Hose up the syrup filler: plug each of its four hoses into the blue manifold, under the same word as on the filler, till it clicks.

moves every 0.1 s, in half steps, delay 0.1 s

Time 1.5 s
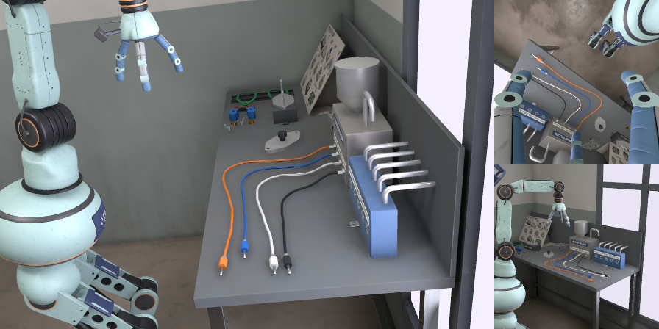C525 R438576544501600501488500599142t500418647i571541647m429541647e362519586

hold
B500499500
B500496500
B500493500
B500489500
B500485500
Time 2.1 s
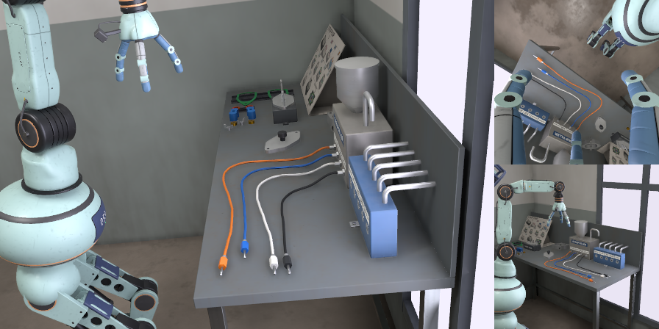C525 R438576543501600500488500599142t500418647i571541647m429541647e362519585

B500482500
B499479500
B499476500
B499474500
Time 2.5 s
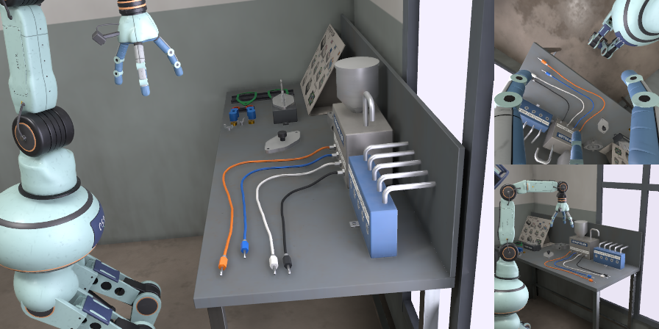C525 R439576535501600500488500599142t500418647i571541647m429541647e363519577

B500471500
B500468500
B500466500
B499464500
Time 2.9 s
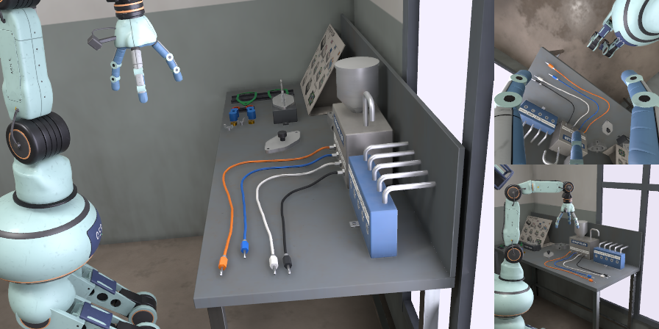C525 R440576523501600500488500599142t500418647i571541647m429541647e364519565

B499464500
B499463500
B500462500
B500461500
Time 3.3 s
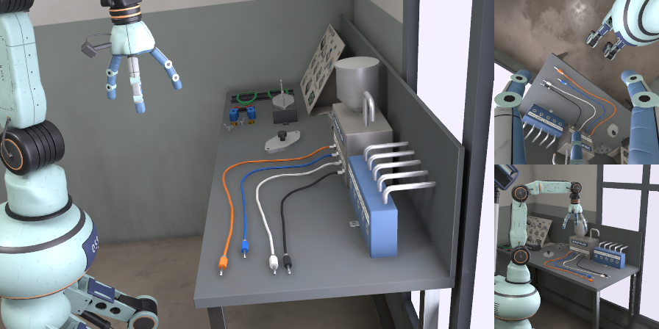C525 R442576507501600501488500599142t500418647i571541647m429541647e366519549

B499461501
B499462501
B499463500
B499463500
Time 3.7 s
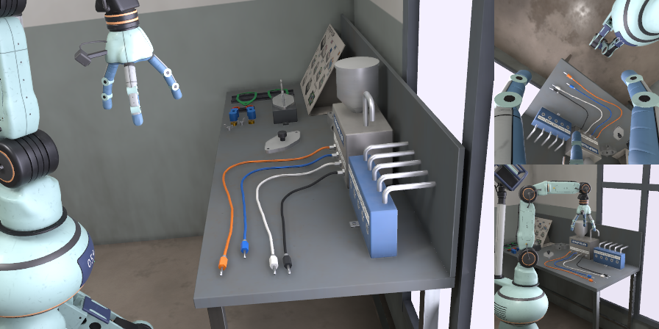C525 R443576490501600501488500599142t500418647i571541647m429541647e368519532

B500464500
B500466500
B499468500
B499470500
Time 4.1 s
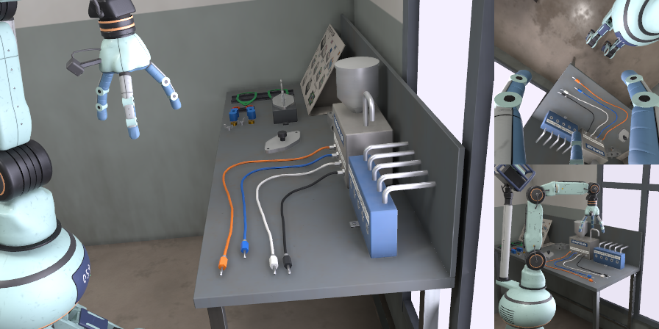C525 R445576474501600501488499599142t500418647i571541647m429541647e369519517

B500473500
B500476500
B500479500
B499482500
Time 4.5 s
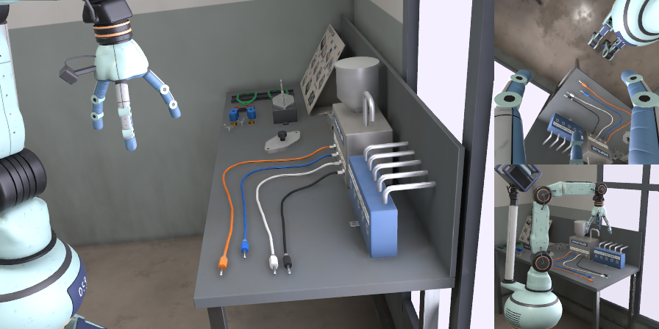C525 R446576462501600501488499599142t500418647i571541647m429541647e370519505

B499485500
B500488500
B500492500
B500496500
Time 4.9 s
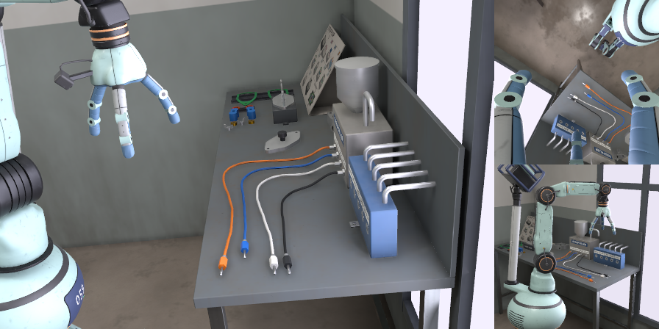C525 R447576455501600501488499599142t500418647i571541647m429541647e371519498

hold
hold
hold
hold
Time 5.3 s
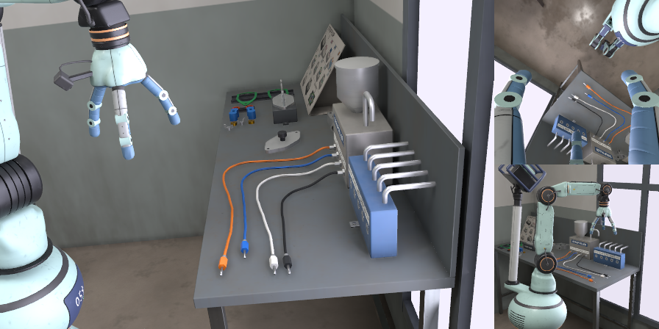C525 R447576455501600501488499599142t500418647i571541647m429541647e371519497

hold
R510510510497500500500t500511500i491495500m509495500
R523520522494500500500t500512500i490494500m510494500
R537532537493500499500t500511500i491495500m509495500
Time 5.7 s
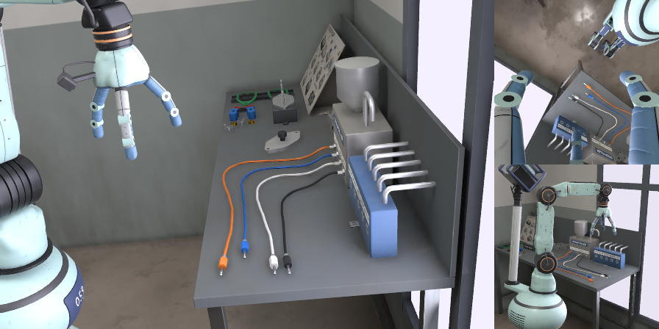C525 R448577456500600499488501599136t500424647i566538647m434538647e371519497

R547542547489500498500t500507499i491495499m509495499
R556550555486500498500t500506500i491495500m509495500
R560556559486500498500t500505500i491495500m509495500
R563560559484502496500t500506500i490494500m510494500
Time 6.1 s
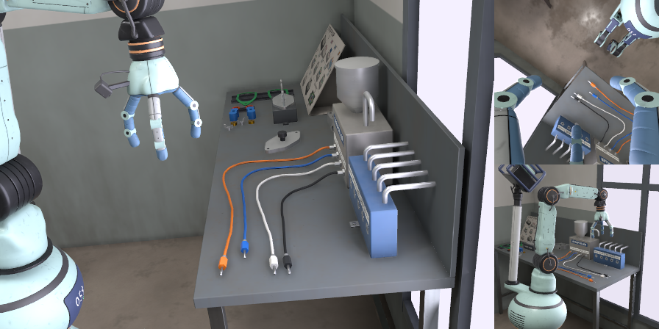C525 R459587466501599490488510599112t500435647i554531647m446531647e373519495

R563560559484502496500t500507500i490494500m510494500
R560560559483500498500t500508500i490494500m510494500
R560564559483500498500t500508500i490494500m510494500
R559564557483500498500t500508500i490494500m510494500
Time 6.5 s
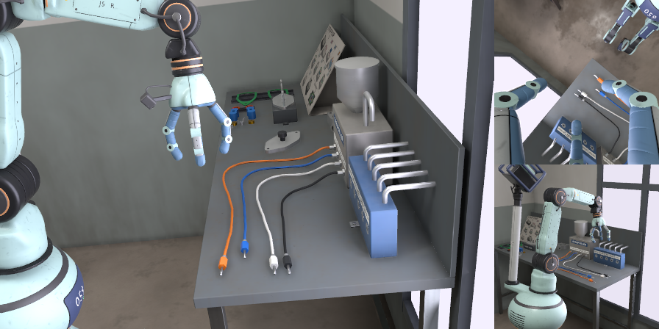C525 R472600479502597477489523597089t500443647i543525647m457525647e384522494

R559566557481500496500t500508500i490494500m510494500
R559568557481500496500t500508500i489494500m511494500
R554570556481500496500t500511500i489494500m511494500
R554572553479500496500t500512500i489494500m511494500
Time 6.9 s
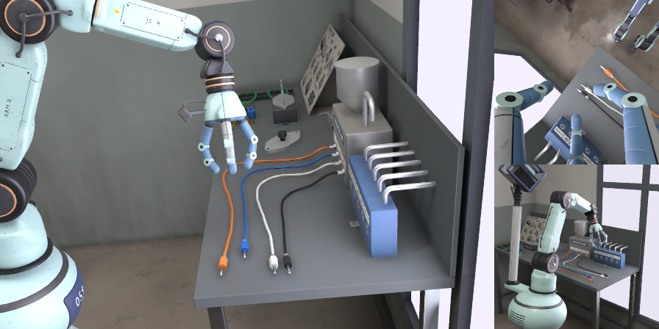C525 R485615491503593463490537593064t500453647i531518647m469518647e400527498

R553574552477502495500t500512500i489494500m511494500
R553578552476502497500t500512500i495497500m505497500
R548578548476500497500t500513500i495497500m505497500
R545584545474500495500t500513500
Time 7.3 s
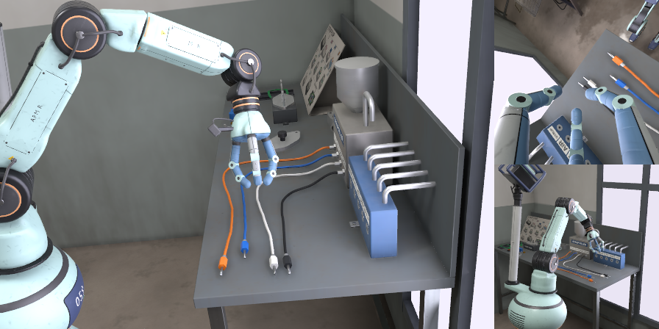C525 R496631502504585448492553585038t500468647i521512647m479512647e417539507

R541586544472500495500t500506498i489494496m511494496
R538590538470500497500t500504500i499499500m501499500
R532592533469502495500
R522586523470500497500i504502501m496502501
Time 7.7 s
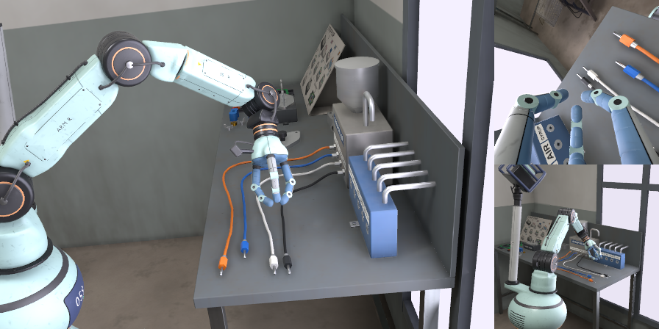C525 R505650510505571430494570571023t500477646i515509646m485509646e432558520

R513574515473500497500t500501500
R506556508479500496500
R502538504486500498500
R501520501
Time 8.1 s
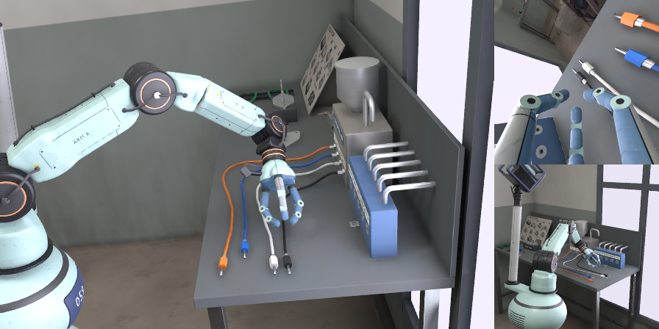C525 R507664513506557418496582557027t500479647i518510646m482510646e440578529

hold
hold
hold
R499500483504496501500
R502502463511494502500
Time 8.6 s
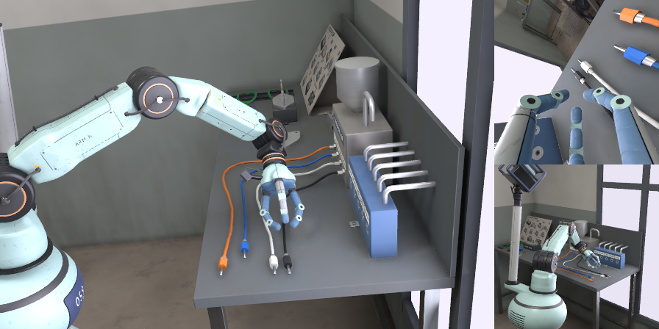C525 R508665513506556417496583556027t500479647i518510646m482510646e441581530

R501504449516492504500
R502506442519490504500
R504508440523488505500
R502510439524486506500
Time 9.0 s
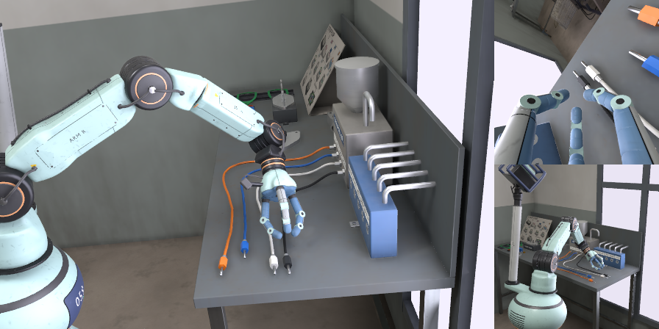C525 R508667503509564424491577564027t500479647i518510646m482510646e440572523

R502514442526484508500
R502516445527484506500
R501518452530484506500
R501518460530484506500
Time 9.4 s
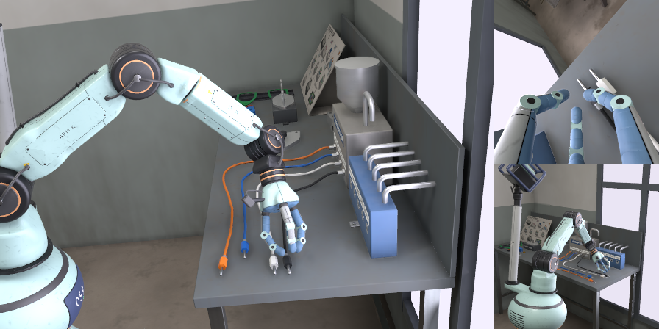C525 R509670491514578439480562575027t500479647i518510646m482510646e438563511

R500518473523486505500
R501520482517490502500
R501518490510494501500
R503516494504498501500
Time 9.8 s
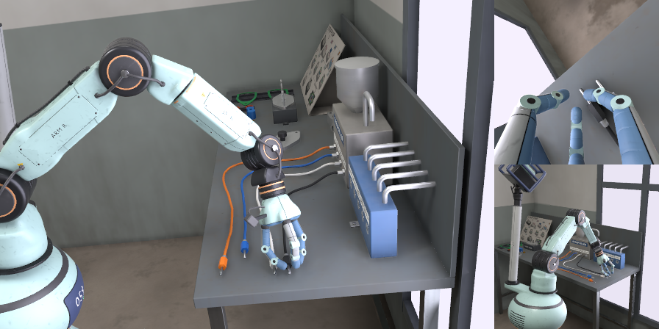C525 R509674485516588455470548583027t500479647i518510646m482510646e437559503

R517510499
R531504502
R538502503
R541500503
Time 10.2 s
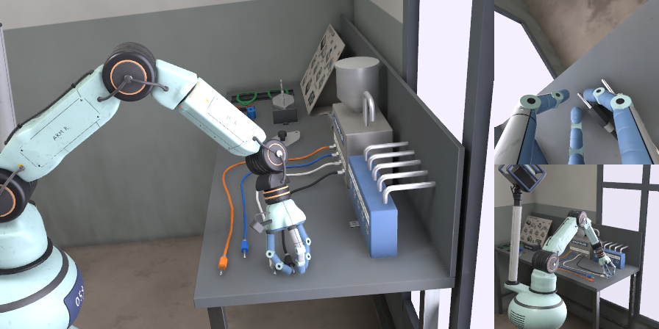C525 R513677484516589457469546583026t500479647i518510646m482510646e439562502

R538500503
R535498503
R520492505494500497500
R502484507486500495500
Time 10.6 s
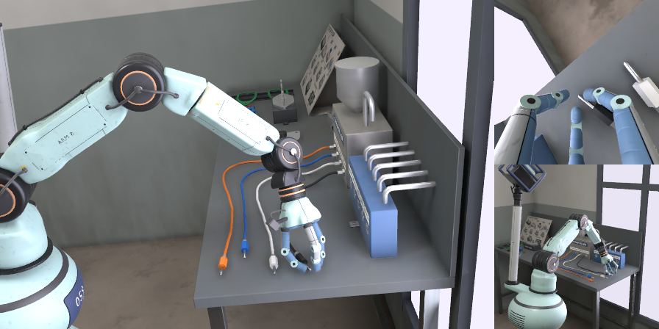C525 R521677485516589457469546583026t500479647i518510646m482510646e443568503

R486480517478498491500
R480482525471496487500
R477486536467496486500
R472488545466498487500
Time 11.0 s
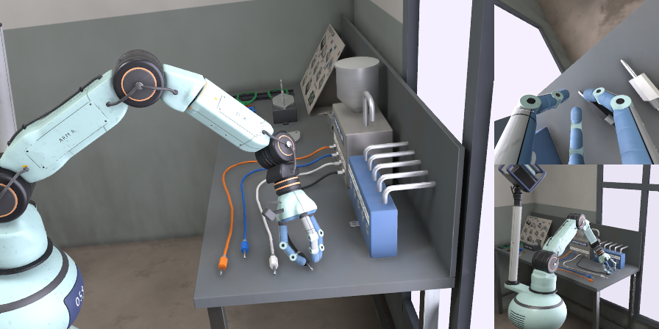C525 R519673488522580445471560575026t500479647i518510646m482510646e441566508

R469492551468498487500
R469496553473498488500
R473498546476498491500
R479500535481498494500
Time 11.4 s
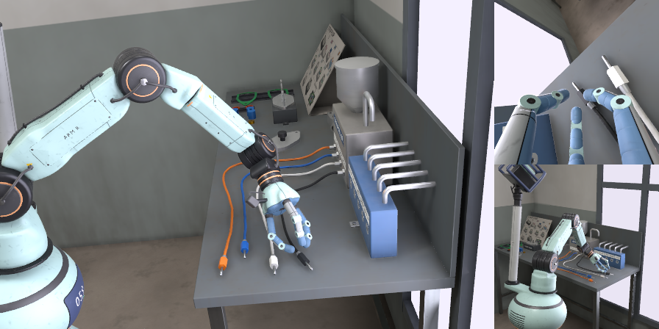C525 R513670498530563428476578558026t500479647i518510646m482510646e439568519

R488500519
hold
hold
hold
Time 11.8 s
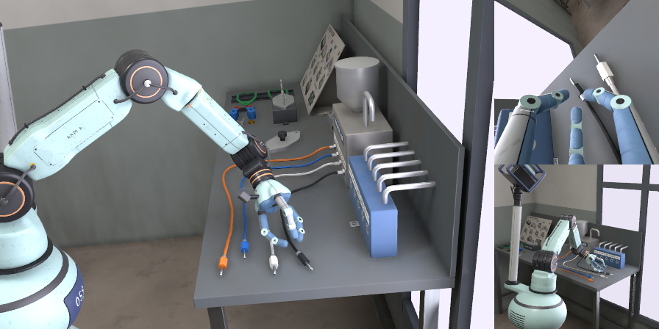C525 R510670502533556424478583551026t500479647i518510646m482510646e438570524

R507510493500502500500
R515520487500506500500
R515528484
R509528487500504500500
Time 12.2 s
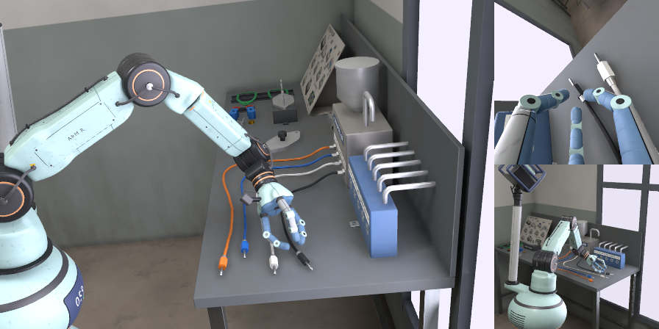C525 R512672501531556423479583552026t500479647i518510646m482510646e440573524

R505520491
R503512494
R501504499
R500502500
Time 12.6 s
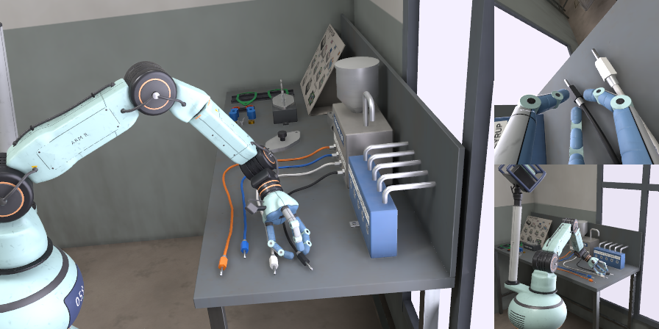C525 R513677499530556422480583552026t500479647i518510646m482510646e442577523

hold
Ri500501501
Rt500505500i496499501m504499501
R501502499
R503504497t500505500i495498500m504498500
R503504497t500505500i495498500m505498500
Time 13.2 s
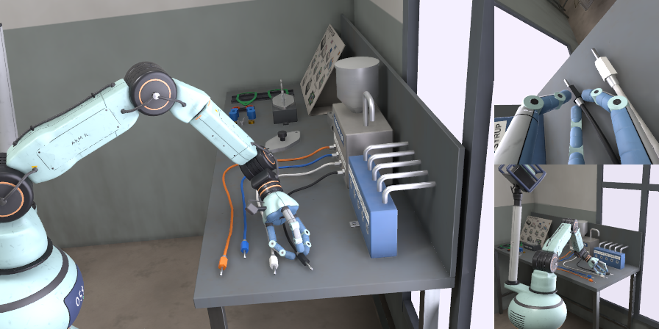C525 R513677499530556423480583552019t500483647i515508647m484508647e442577523

R501506499t500503499i495498498m505498498
Rt500506497i492496496m508496496
R500506500
Rm507498497
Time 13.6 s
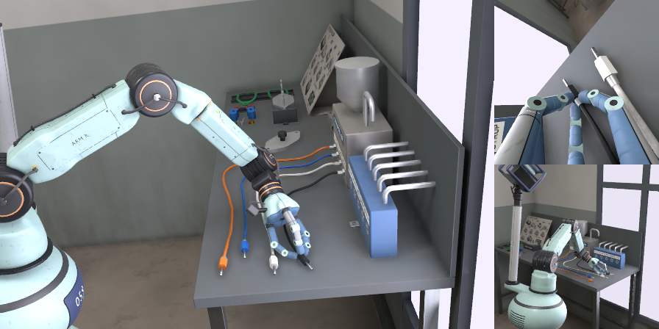C525 R514678498530556423480583552009t500488645i512505646m488505645e442578523

Rt500503499
R501498499
R500490500
R501480501500496500500i493499498
R502472504500492500500
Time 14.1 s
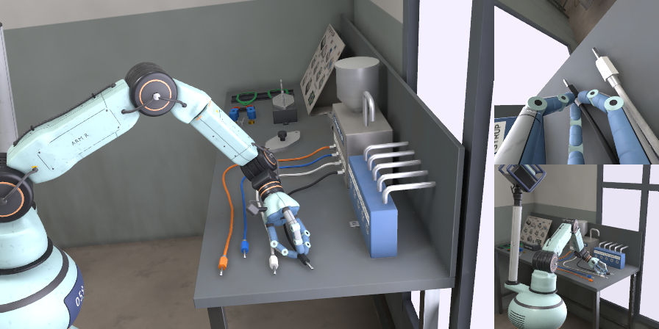C525 R514677498530556423480583552009t500489645i511505645m488505645e442577523

R502464510499486499500i493498497
R503462517497478497500
R508462524497470497500m507498497
R512466534497466497500
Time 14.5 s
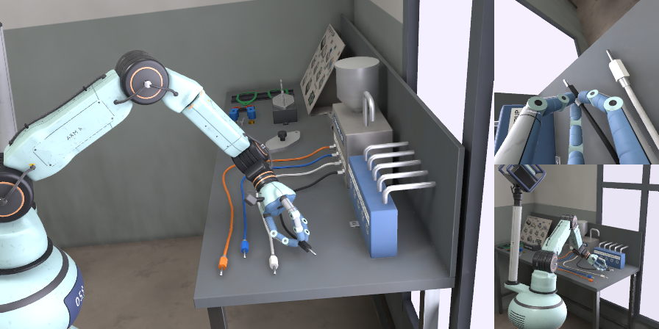C525 R515669501541555427474584548008t500489645i511505646m488505646e439570522

R513472542498466496500
R514478549500466497500
R516484553499464499500
R517488555497464497500
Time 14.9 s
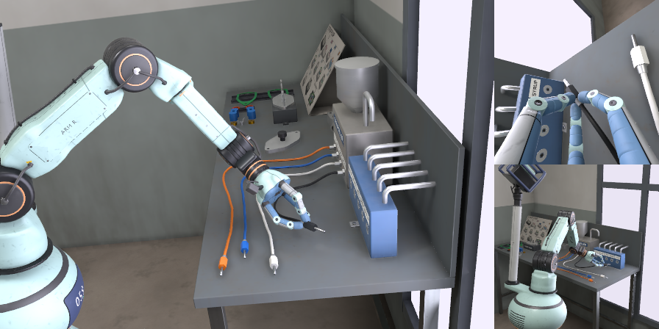C525 R518663511559553439465585539008t500489645i511505646m488505646e434563523

R519492556498464496500
R518496557498464496500
R518500557497464497500
R519502556497464497500
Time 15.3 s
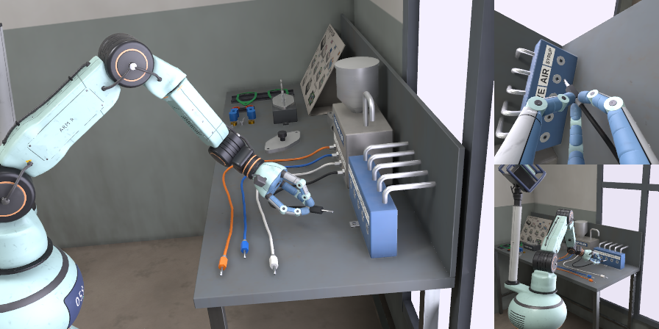C525 R523662524575550457458587527008t500489645i511505646m488505646e432560524

R519504550498466496500
R520504546498464496500
R520506540498464496500
R518508533500466497500
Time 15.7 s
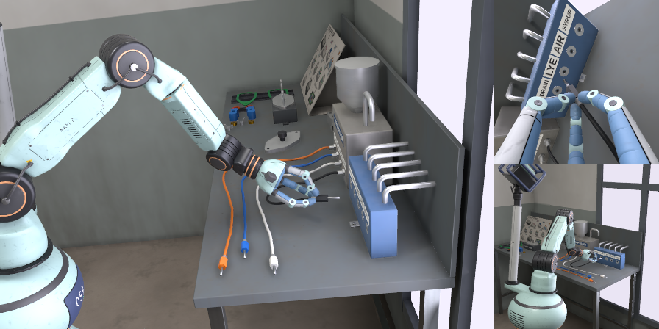C525 R527663535585547477455588513008t500489645i511505646m488505646e432561525

R518508525499468499500t500501500i493499497
R518508516499472499500
R517506508500480497500
R514506505500486497500
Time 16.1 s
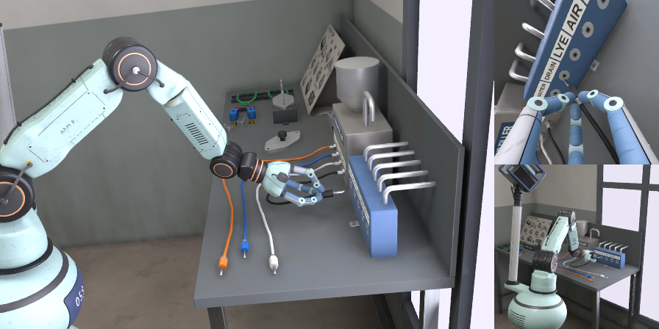C525 R531664541589546495454589502008t500489645i511505646m488505646e434562522

hold
R503500500
hold
hold
hold
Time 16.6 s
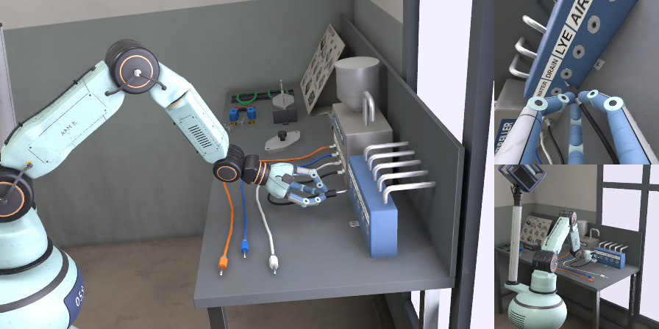C525 R533665541589545499455589500008t500489645i511505646m488505646e435563521

R503500497500500503500m508499497
R507500493500500506500
R510498493500500506500
R511498494500502506500
R511498494499502507500i492498496
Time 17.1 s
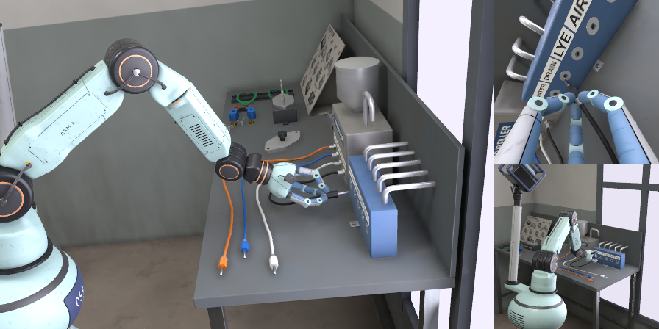C525 R534665540588548499452588500008t500489645i511505646m488506646e435563520

R510500495499502507500
R511500497
R511500500500500503500i492499497
R511498500
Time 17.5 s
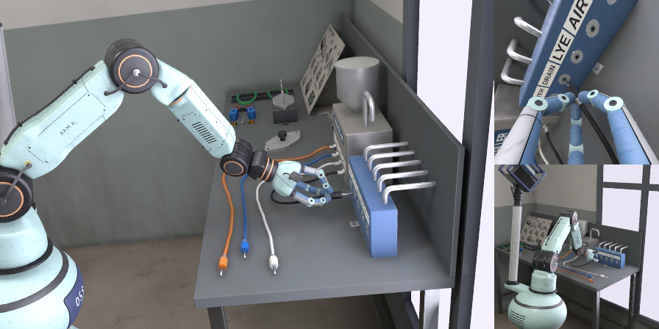C525 R536665539586552498449586501008t500489645i511505646m488506646e436563519

R511498500m508498497
R511498500i492498496
R511498500m507498497
R511500500
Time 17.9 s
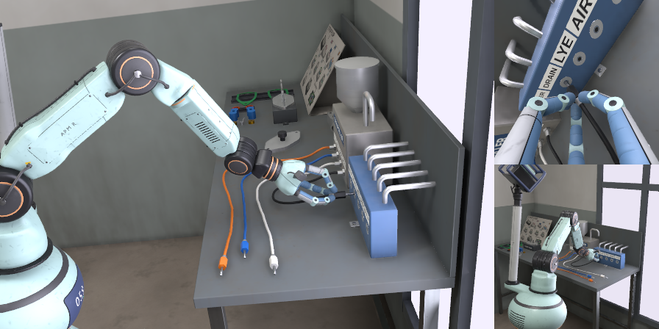C525 R539664539585552498448585501008t500489645i511505646m489506646e436563519

R511500500
R511500500
Rt500502499i494497497m506496497
R500500500m506496497
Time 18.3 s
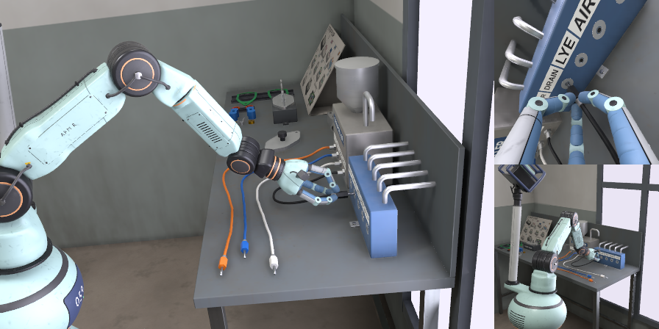C525 R540664539585552498448585501008t500490645i511506646m489507646e437564518

hold
Ri494498497
R500500500m507498497
hold
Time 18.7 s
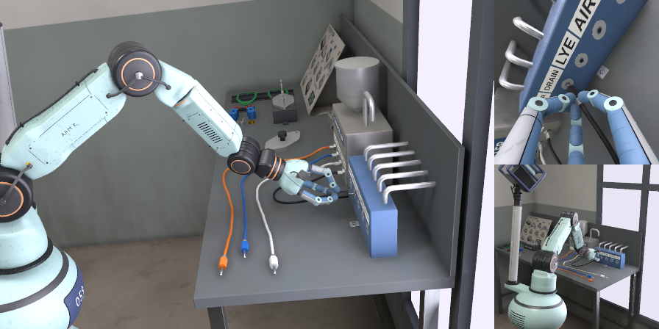C525 R541664539585552498448585501008t500490645i511505646m488506646e437564518

hold
R500496500
R500494500
R503496500
R506498500
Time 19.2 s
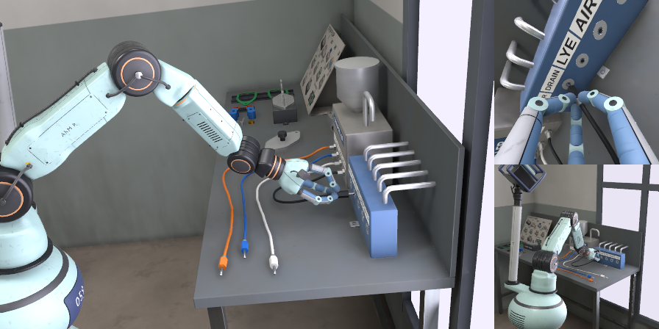C525 R541664539585552498448585501008t500490645i511505646m488506646e437564518

R508498500i493498497
R510498498i494497497
R510498498m506496497
hold
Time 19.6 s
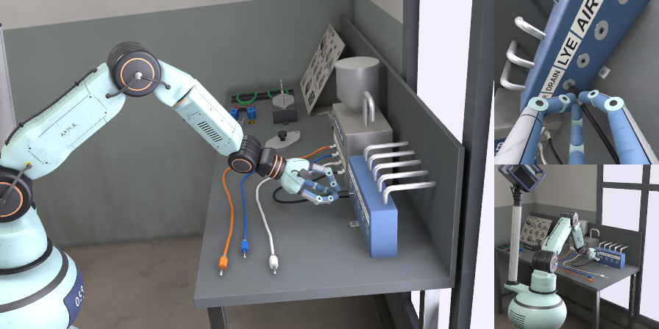C525 R541664540585553498447585501008t500491644i511506646m489507646e437564518

hold
Rt500501499i492496496m508495496
R510500498t500505497i488494493m512492493
R513502498i487493493m513492493
R515502498
R517500499
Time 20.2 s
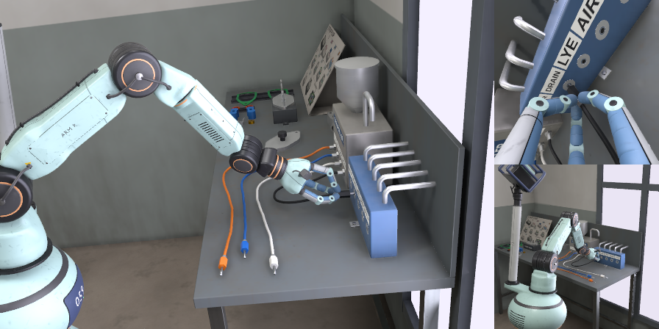C525 R542664540585553498447585501005t500493643i511505645m489506646e437565518

R521500498
R524500498
R527500498t500503499m513492493
R528500499
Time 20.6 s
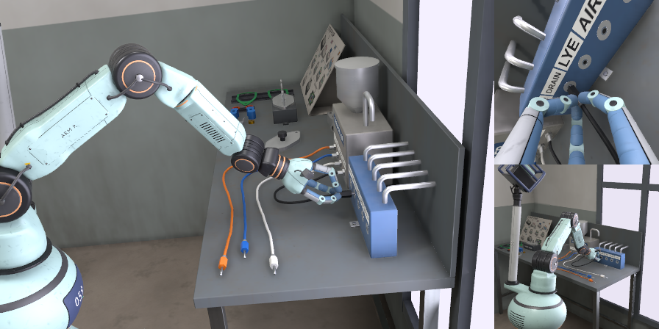C525 R543664540585553498447585501005t500494643i510506645m489507646e438565518

R524498498
R523498496
R524498498
hold
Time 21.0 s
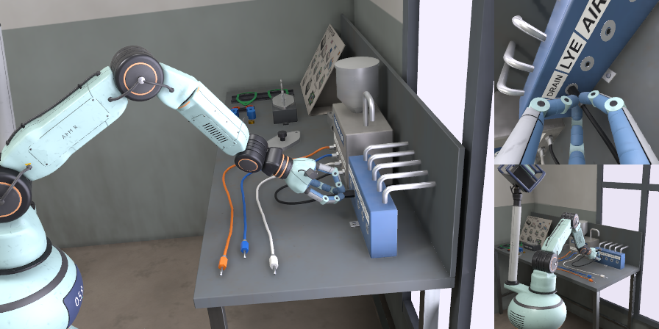C525 R545664540585553498447585500005t500495642i510507645m489508646e438567518

hold
R511500497
R500500497
R494500497
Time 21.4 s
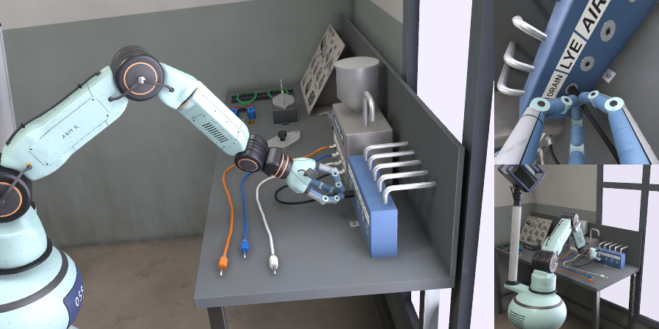C525 R545664540585553498447585501005t500495642i510506645m488507646e438566518

R490498499t500502499m514492492
hold
Rt500503499i488495493
hold
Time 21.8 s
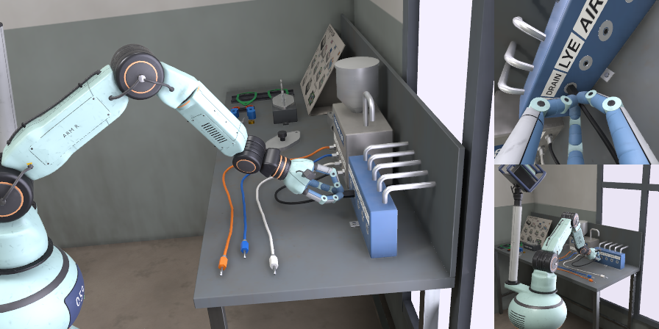C525 R544664539585552498448585501002t500495643i509503645m489503646e438566518

Rm514495493
hold
R496498499t500499500i492498496m509498495
R493498499t500490502i502504499m499504499
R490500499t500485503i508507501m493507500
R490498499t500486503i510508502m491509502
R487484499m492507502
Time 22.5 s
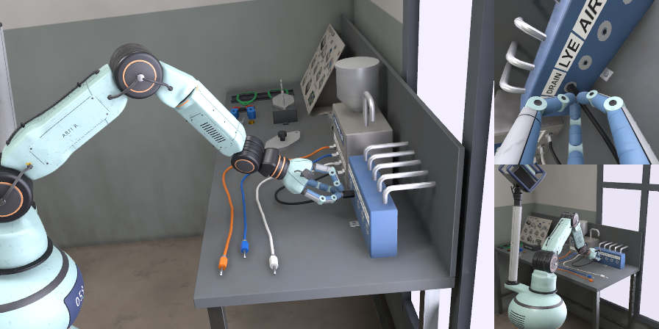C525 R543664539585552498448585501010t500486645i511505644m488505645e437565518

R484468499500502500500i504503501m496503501
R477456495500508500500
R471456492500516500500
R467462488501528501500m500499500
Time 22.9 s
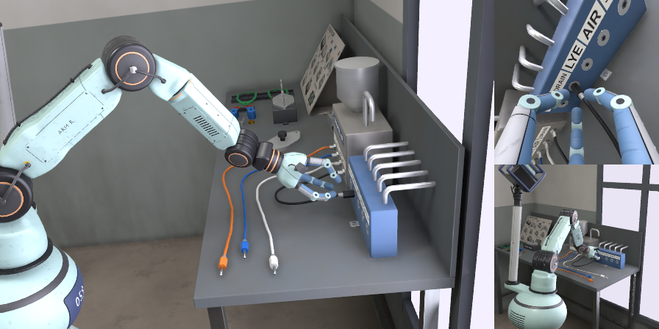C525 R539658539585552496448585502028t500479646i519511647m481511647e434559518

R467472486501536501500
R464482483501538501500
R460490482500538500500
R457496479500540500500
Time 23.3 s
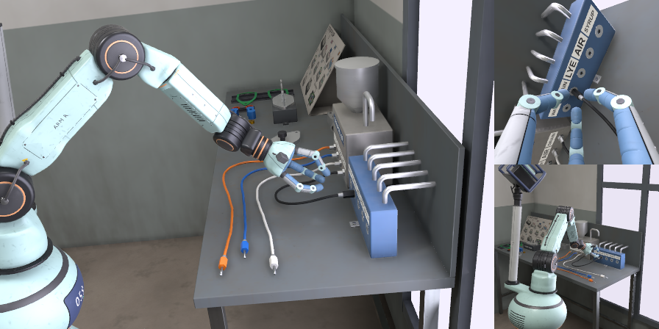C525 R532651535582553477450585515028t500479646i519511647m481510647e429554521

R455500477501540501500
R457506476500540503500
R457510476500540503500
R457514476501538501500
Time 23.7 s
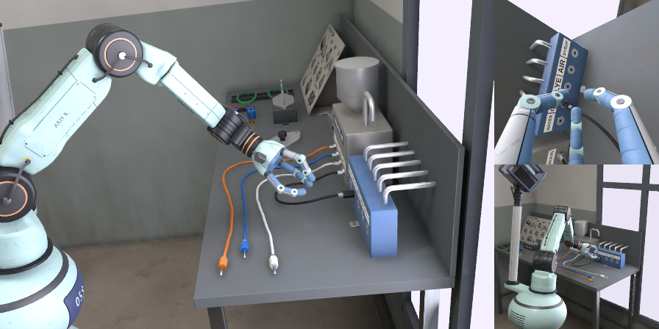C525 R522651530572553455456585529027t500479646i519511647m481510647e427554525

R455516475500540500500
R455520475500540500500
R457522476501538501500
R461522477501538501500
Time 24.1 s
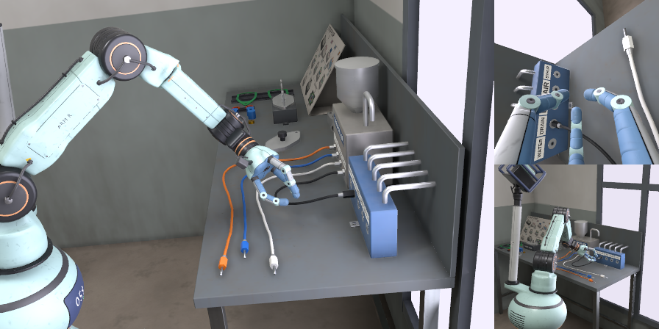C525 R512655524556554437466584542027t500479646i519511647m481510647e428558528

R462524476501538501500
R464524477501538501500
R468524478500538503500
R475524480500538503500
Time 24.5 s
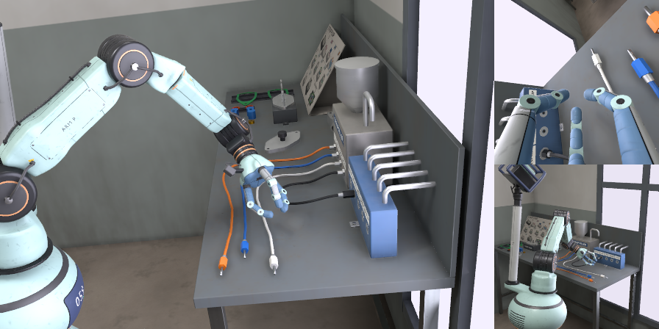C525 R502660518536555425478583551027t500479646i519511647m481510647e431563530

R480524481500538500500
R487522482500534500500
R492518485501530501500
R497514489501524501500
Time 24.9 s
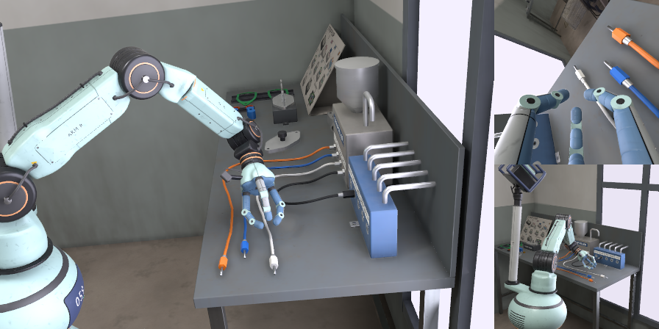C525 R497665514514556418492583555027t500479646i519511647m481510647e435571531

R498510493500516500500
R500506497
R500502500500502500500
hold
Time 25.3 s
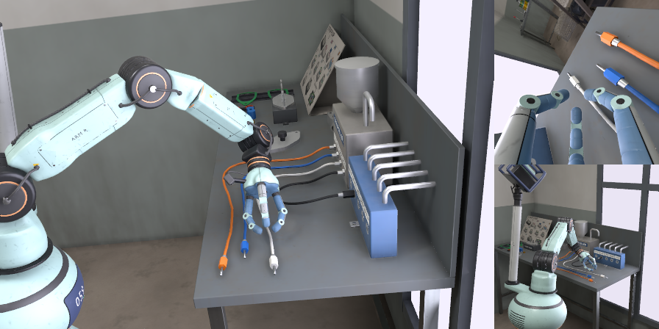C525 R496667513503556417499583556027t500479646i519511647m481510647e438575530

hold
R504508481
R506516464
R507524452500502500500
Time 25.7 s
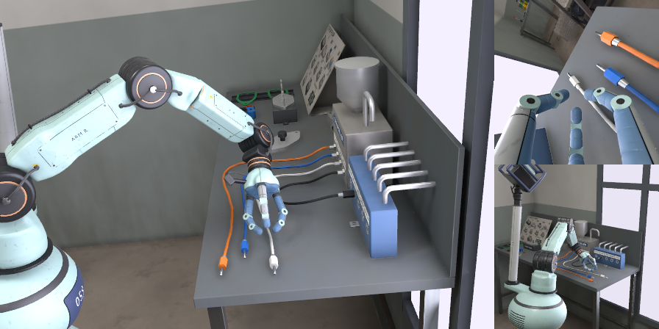C525 R497668511503556417499583556027t500479646i519511647m481510647e438575530

R508530450
R506532459
R503532467
R501524482
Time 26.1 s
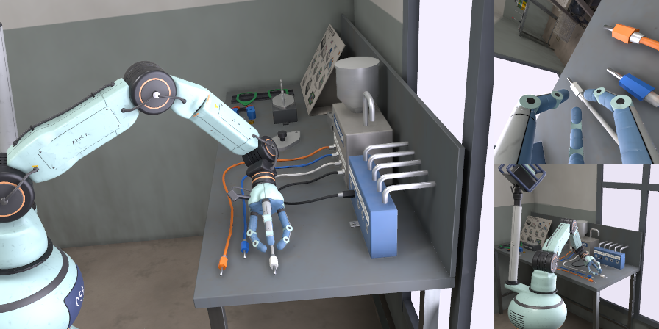C525 R498674501502556417499583556027t500479646i519511647m481510647e441578525

R501516490
hold
Rm500502500
Ri500503501
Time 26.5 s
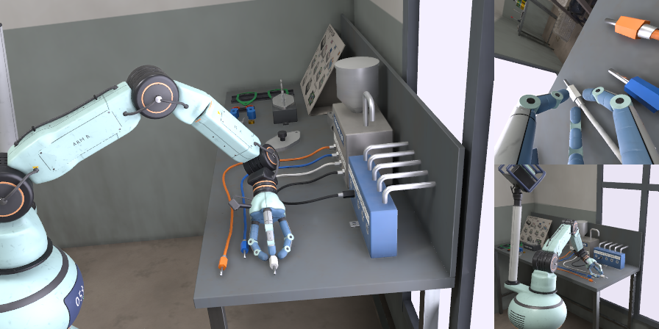C525 R498677499502556417499583556026t500479646i518508646m481509646e442579524

Rm500503501
R500504500t500505500i496501501m504500501
Ri496500501
R501504499i496500500m505499500
R500504497t500505500i495500500m505499500
R500504497t500502499i497500499m503500499
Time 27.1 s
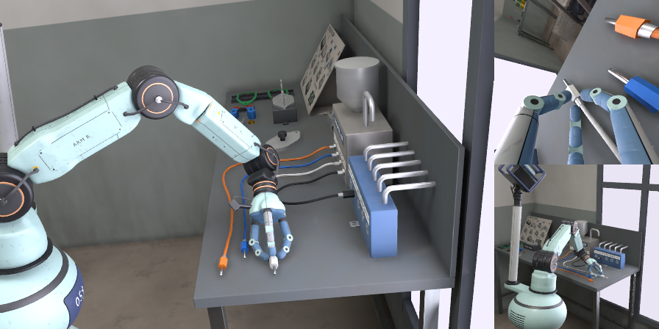C525 R498677499502556417499583556018t500483646i515506646m485507646e443580524

R500504500t500505498i493498497m507498497
Rt500504498i493498497
R500504500
R500502500
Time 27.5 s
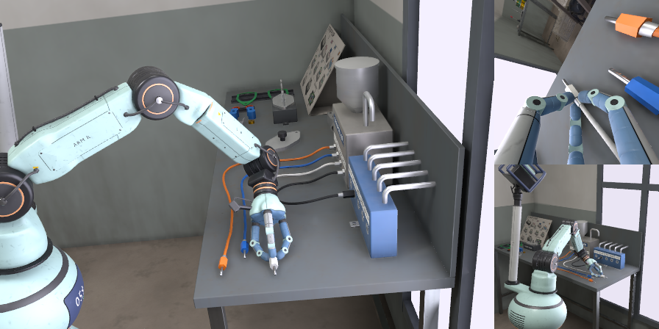C525 R498678498502556417499583556009t500487645i512504645m488505645e443580524

R500496500m506499498
R500490500i495500498
R501480501500498500500
R503472503499494501500
R504468504497484500500
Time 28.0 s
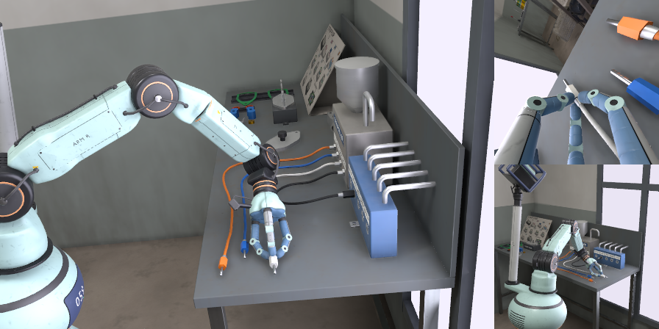C525 R499676498502556417499583556009t500488645i512505645m488505645e442578524

R507468504494476500500
R510468507493470502500
R514470508493464502500
R520474511493462502500
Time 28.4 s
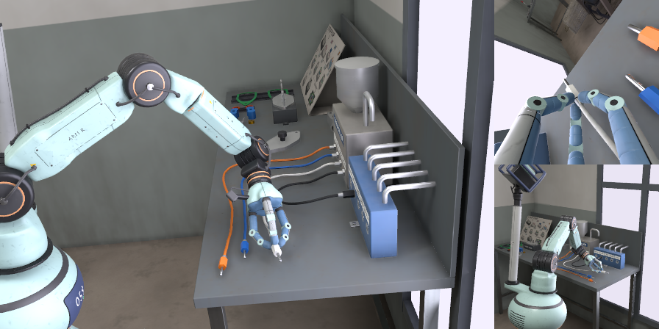C525 R501669499516553417489585552009t500488645i512505645m488505646e439571524

R522478512493464502500
R523482513494464503500
R526486513494462503500
R529490513493462502500
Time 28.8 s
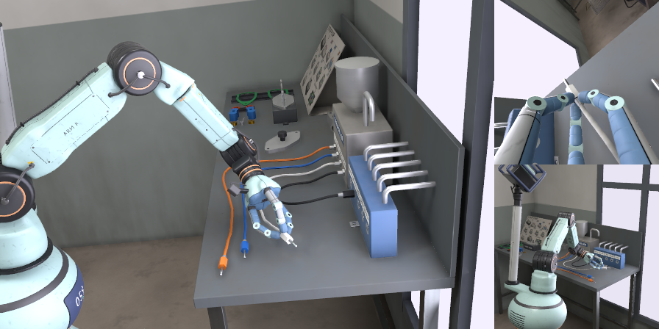C525 R506664502538550422474587543009t500488645i512505645m488505646e435565524

R530492515493462502500
R529494516493464502500
R527498515493464502500
R529500513494462500500
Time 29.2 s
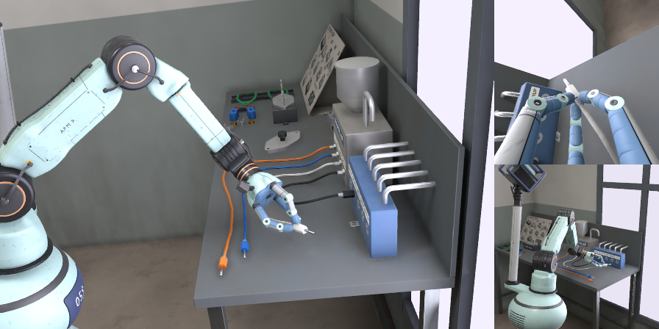C525 R513662505557547433462588530009t500488645i512505645m488505646e433561523

R529502513494462500500
R529502513493462502500t500501500i494498498
R530504512493462502500
R529504510493462502500
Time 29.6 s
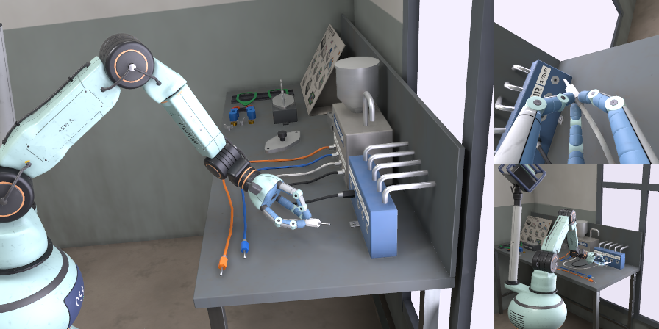C525 R520662509574545449455589513009t500488645i512505645m488505646e433560520

R526504510494462503500
R526506508494462503500m507498497
R524506506494462500500
R521506504494466500500
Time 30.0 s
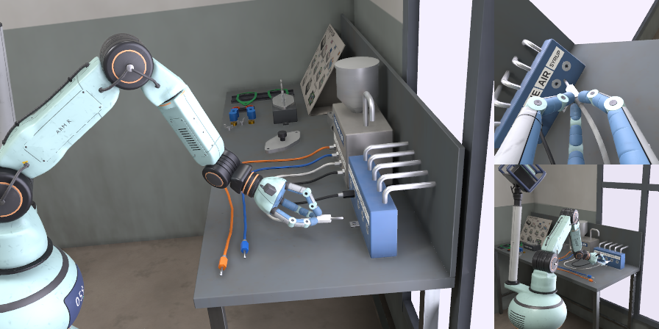C525 R526663511584544469452588496009t500488645i511505646m488505646e434559515

R520506502496470502500
R518506501496478502500m506499497
R514504500497486500500
hold
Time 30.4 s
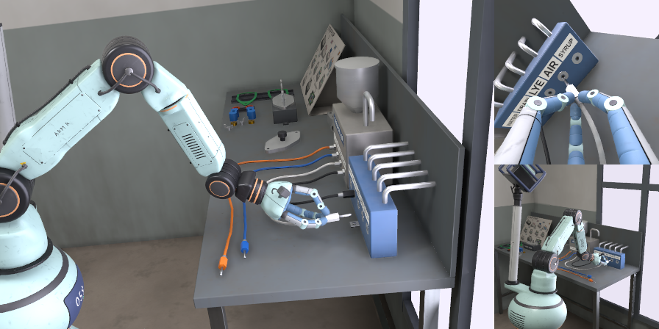C525 R530665512589544486454587483009t500488645i512505646m489505646e436560510

hold
R500500500
hold
hold
R506500500500500503500
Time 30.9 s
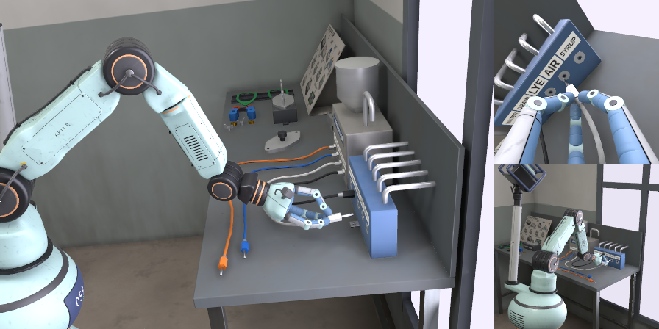C525 R531665512589544488454587481009t500488645i511505646m488505645e437560509

R511500500500502506500
R513498501500504506500
R513498501500504506500
R511500500499502507500i494498497
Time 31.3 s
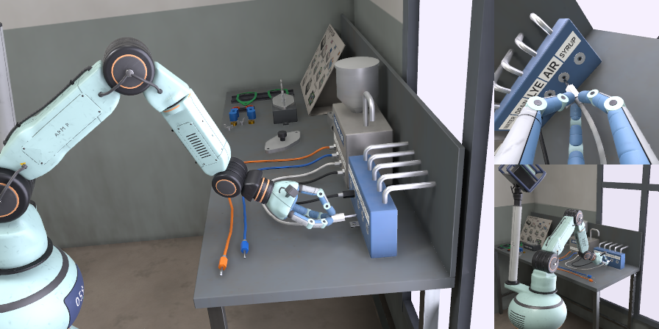C525 R533665512587547487451585482009t500488645i511505646m488505645e437560509

R511498500499502507500
R511498500500502506500
R511498500
R511500500
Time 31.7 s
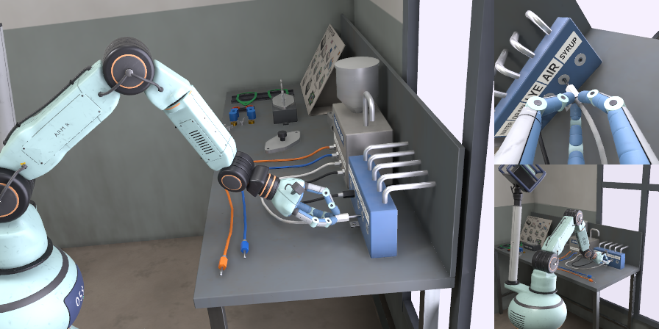C525 R536665512585551486447583483009t500488645i511505645m488505645e437560509

R511498500
R511498500
R511498500i494499497
R511500500
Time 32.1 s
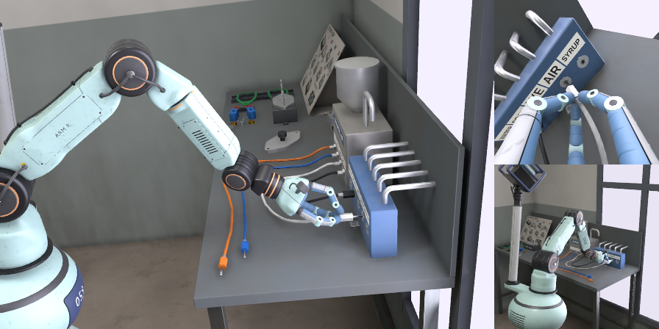C525 R538665512585551486447583483009t500488645i512504645m489505645e437561509

R511500500
R511498500
hold
Rt500501499i495498498m505497498
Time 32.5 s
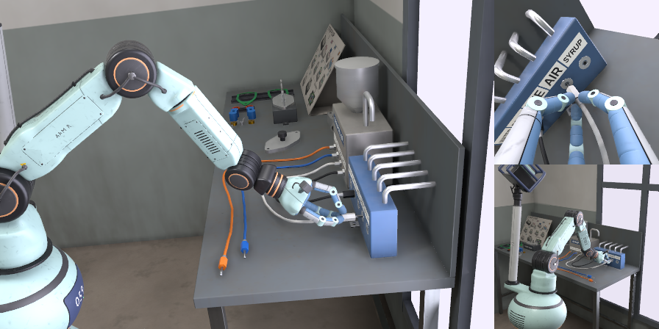C525 R540664513585551486447583483009t500489645i512505645m489506645e438562509

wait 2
R515500498t500502499i493497497m507496497
R523500499t500505497i489495494m511494494
R525500499t500506497
R527498498i488494494m512493494
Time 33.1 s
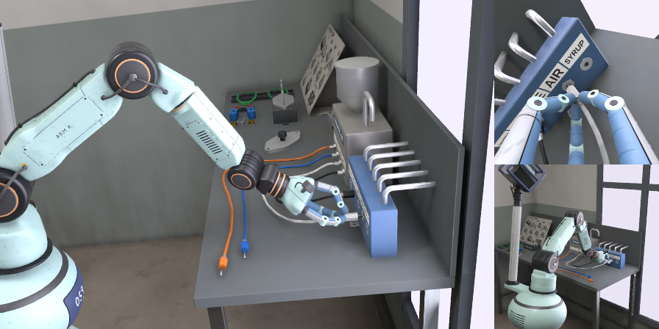C525 R542665513584552486447583483008t500490644i511505645m489506645e438562509

R530500498
R532500497
R524500498
R523498496
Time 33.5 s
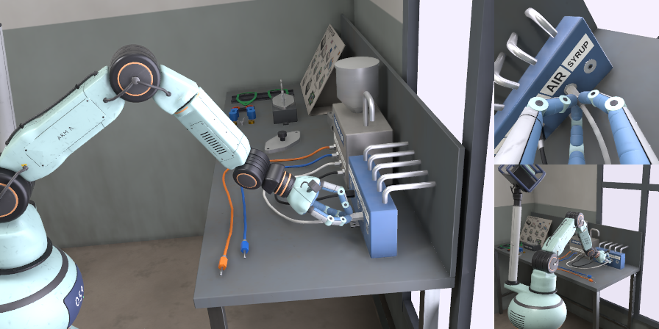C525 R545665513584552486446583483006t500493643i511506645m489507645e439564509

hold
R518500498m512492494
R508500497
R500500497
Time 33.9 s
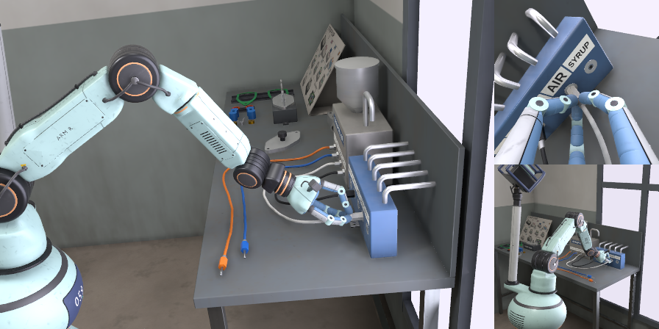C525 R545664513584552486446582483006t500493642i511506645m489507645e439564509

R494500497
R490498499
R490498499t500503499i488495493m513494493
hold
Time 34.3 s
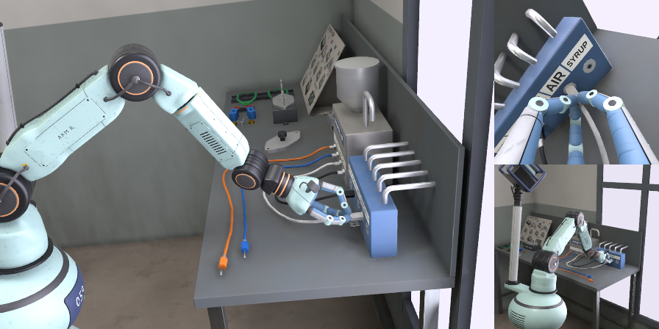C525 R544665512585551486447583483004t500493642i510503645m488504646e439563509

hold
Rm514495493
Rm514496493
Rt500499500i493499496m509499495
R493500499t500491503i502504500m500504499
R490500499t500486504i508508502m494507501
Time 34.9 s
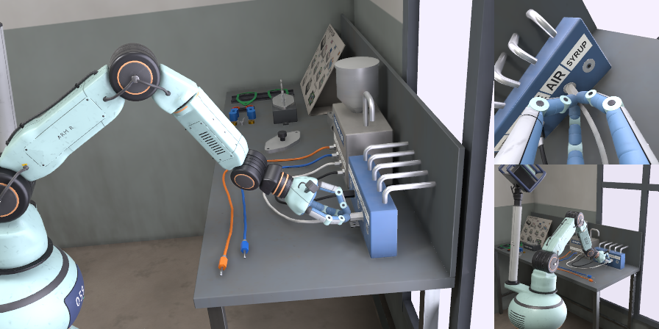C525 R543665512585551486447583483003t500493643i510502645m489503646e439563509

R487496499t500487503i509509502m492508501
R486484500m492508501
R485468502500502500500i504503501m496503501
R477458504501508499500i501500500m499501500
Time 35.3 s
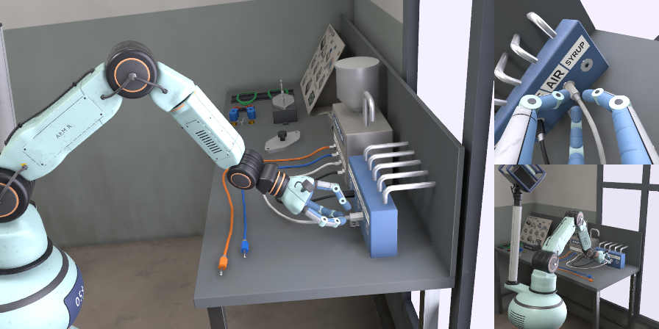C525 R541663512585551486447583483025t500479646i517510646m482510646e437561509

R469460507501516499500m501499500
R468466511503526497500
R469474512504534498500
R467482515504538498500
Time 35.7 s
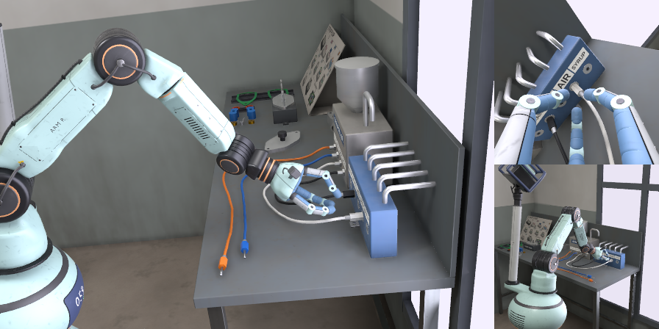C525 R535655513584550477447584490027t500478646i519511646m481511646e432554511

R464486515503538497500
R462490517503538497500
R461494518504538496500
R458498518504538496500
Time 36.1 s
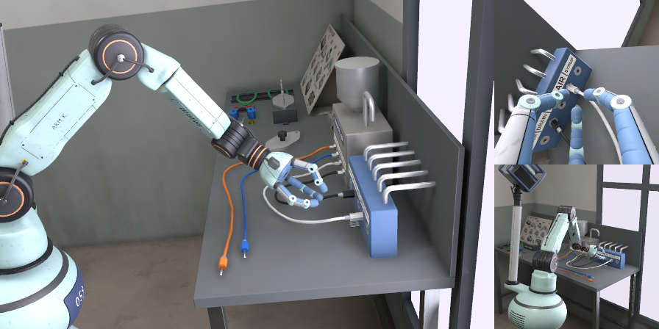C525 R527651516575550456448585507027t500478646i519511646m482511646e429554518

R458502518503536497500
R457504520503536497500
R457508520503538497500
R457510520503538497500
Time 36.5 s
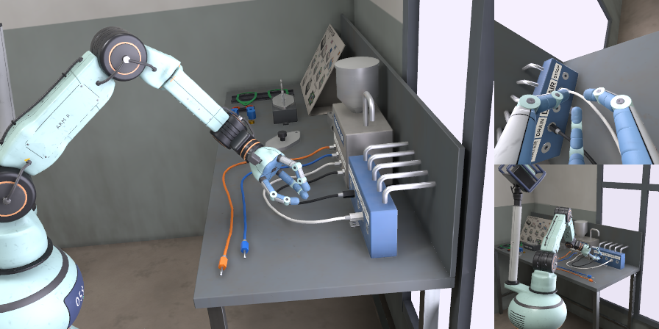C525 R517651520562549439455586523027t500478646i519510646m482511646e429557526

R457510520504536496500
R454514520504536496500
R457514520503538497500
R460516520503538497500
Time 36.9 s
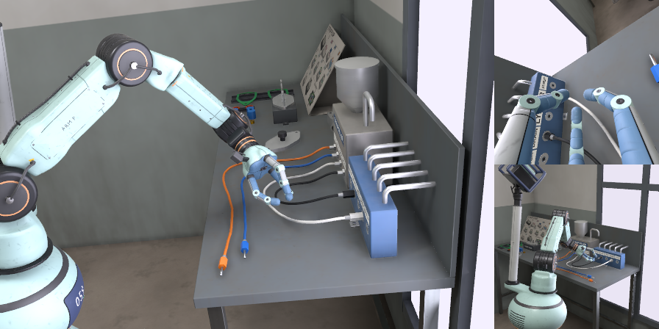C525 R507654524544549425466586537027t500478646i519510646m482511646e429563532

R460518517504536496500
R460518517504536496500
R461516515503536497500
R465518514503538497500
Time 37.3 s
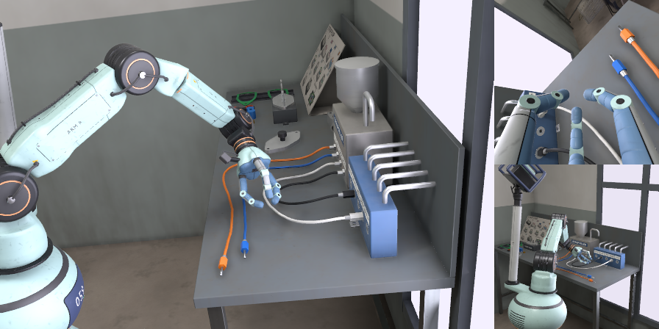C525 R497657528524550417480586547027t500478646i519510646m482511646e431570537

R468518511506538497500
R472518507506536497500
R475520504503536497500
R479520502503536497500
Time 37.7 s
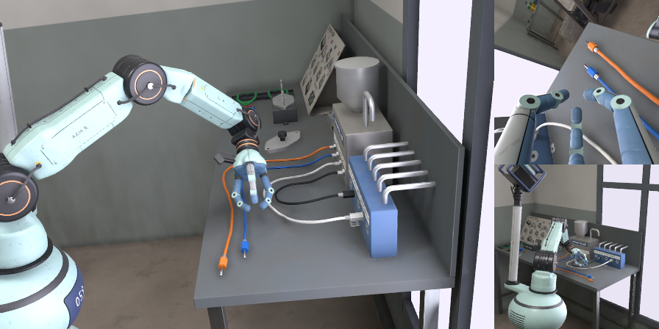C525 R489661530501553415496585553027t500478646i519510646m482511646e433577540

R483518501504536496500
R490516496504532496500
R494516495503528497500
R498512496501522499500
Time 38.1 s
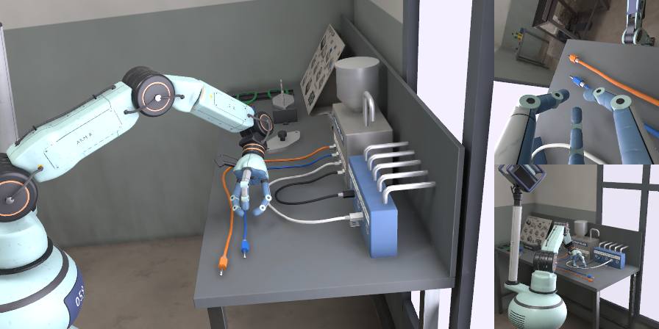C525 R485665530481555419512583554027t500478646i519510646m482511646e437584539

R501508496503516500500
R500502497
R499500499500502500500
hold
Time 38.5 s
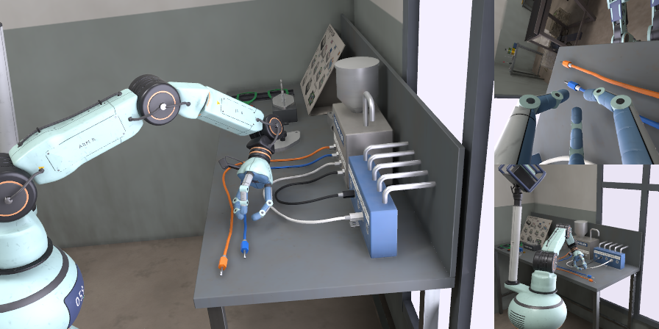C525 R485667530472556423520583553027t500478646i519510646m482511646e439588537

hold
R495508482500490500500
R490518464500480500500
R486524454500470500500
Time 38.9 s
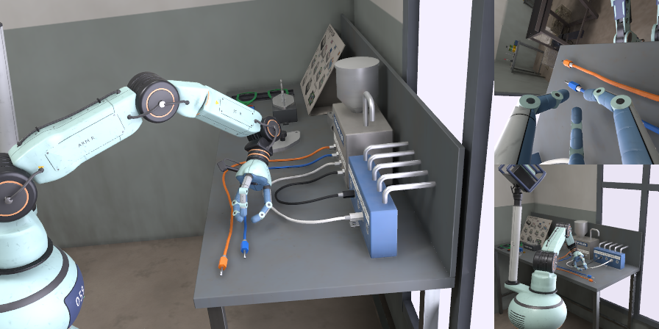C525 R484668527476556421517583553027t500478646i519510646m482511646e439586537

R487530455500466500500
R490532464500470500500
R495528473500478500500
R497522483500488500500
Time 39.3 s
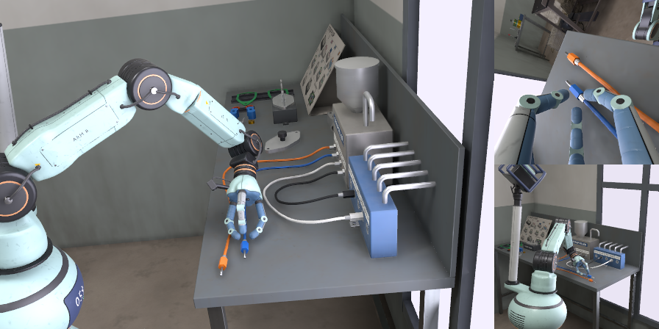C525 R482675518493556417505583556027t500478646i519510646m482511646e437578535

R498516490
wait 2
R501504499i500503501
Rm499502501
Rt500504501i495500501m504499501
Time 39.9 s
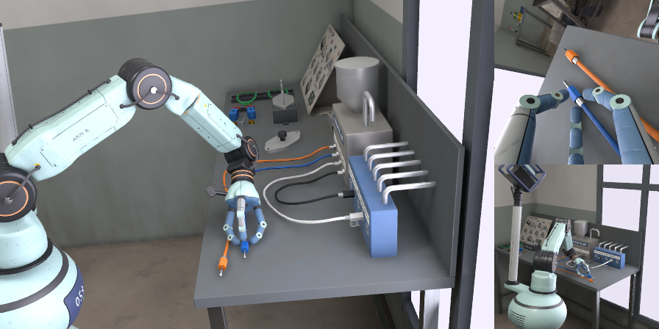C525 R482677516496556417503583556026t500478646i519508646m482509646e437577535

Rt500504500i495500500
R500504497t500505500i494499500m504499500
Rt500506500i495499500m505499500
R500502500t500503498i496499498m504499498
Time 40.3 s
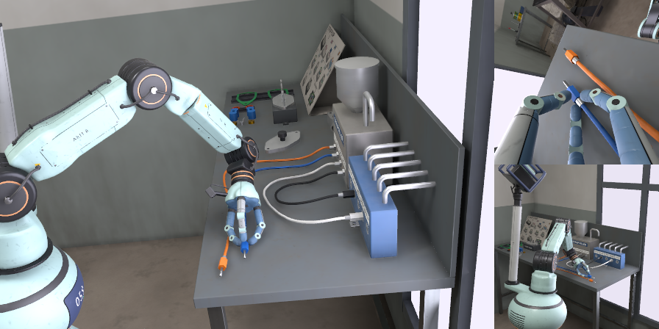C525 R482677516496556417503583556017t500483647i514507646m486507647e437577534

Rt500505498i493498497m507497497
Rt500503498
Rt500504499i494498497m507497497
R500502500
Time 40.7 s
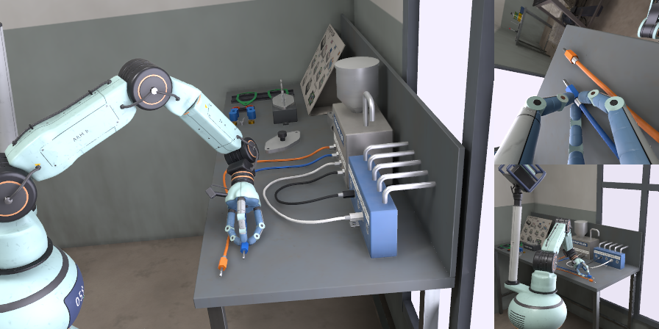C525 R482677516496556417503583556010t500488645i512505646m488505646e437578535

hold
R500502500
R500502500i494499498
hold
R500496500m506499498
R500490500
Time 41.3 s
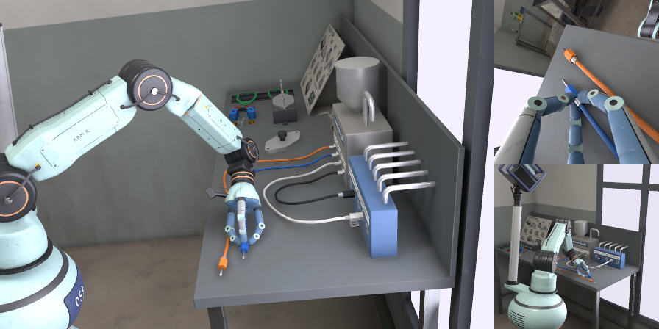C525 R482678516496556417503583556009t500488645i512505645m488505645e437578535

R501480501500496500500
R504470504500492500500m506498497
R507464507499484499500t500501499
R512462511499476499500
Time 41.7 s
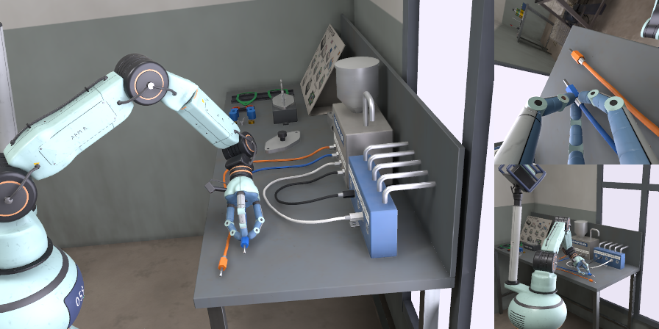C525 R483673517500556417501583556009t500489645i512505646m488505646e435574534

R519458518499468499500
R525456523497464497500
R531460529497462497500
R536464531497462497500
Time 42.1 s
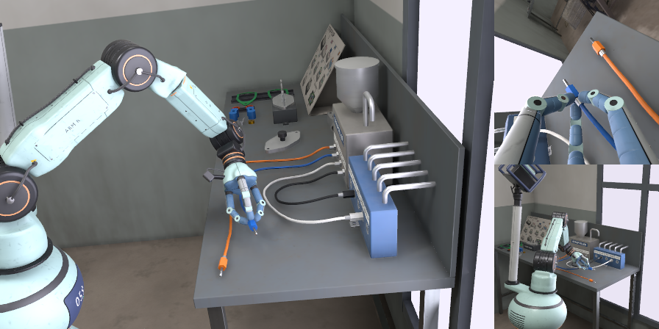C525 R488664521521555419488584553009t500489645i512505646m489505646e430566535

R539468534497462497500i493499497
R542472537497462497500
R547476538497462497500
R548482539497460497500
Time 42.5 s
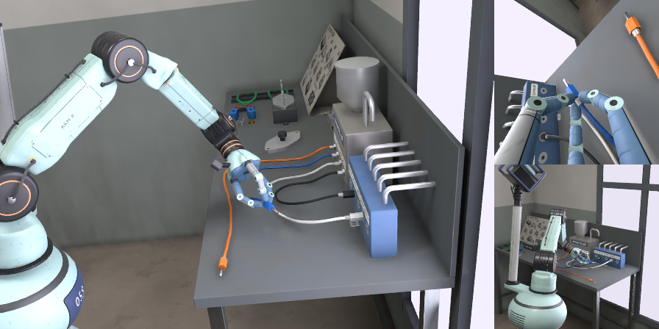C525 R497657529544552427476585547009t500489645i511505646m488505646e426560535

R550486541497460497500
R548490539497462497500
R550494541497462497500t500501500
R548500539497462497500
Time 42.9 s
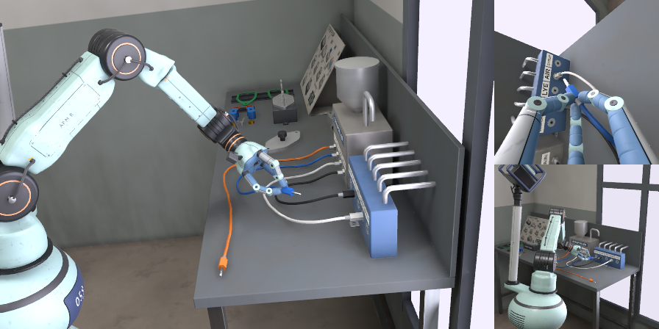C525 R509654538564550442465587536009t500489645i511505646m488505646e425559535

R548504537500460497500
R545508534500460497500
R542512531497462497500
R542518528497462497500
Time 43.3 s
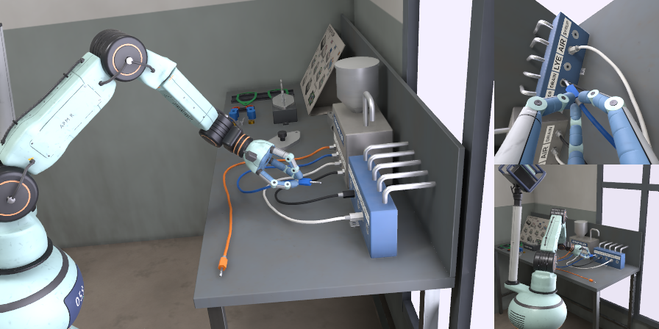C525 R519655546579548462458588523009t500489645i511505646m488505646e426559533

R540522524498460496500
R536524517500460497500
R530526512499464499500
R524526506499470499500
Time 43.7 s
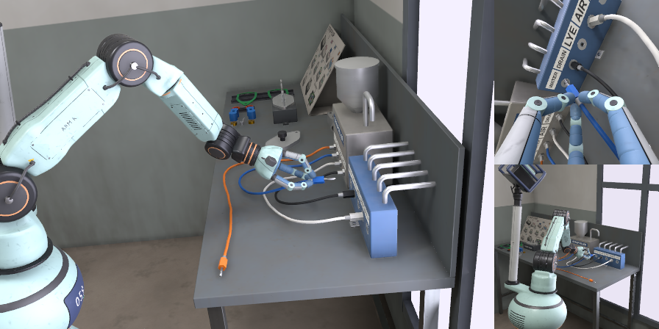C525 R528660552588546485455589509009t500489645i511505646m488505646e430562530

R519526504499480499500m507499497
R513522501500488500500
R508514500
Ri493498497
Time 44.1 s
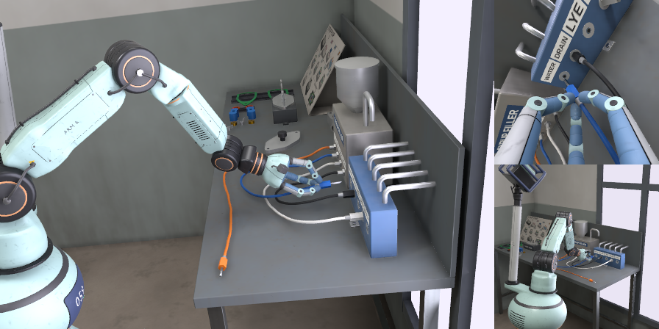C525 R532665553589546497454589502009t500489645i511505646m489505646e433565528

hold
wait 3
R504500498500500503500
R508500500500498506500
R513498501500498506500
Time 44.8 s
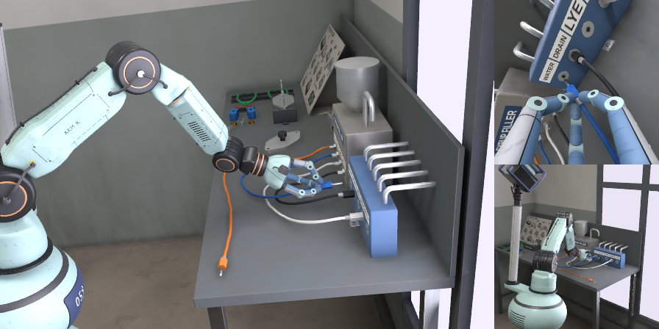C525 R532665553589546497454589502009t500489645i511505646m489505646e434565527

R513498501500498506500
R511500500
R511500500500500506500
R511500500500500506500
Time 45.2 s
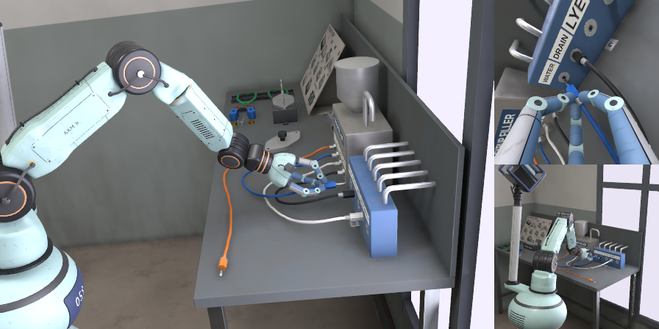C525 R535665553587549498451587502009t500489645i511505646m489505646e434565526

R513498498499498504500
R511500500500498503500
R511498500
R511498500
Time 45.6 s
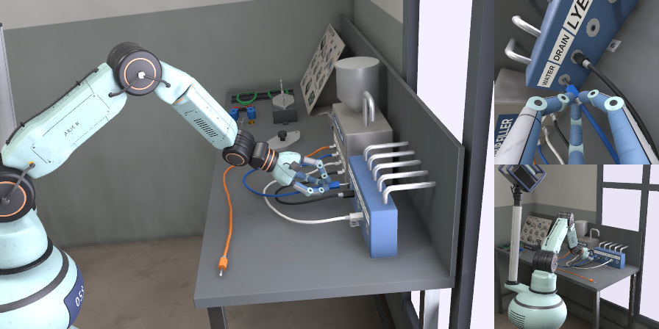C525 R537665553585552499448585501009t500489645i511505646m489505646e435566526

R511498500
R511500500i493499497
R511500500
R511500500
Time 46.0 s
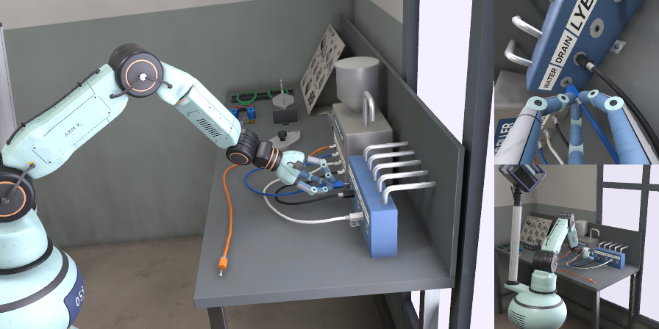C525 R540665553585553499447585501009t500489645i511505646m489506646e436567525

R511500500i494498497m506497497
R508500500
hold
hold
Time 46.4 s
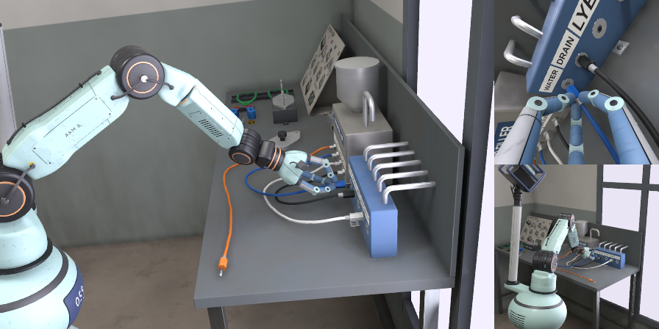C525 R541665553585553499447585501008t500489645i511506646m489506646e436568525

R511498500
R520500499t500504498i491496495m510496495
R524500498t500506496i488494493m512494493
R527498498t500505497m512493493
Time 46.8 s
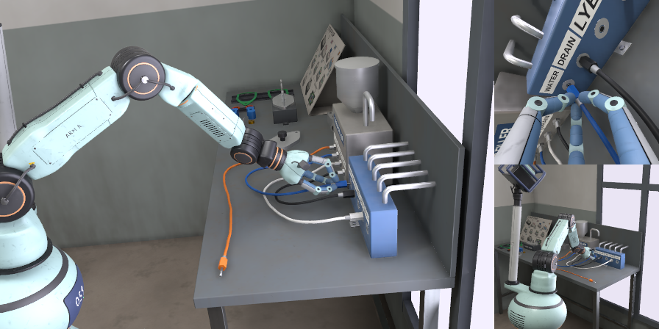C525 R542665554585553499447585501008t500490644i511506645m489506646e437569525

R530498498
R527500498t500504499i488493494m512493494
R524500498
R524500498
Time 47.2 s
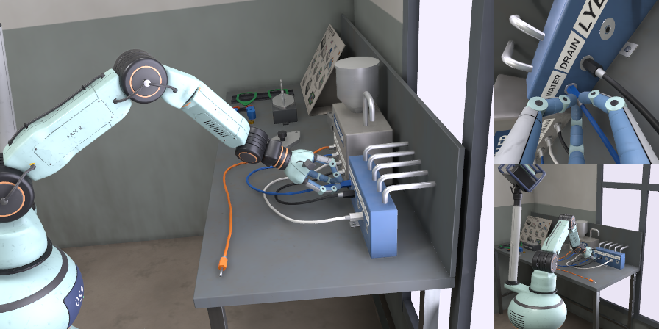C525 R545665554585553499447585501006t500492643i511506645m489506645e438570525

hold
R520502496
R511502497
R500502497
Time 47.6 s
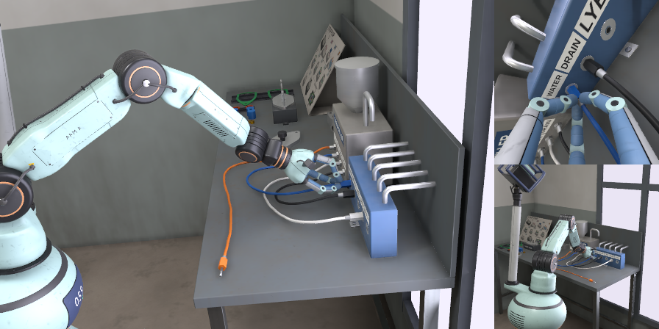C525 R545664554585553499447585501006t500493643i511507645m489507645e438570525

R494502497
R491500497i487493493m513493493
R493500499t500504498m514493493
hold
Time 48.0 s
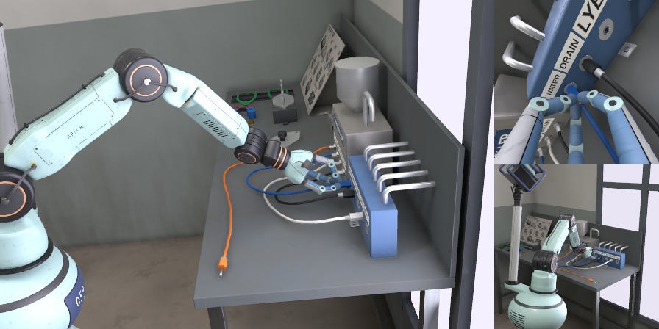C525 R545665553585553499447585501005t500493644i510504645m488505646e437569525

hold
Rt500504498
R496500499
Rt500499500i492499496m509498495
R493500499t500491502i501504500m500503498
R490500499t500486503i508508501m494507500
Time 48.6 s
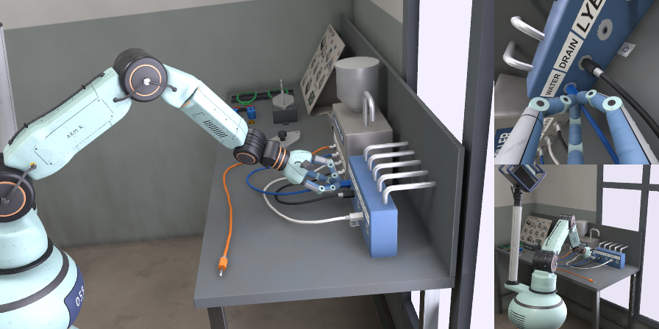C525 R544665553585552499448585501004t500493643i510503645m488503646e437569525

R489496500t500487503i509509502m493508501
R487482499i508507502m493507502
R481468496500502500500i504503501m496502501
R471460492500508500500i501500500m499500500
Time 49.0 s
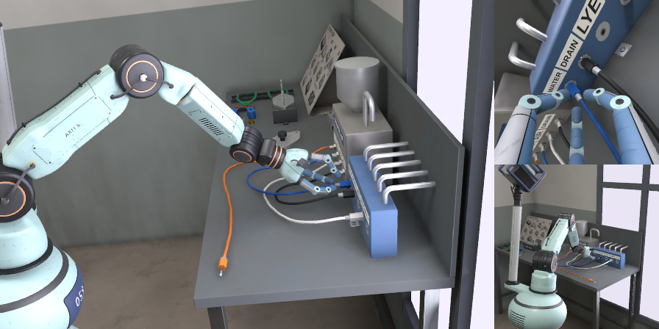C525 R542662553585552499448585501027t500479646i518511647m482511647e436567525

R463458490500516500500
R456464486500526500500
R451472482501534501500
R447480481500536503500
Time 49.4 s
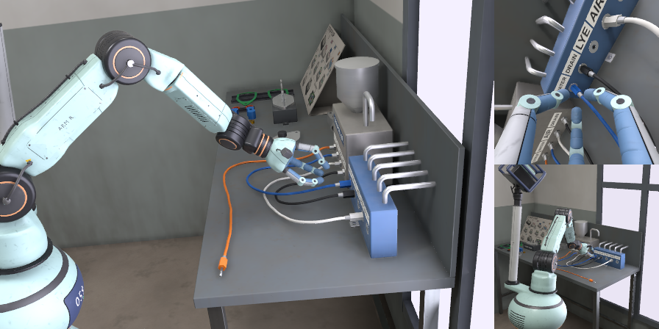C525 R533654550584552487449585509027t500478647i519511647m481511647e430559525

R443486476500538503500
R438492472500540500500
R434498471500540500500
R432502470501538501500
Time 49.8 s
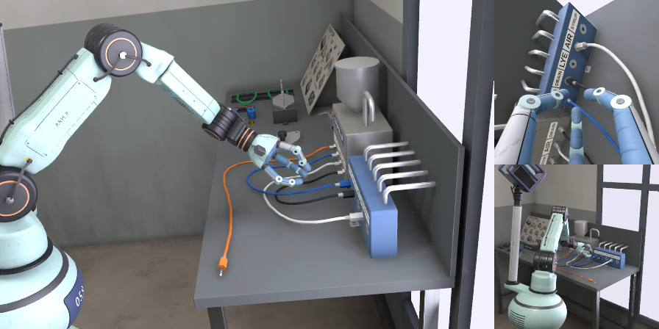C525 R520651544577553465453585524027t500478647i519511647m481511647e425555529

R431506468500538503500
R430510467499538501500
R430514467500540500500
R430516467501540501500
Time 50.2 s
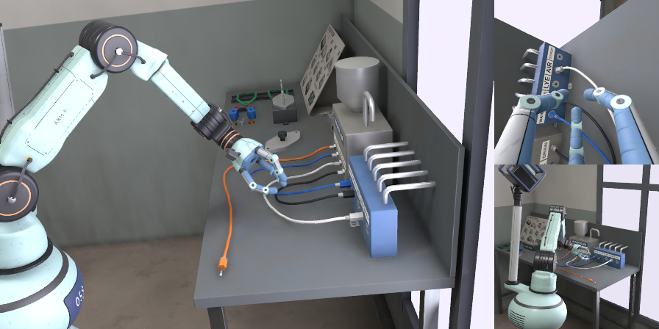C525 R504652536564554445460584536027t500478647i519511647m481511647e422553531

R431518466500538503500
R431520466500538503500
R434522468501538501500
R437522468501540501500
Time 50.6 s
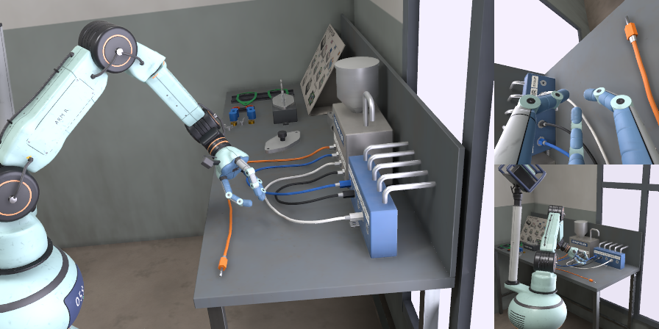C525 R489656529546555430471584547027t500478647i519511647m481511647e421554533

R441522469500540500500
R450522472500538500500
R454524473500538503500
R461524474500538503500
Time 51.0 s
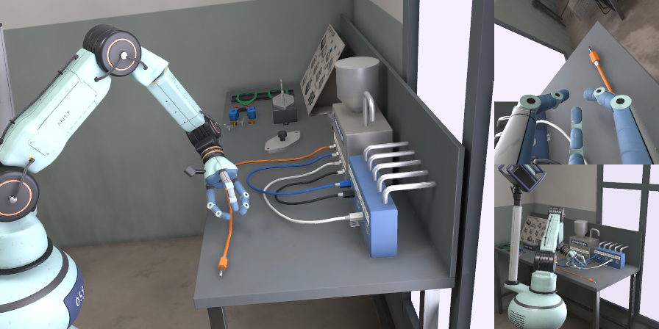C525 R476661522525555420485583553027t500478647i519511647m481511647e423556535

R469522477501538501500
R480520481501534501500
R487518485501528501500
R494514489500522500500
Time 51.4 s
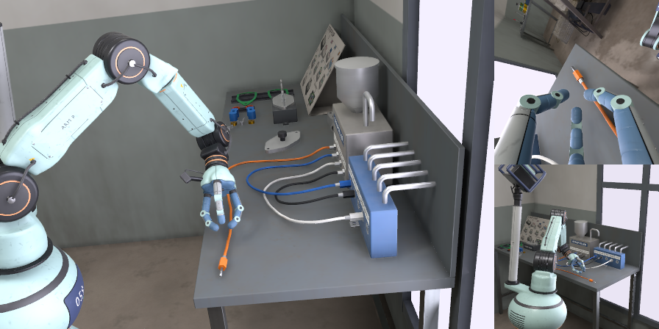C525 R469665518503556417499583556027t500478647i519511647m481511647e427561534

R498508493500514500500
R498504496500508500500
hold
hold
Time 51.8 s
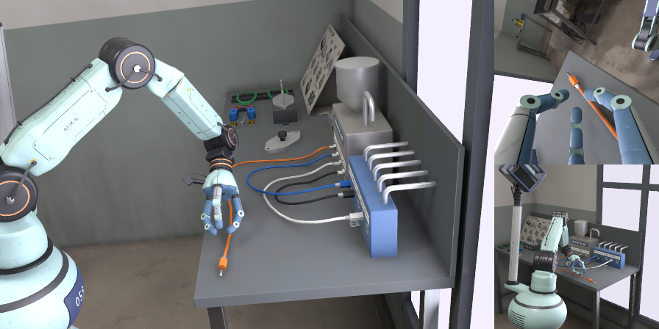C525 R468667516495556417504583556027t500478647i519511647m481511647e430564534

hold
R502506483
R504514463500502500500
R505522450
R504530446501502501500
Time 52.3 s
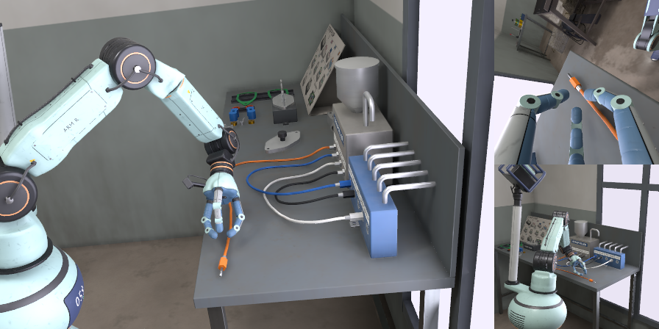C525 R469668512494556417505583556027t500478647i519511647m481511647e431564532

R503532456500502500500
R502530466500502500500
R501524479
R500516489
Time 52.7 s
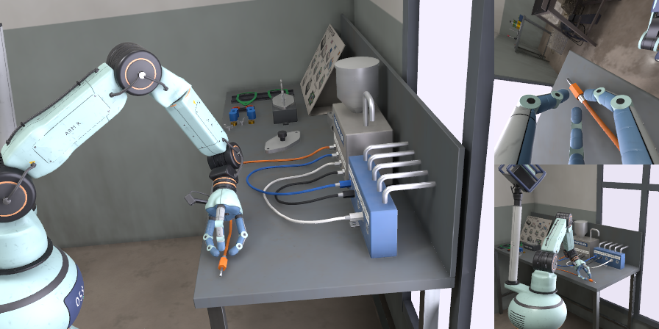C525 R469675503493556418505583556027t500478647i519511647m481511647e434567528

R500508497
hold
Ri500503501
Rm500503501
Rt500505500i496501501m504500501
Ri496500500
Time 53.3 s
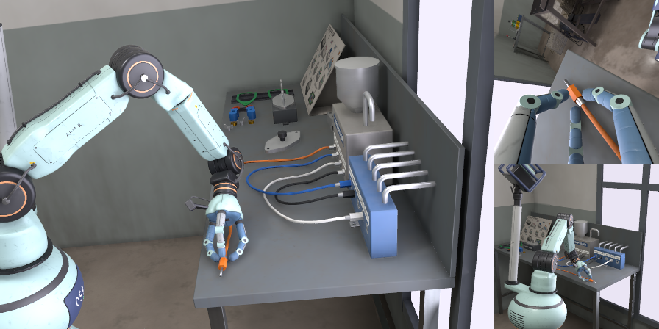C525 R469677501493556418505583556026t500478647i518508646m482509646e435568528

Rt500505500i495499500m505499500
R500502500t500505500i495499500m505499500
R500502500t500502499i498500499m504499498
Rt500505498i494497497m508497497
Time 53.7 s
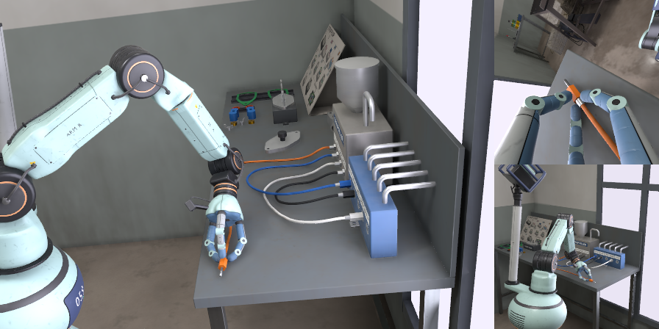C525 R469677501493556418505583556015t500484647i514507646m486507647e435568528

Rt500504498i494498497m507497496
hold
R500502500
R500504500
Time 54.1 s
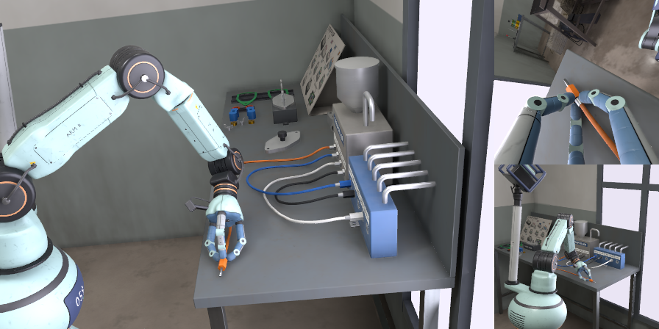C525 R469677501493556418505583556009t500488645i512506645m489505645e435568528

hold
hold
Rt500502499
R500496500
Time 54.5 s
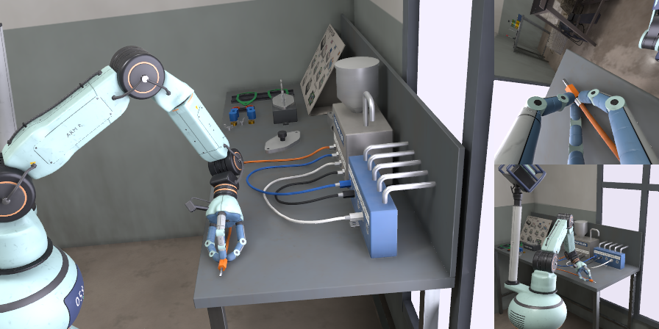C525 R469678501493556418505583556009t500488645i512505645m489505645e436569528

R500490500
R503480500500498500500
R506472500497494500500
R508466500496484502500
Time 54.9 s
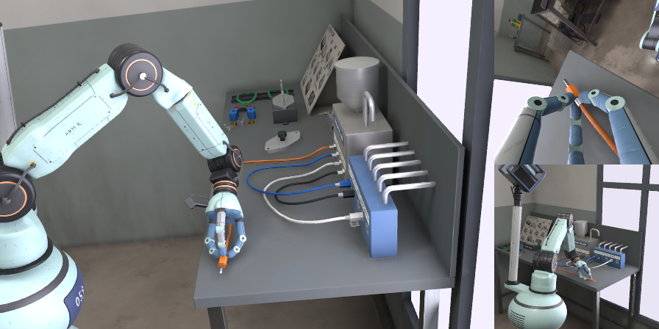C525 R470675501494556418505583556009t500488645i512506645m489505645e435567527

R513464501493476504500m506499498
R521462501492470506500
R528462499490466505500
R534462499490464505500
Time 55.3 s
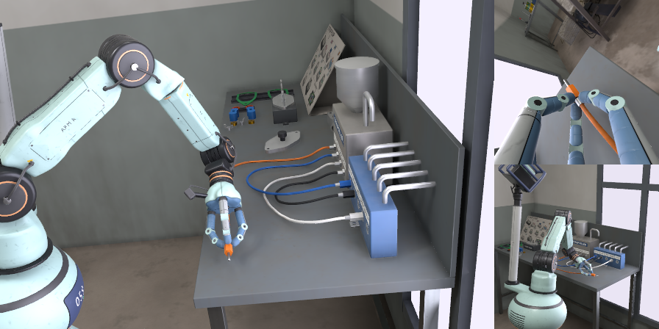C525 R474667501508552415492585551009t500489645i512506645m489505646e431561527

R540466499490464505500
R545470498490462505500
R551472498490462505500
R552476497492464506500
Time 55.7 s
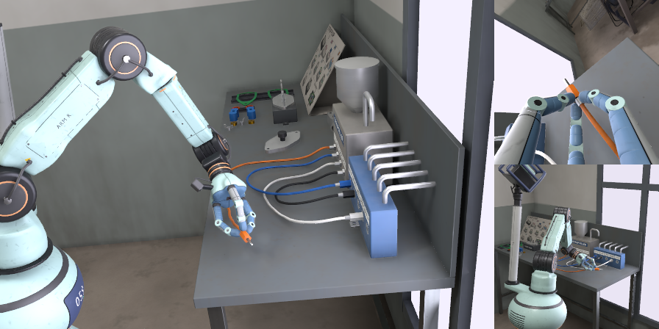C525 R484659501530547417475588541009t500489645i512506645m489505646e428557526

R554480498492464506500
R555484497490462505500
R555490497490462505500i494499498
R558492497492462503500
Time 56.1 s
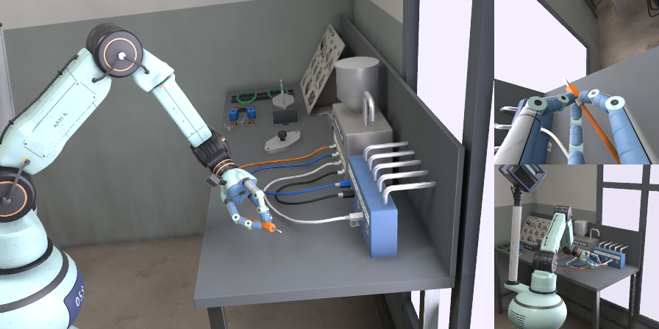C525 R496655500550543425462589526009t500489645i512506645m489505646e427554523

R558494497492462503500
R556498495492464506500t500501500i494498497
R556502495492462506500
R554506495492462503500
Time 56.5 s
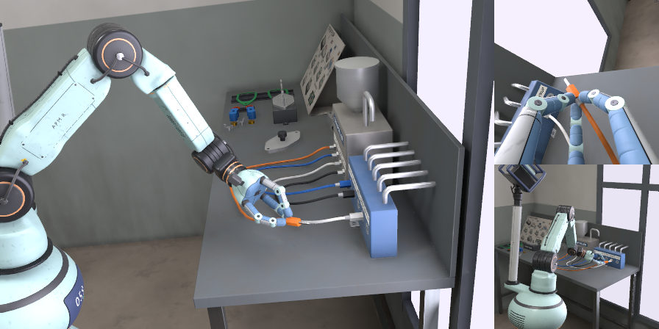C525 R509654500567541438454588509009t500489645i512506646m489505646e429553519

R551510495492462503500
R548514496492462506500
R545518496492464506500
R541522494492464503500
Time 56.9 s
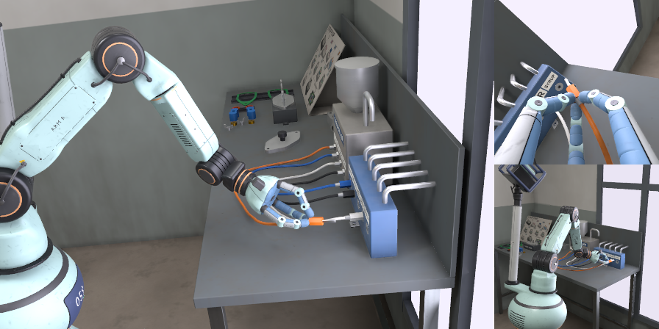C525 R521657500580541456450586490009t500489645i512506645m489505646e431554513

R538524494492462503500m507499497
R531524496493466504500
R524522498495472506500
R518522498497480503500
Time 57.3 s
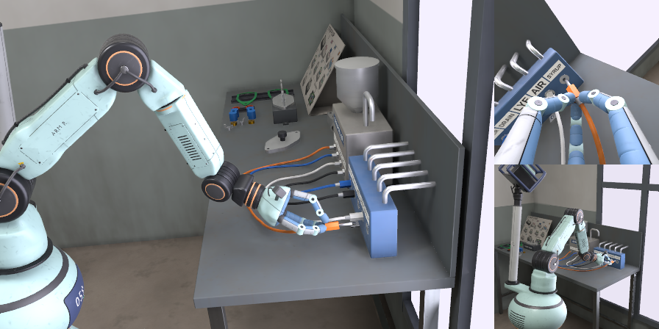C525 R529662499588542475453583472009t500489645i512506645m489505646e435558507

R515520498497488500500
R508512500
hold
hold
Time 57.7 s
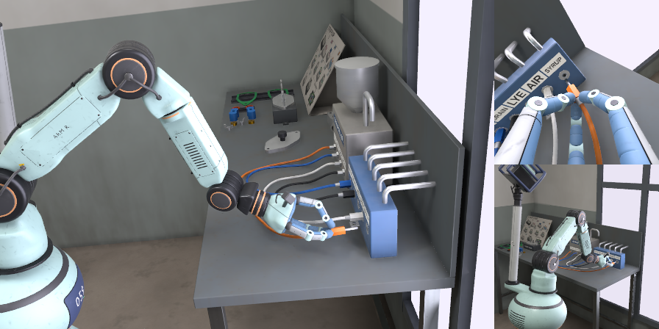C525 R531665499589542481454582467009t500489645i512506645m489506646e438561504

R501500499
R506500500501500501500
R510500498502500504500
R511498500500500506500
R511500500
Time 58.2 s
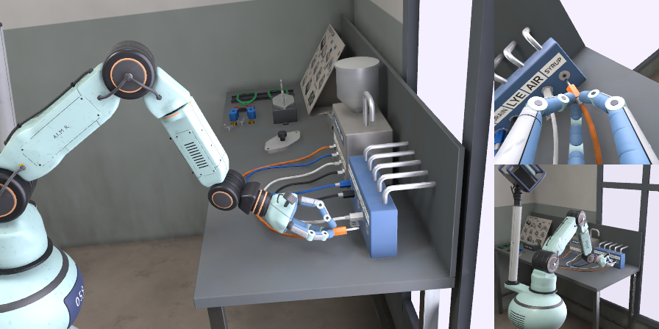C525 R532665499588543482453582467009t500489645i512506645m489506646e438561504

R511500500500502503500
R511500500499502504500
R511498500500500506500
R511498500
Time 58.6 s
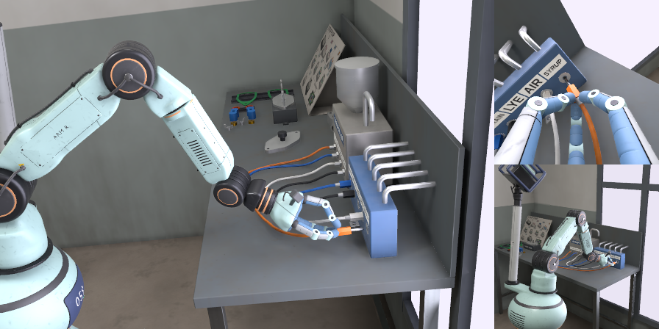C525 R535665499587546481450580467009t500489645i512506645m489506646e438561504

R511498500
R511500500
R511498500
R511498500
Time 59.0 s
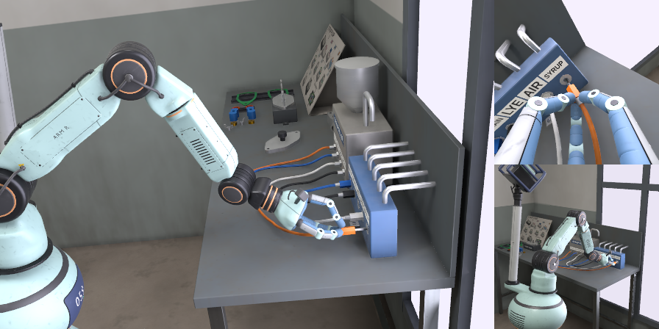C525 R537665499586547481449580468009t500489645i512506645m489506646e439561504

R511500500
R511500500
R513498501i494499497
hold
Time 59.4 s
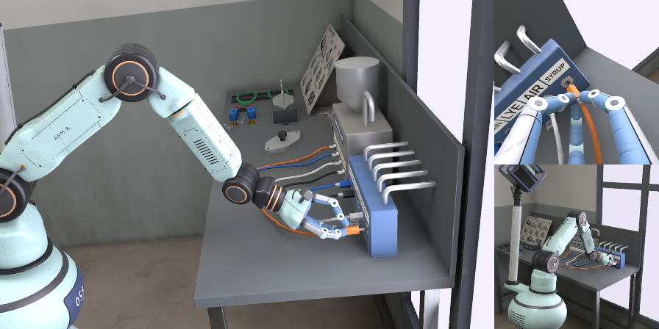C525 R539665499586547481449580468009t500489645i512506645m489506646e439562504

R508500500i495497498m505497497
hold
hold
Ri495498498
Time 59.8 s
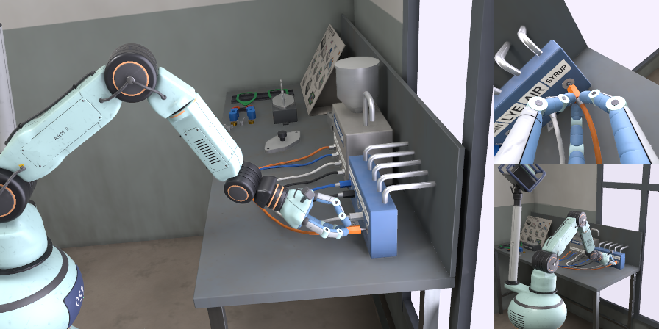C525 R540665499586547481449580468009t500490645i512506645m489506645e439562503

R504500501t500502499i493497497m507497497
R511500500t500505497i489495494m511494494
R520500499t500506497i488494494m512494494
R524500501t500506497m513494493
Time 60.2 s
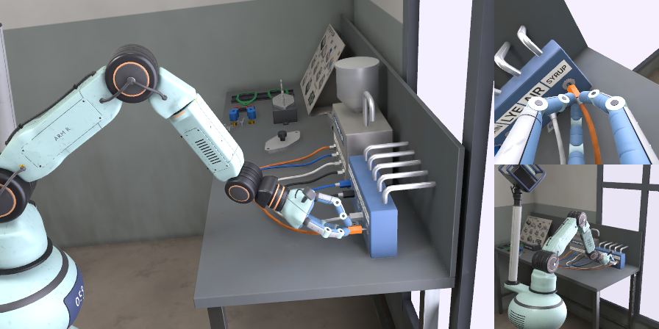C525 R541665499586547481449580468008t500490644i512506645m489506645e440563503

R528498499i488493494
R534500499
R534502499m512493494
R523500499
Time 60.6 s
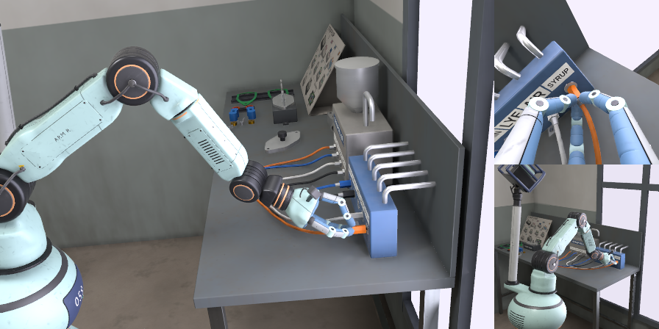C525 R544665499586548481449580468006t500492643i511507645m490506645e440564503

R525500499
hold
R521502498
R513502498
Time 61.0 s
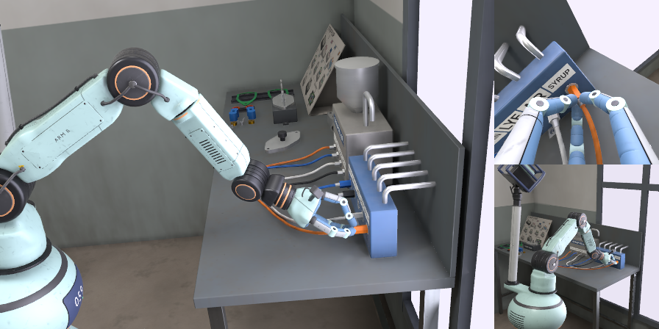C525 R544665499586548481448579468006t500493643i511508645m489507645e441565503

R503502500
R496502499
R493500499
R493500499t500504498m513494493
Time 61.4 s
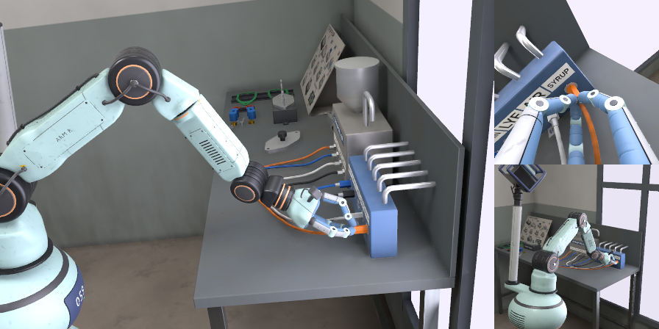C525 R544665499586547481449580468005t500492643i511505645m489504645e440564503

Ri488495493
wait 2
Rt500501499i490497494m511497494
R493500502t500490502i501504499m499504499
R490500502t500478503i514511501m486511501
R487496502t500475504i518514502m482514502
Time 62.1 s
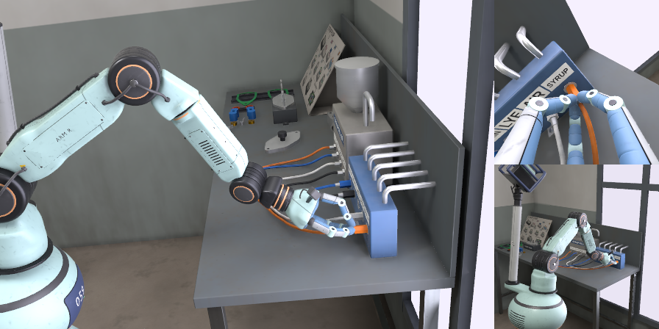C525 R543665499586547481449580468005t500491643i511503645m489503645e440564503

R486482500t500482502i518512502m482512502
R484464499i510506501m490506501
R475444501i504502500m496502500
R460430501
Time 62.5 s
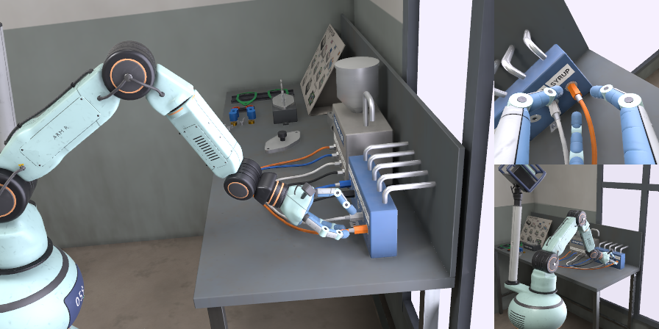C525 R540661499586547481449580468051t500467647i529517647m471517647e437560503

R443420502
R432420499
R429430500
R435444499
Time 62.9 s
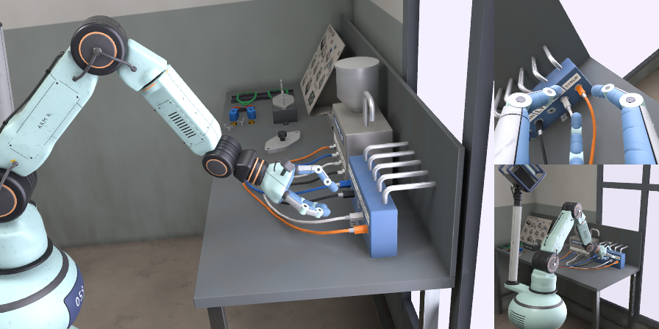C525 R529645499586547481450580468053t500466647i530517647m470517647e425545502

R450462500
R465476500
R483488501
R494496500
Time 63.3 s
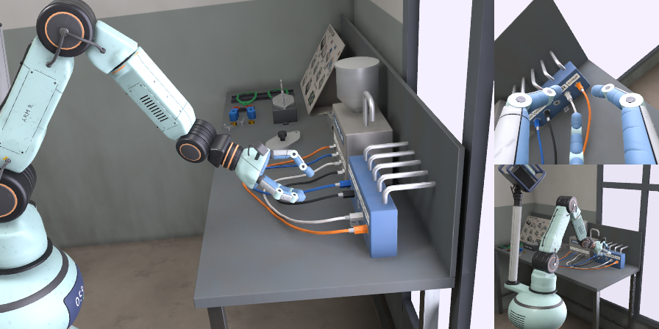C525 R517635499586547481449580468053t500466647i530517647m470517647e414535501

hold
hold
hold
hold
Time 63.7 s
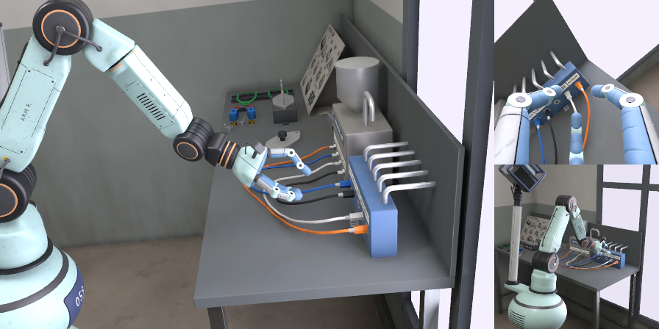C525 R517635500586547481449580468053t500466647i530517647m470517647e413535501

hold
hold
hold
hold
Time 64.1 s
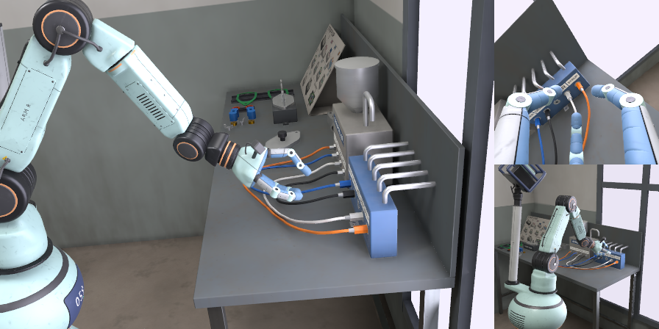C525 R517635499586547481449580468053t500466647i530517647m470517647e413535501

done
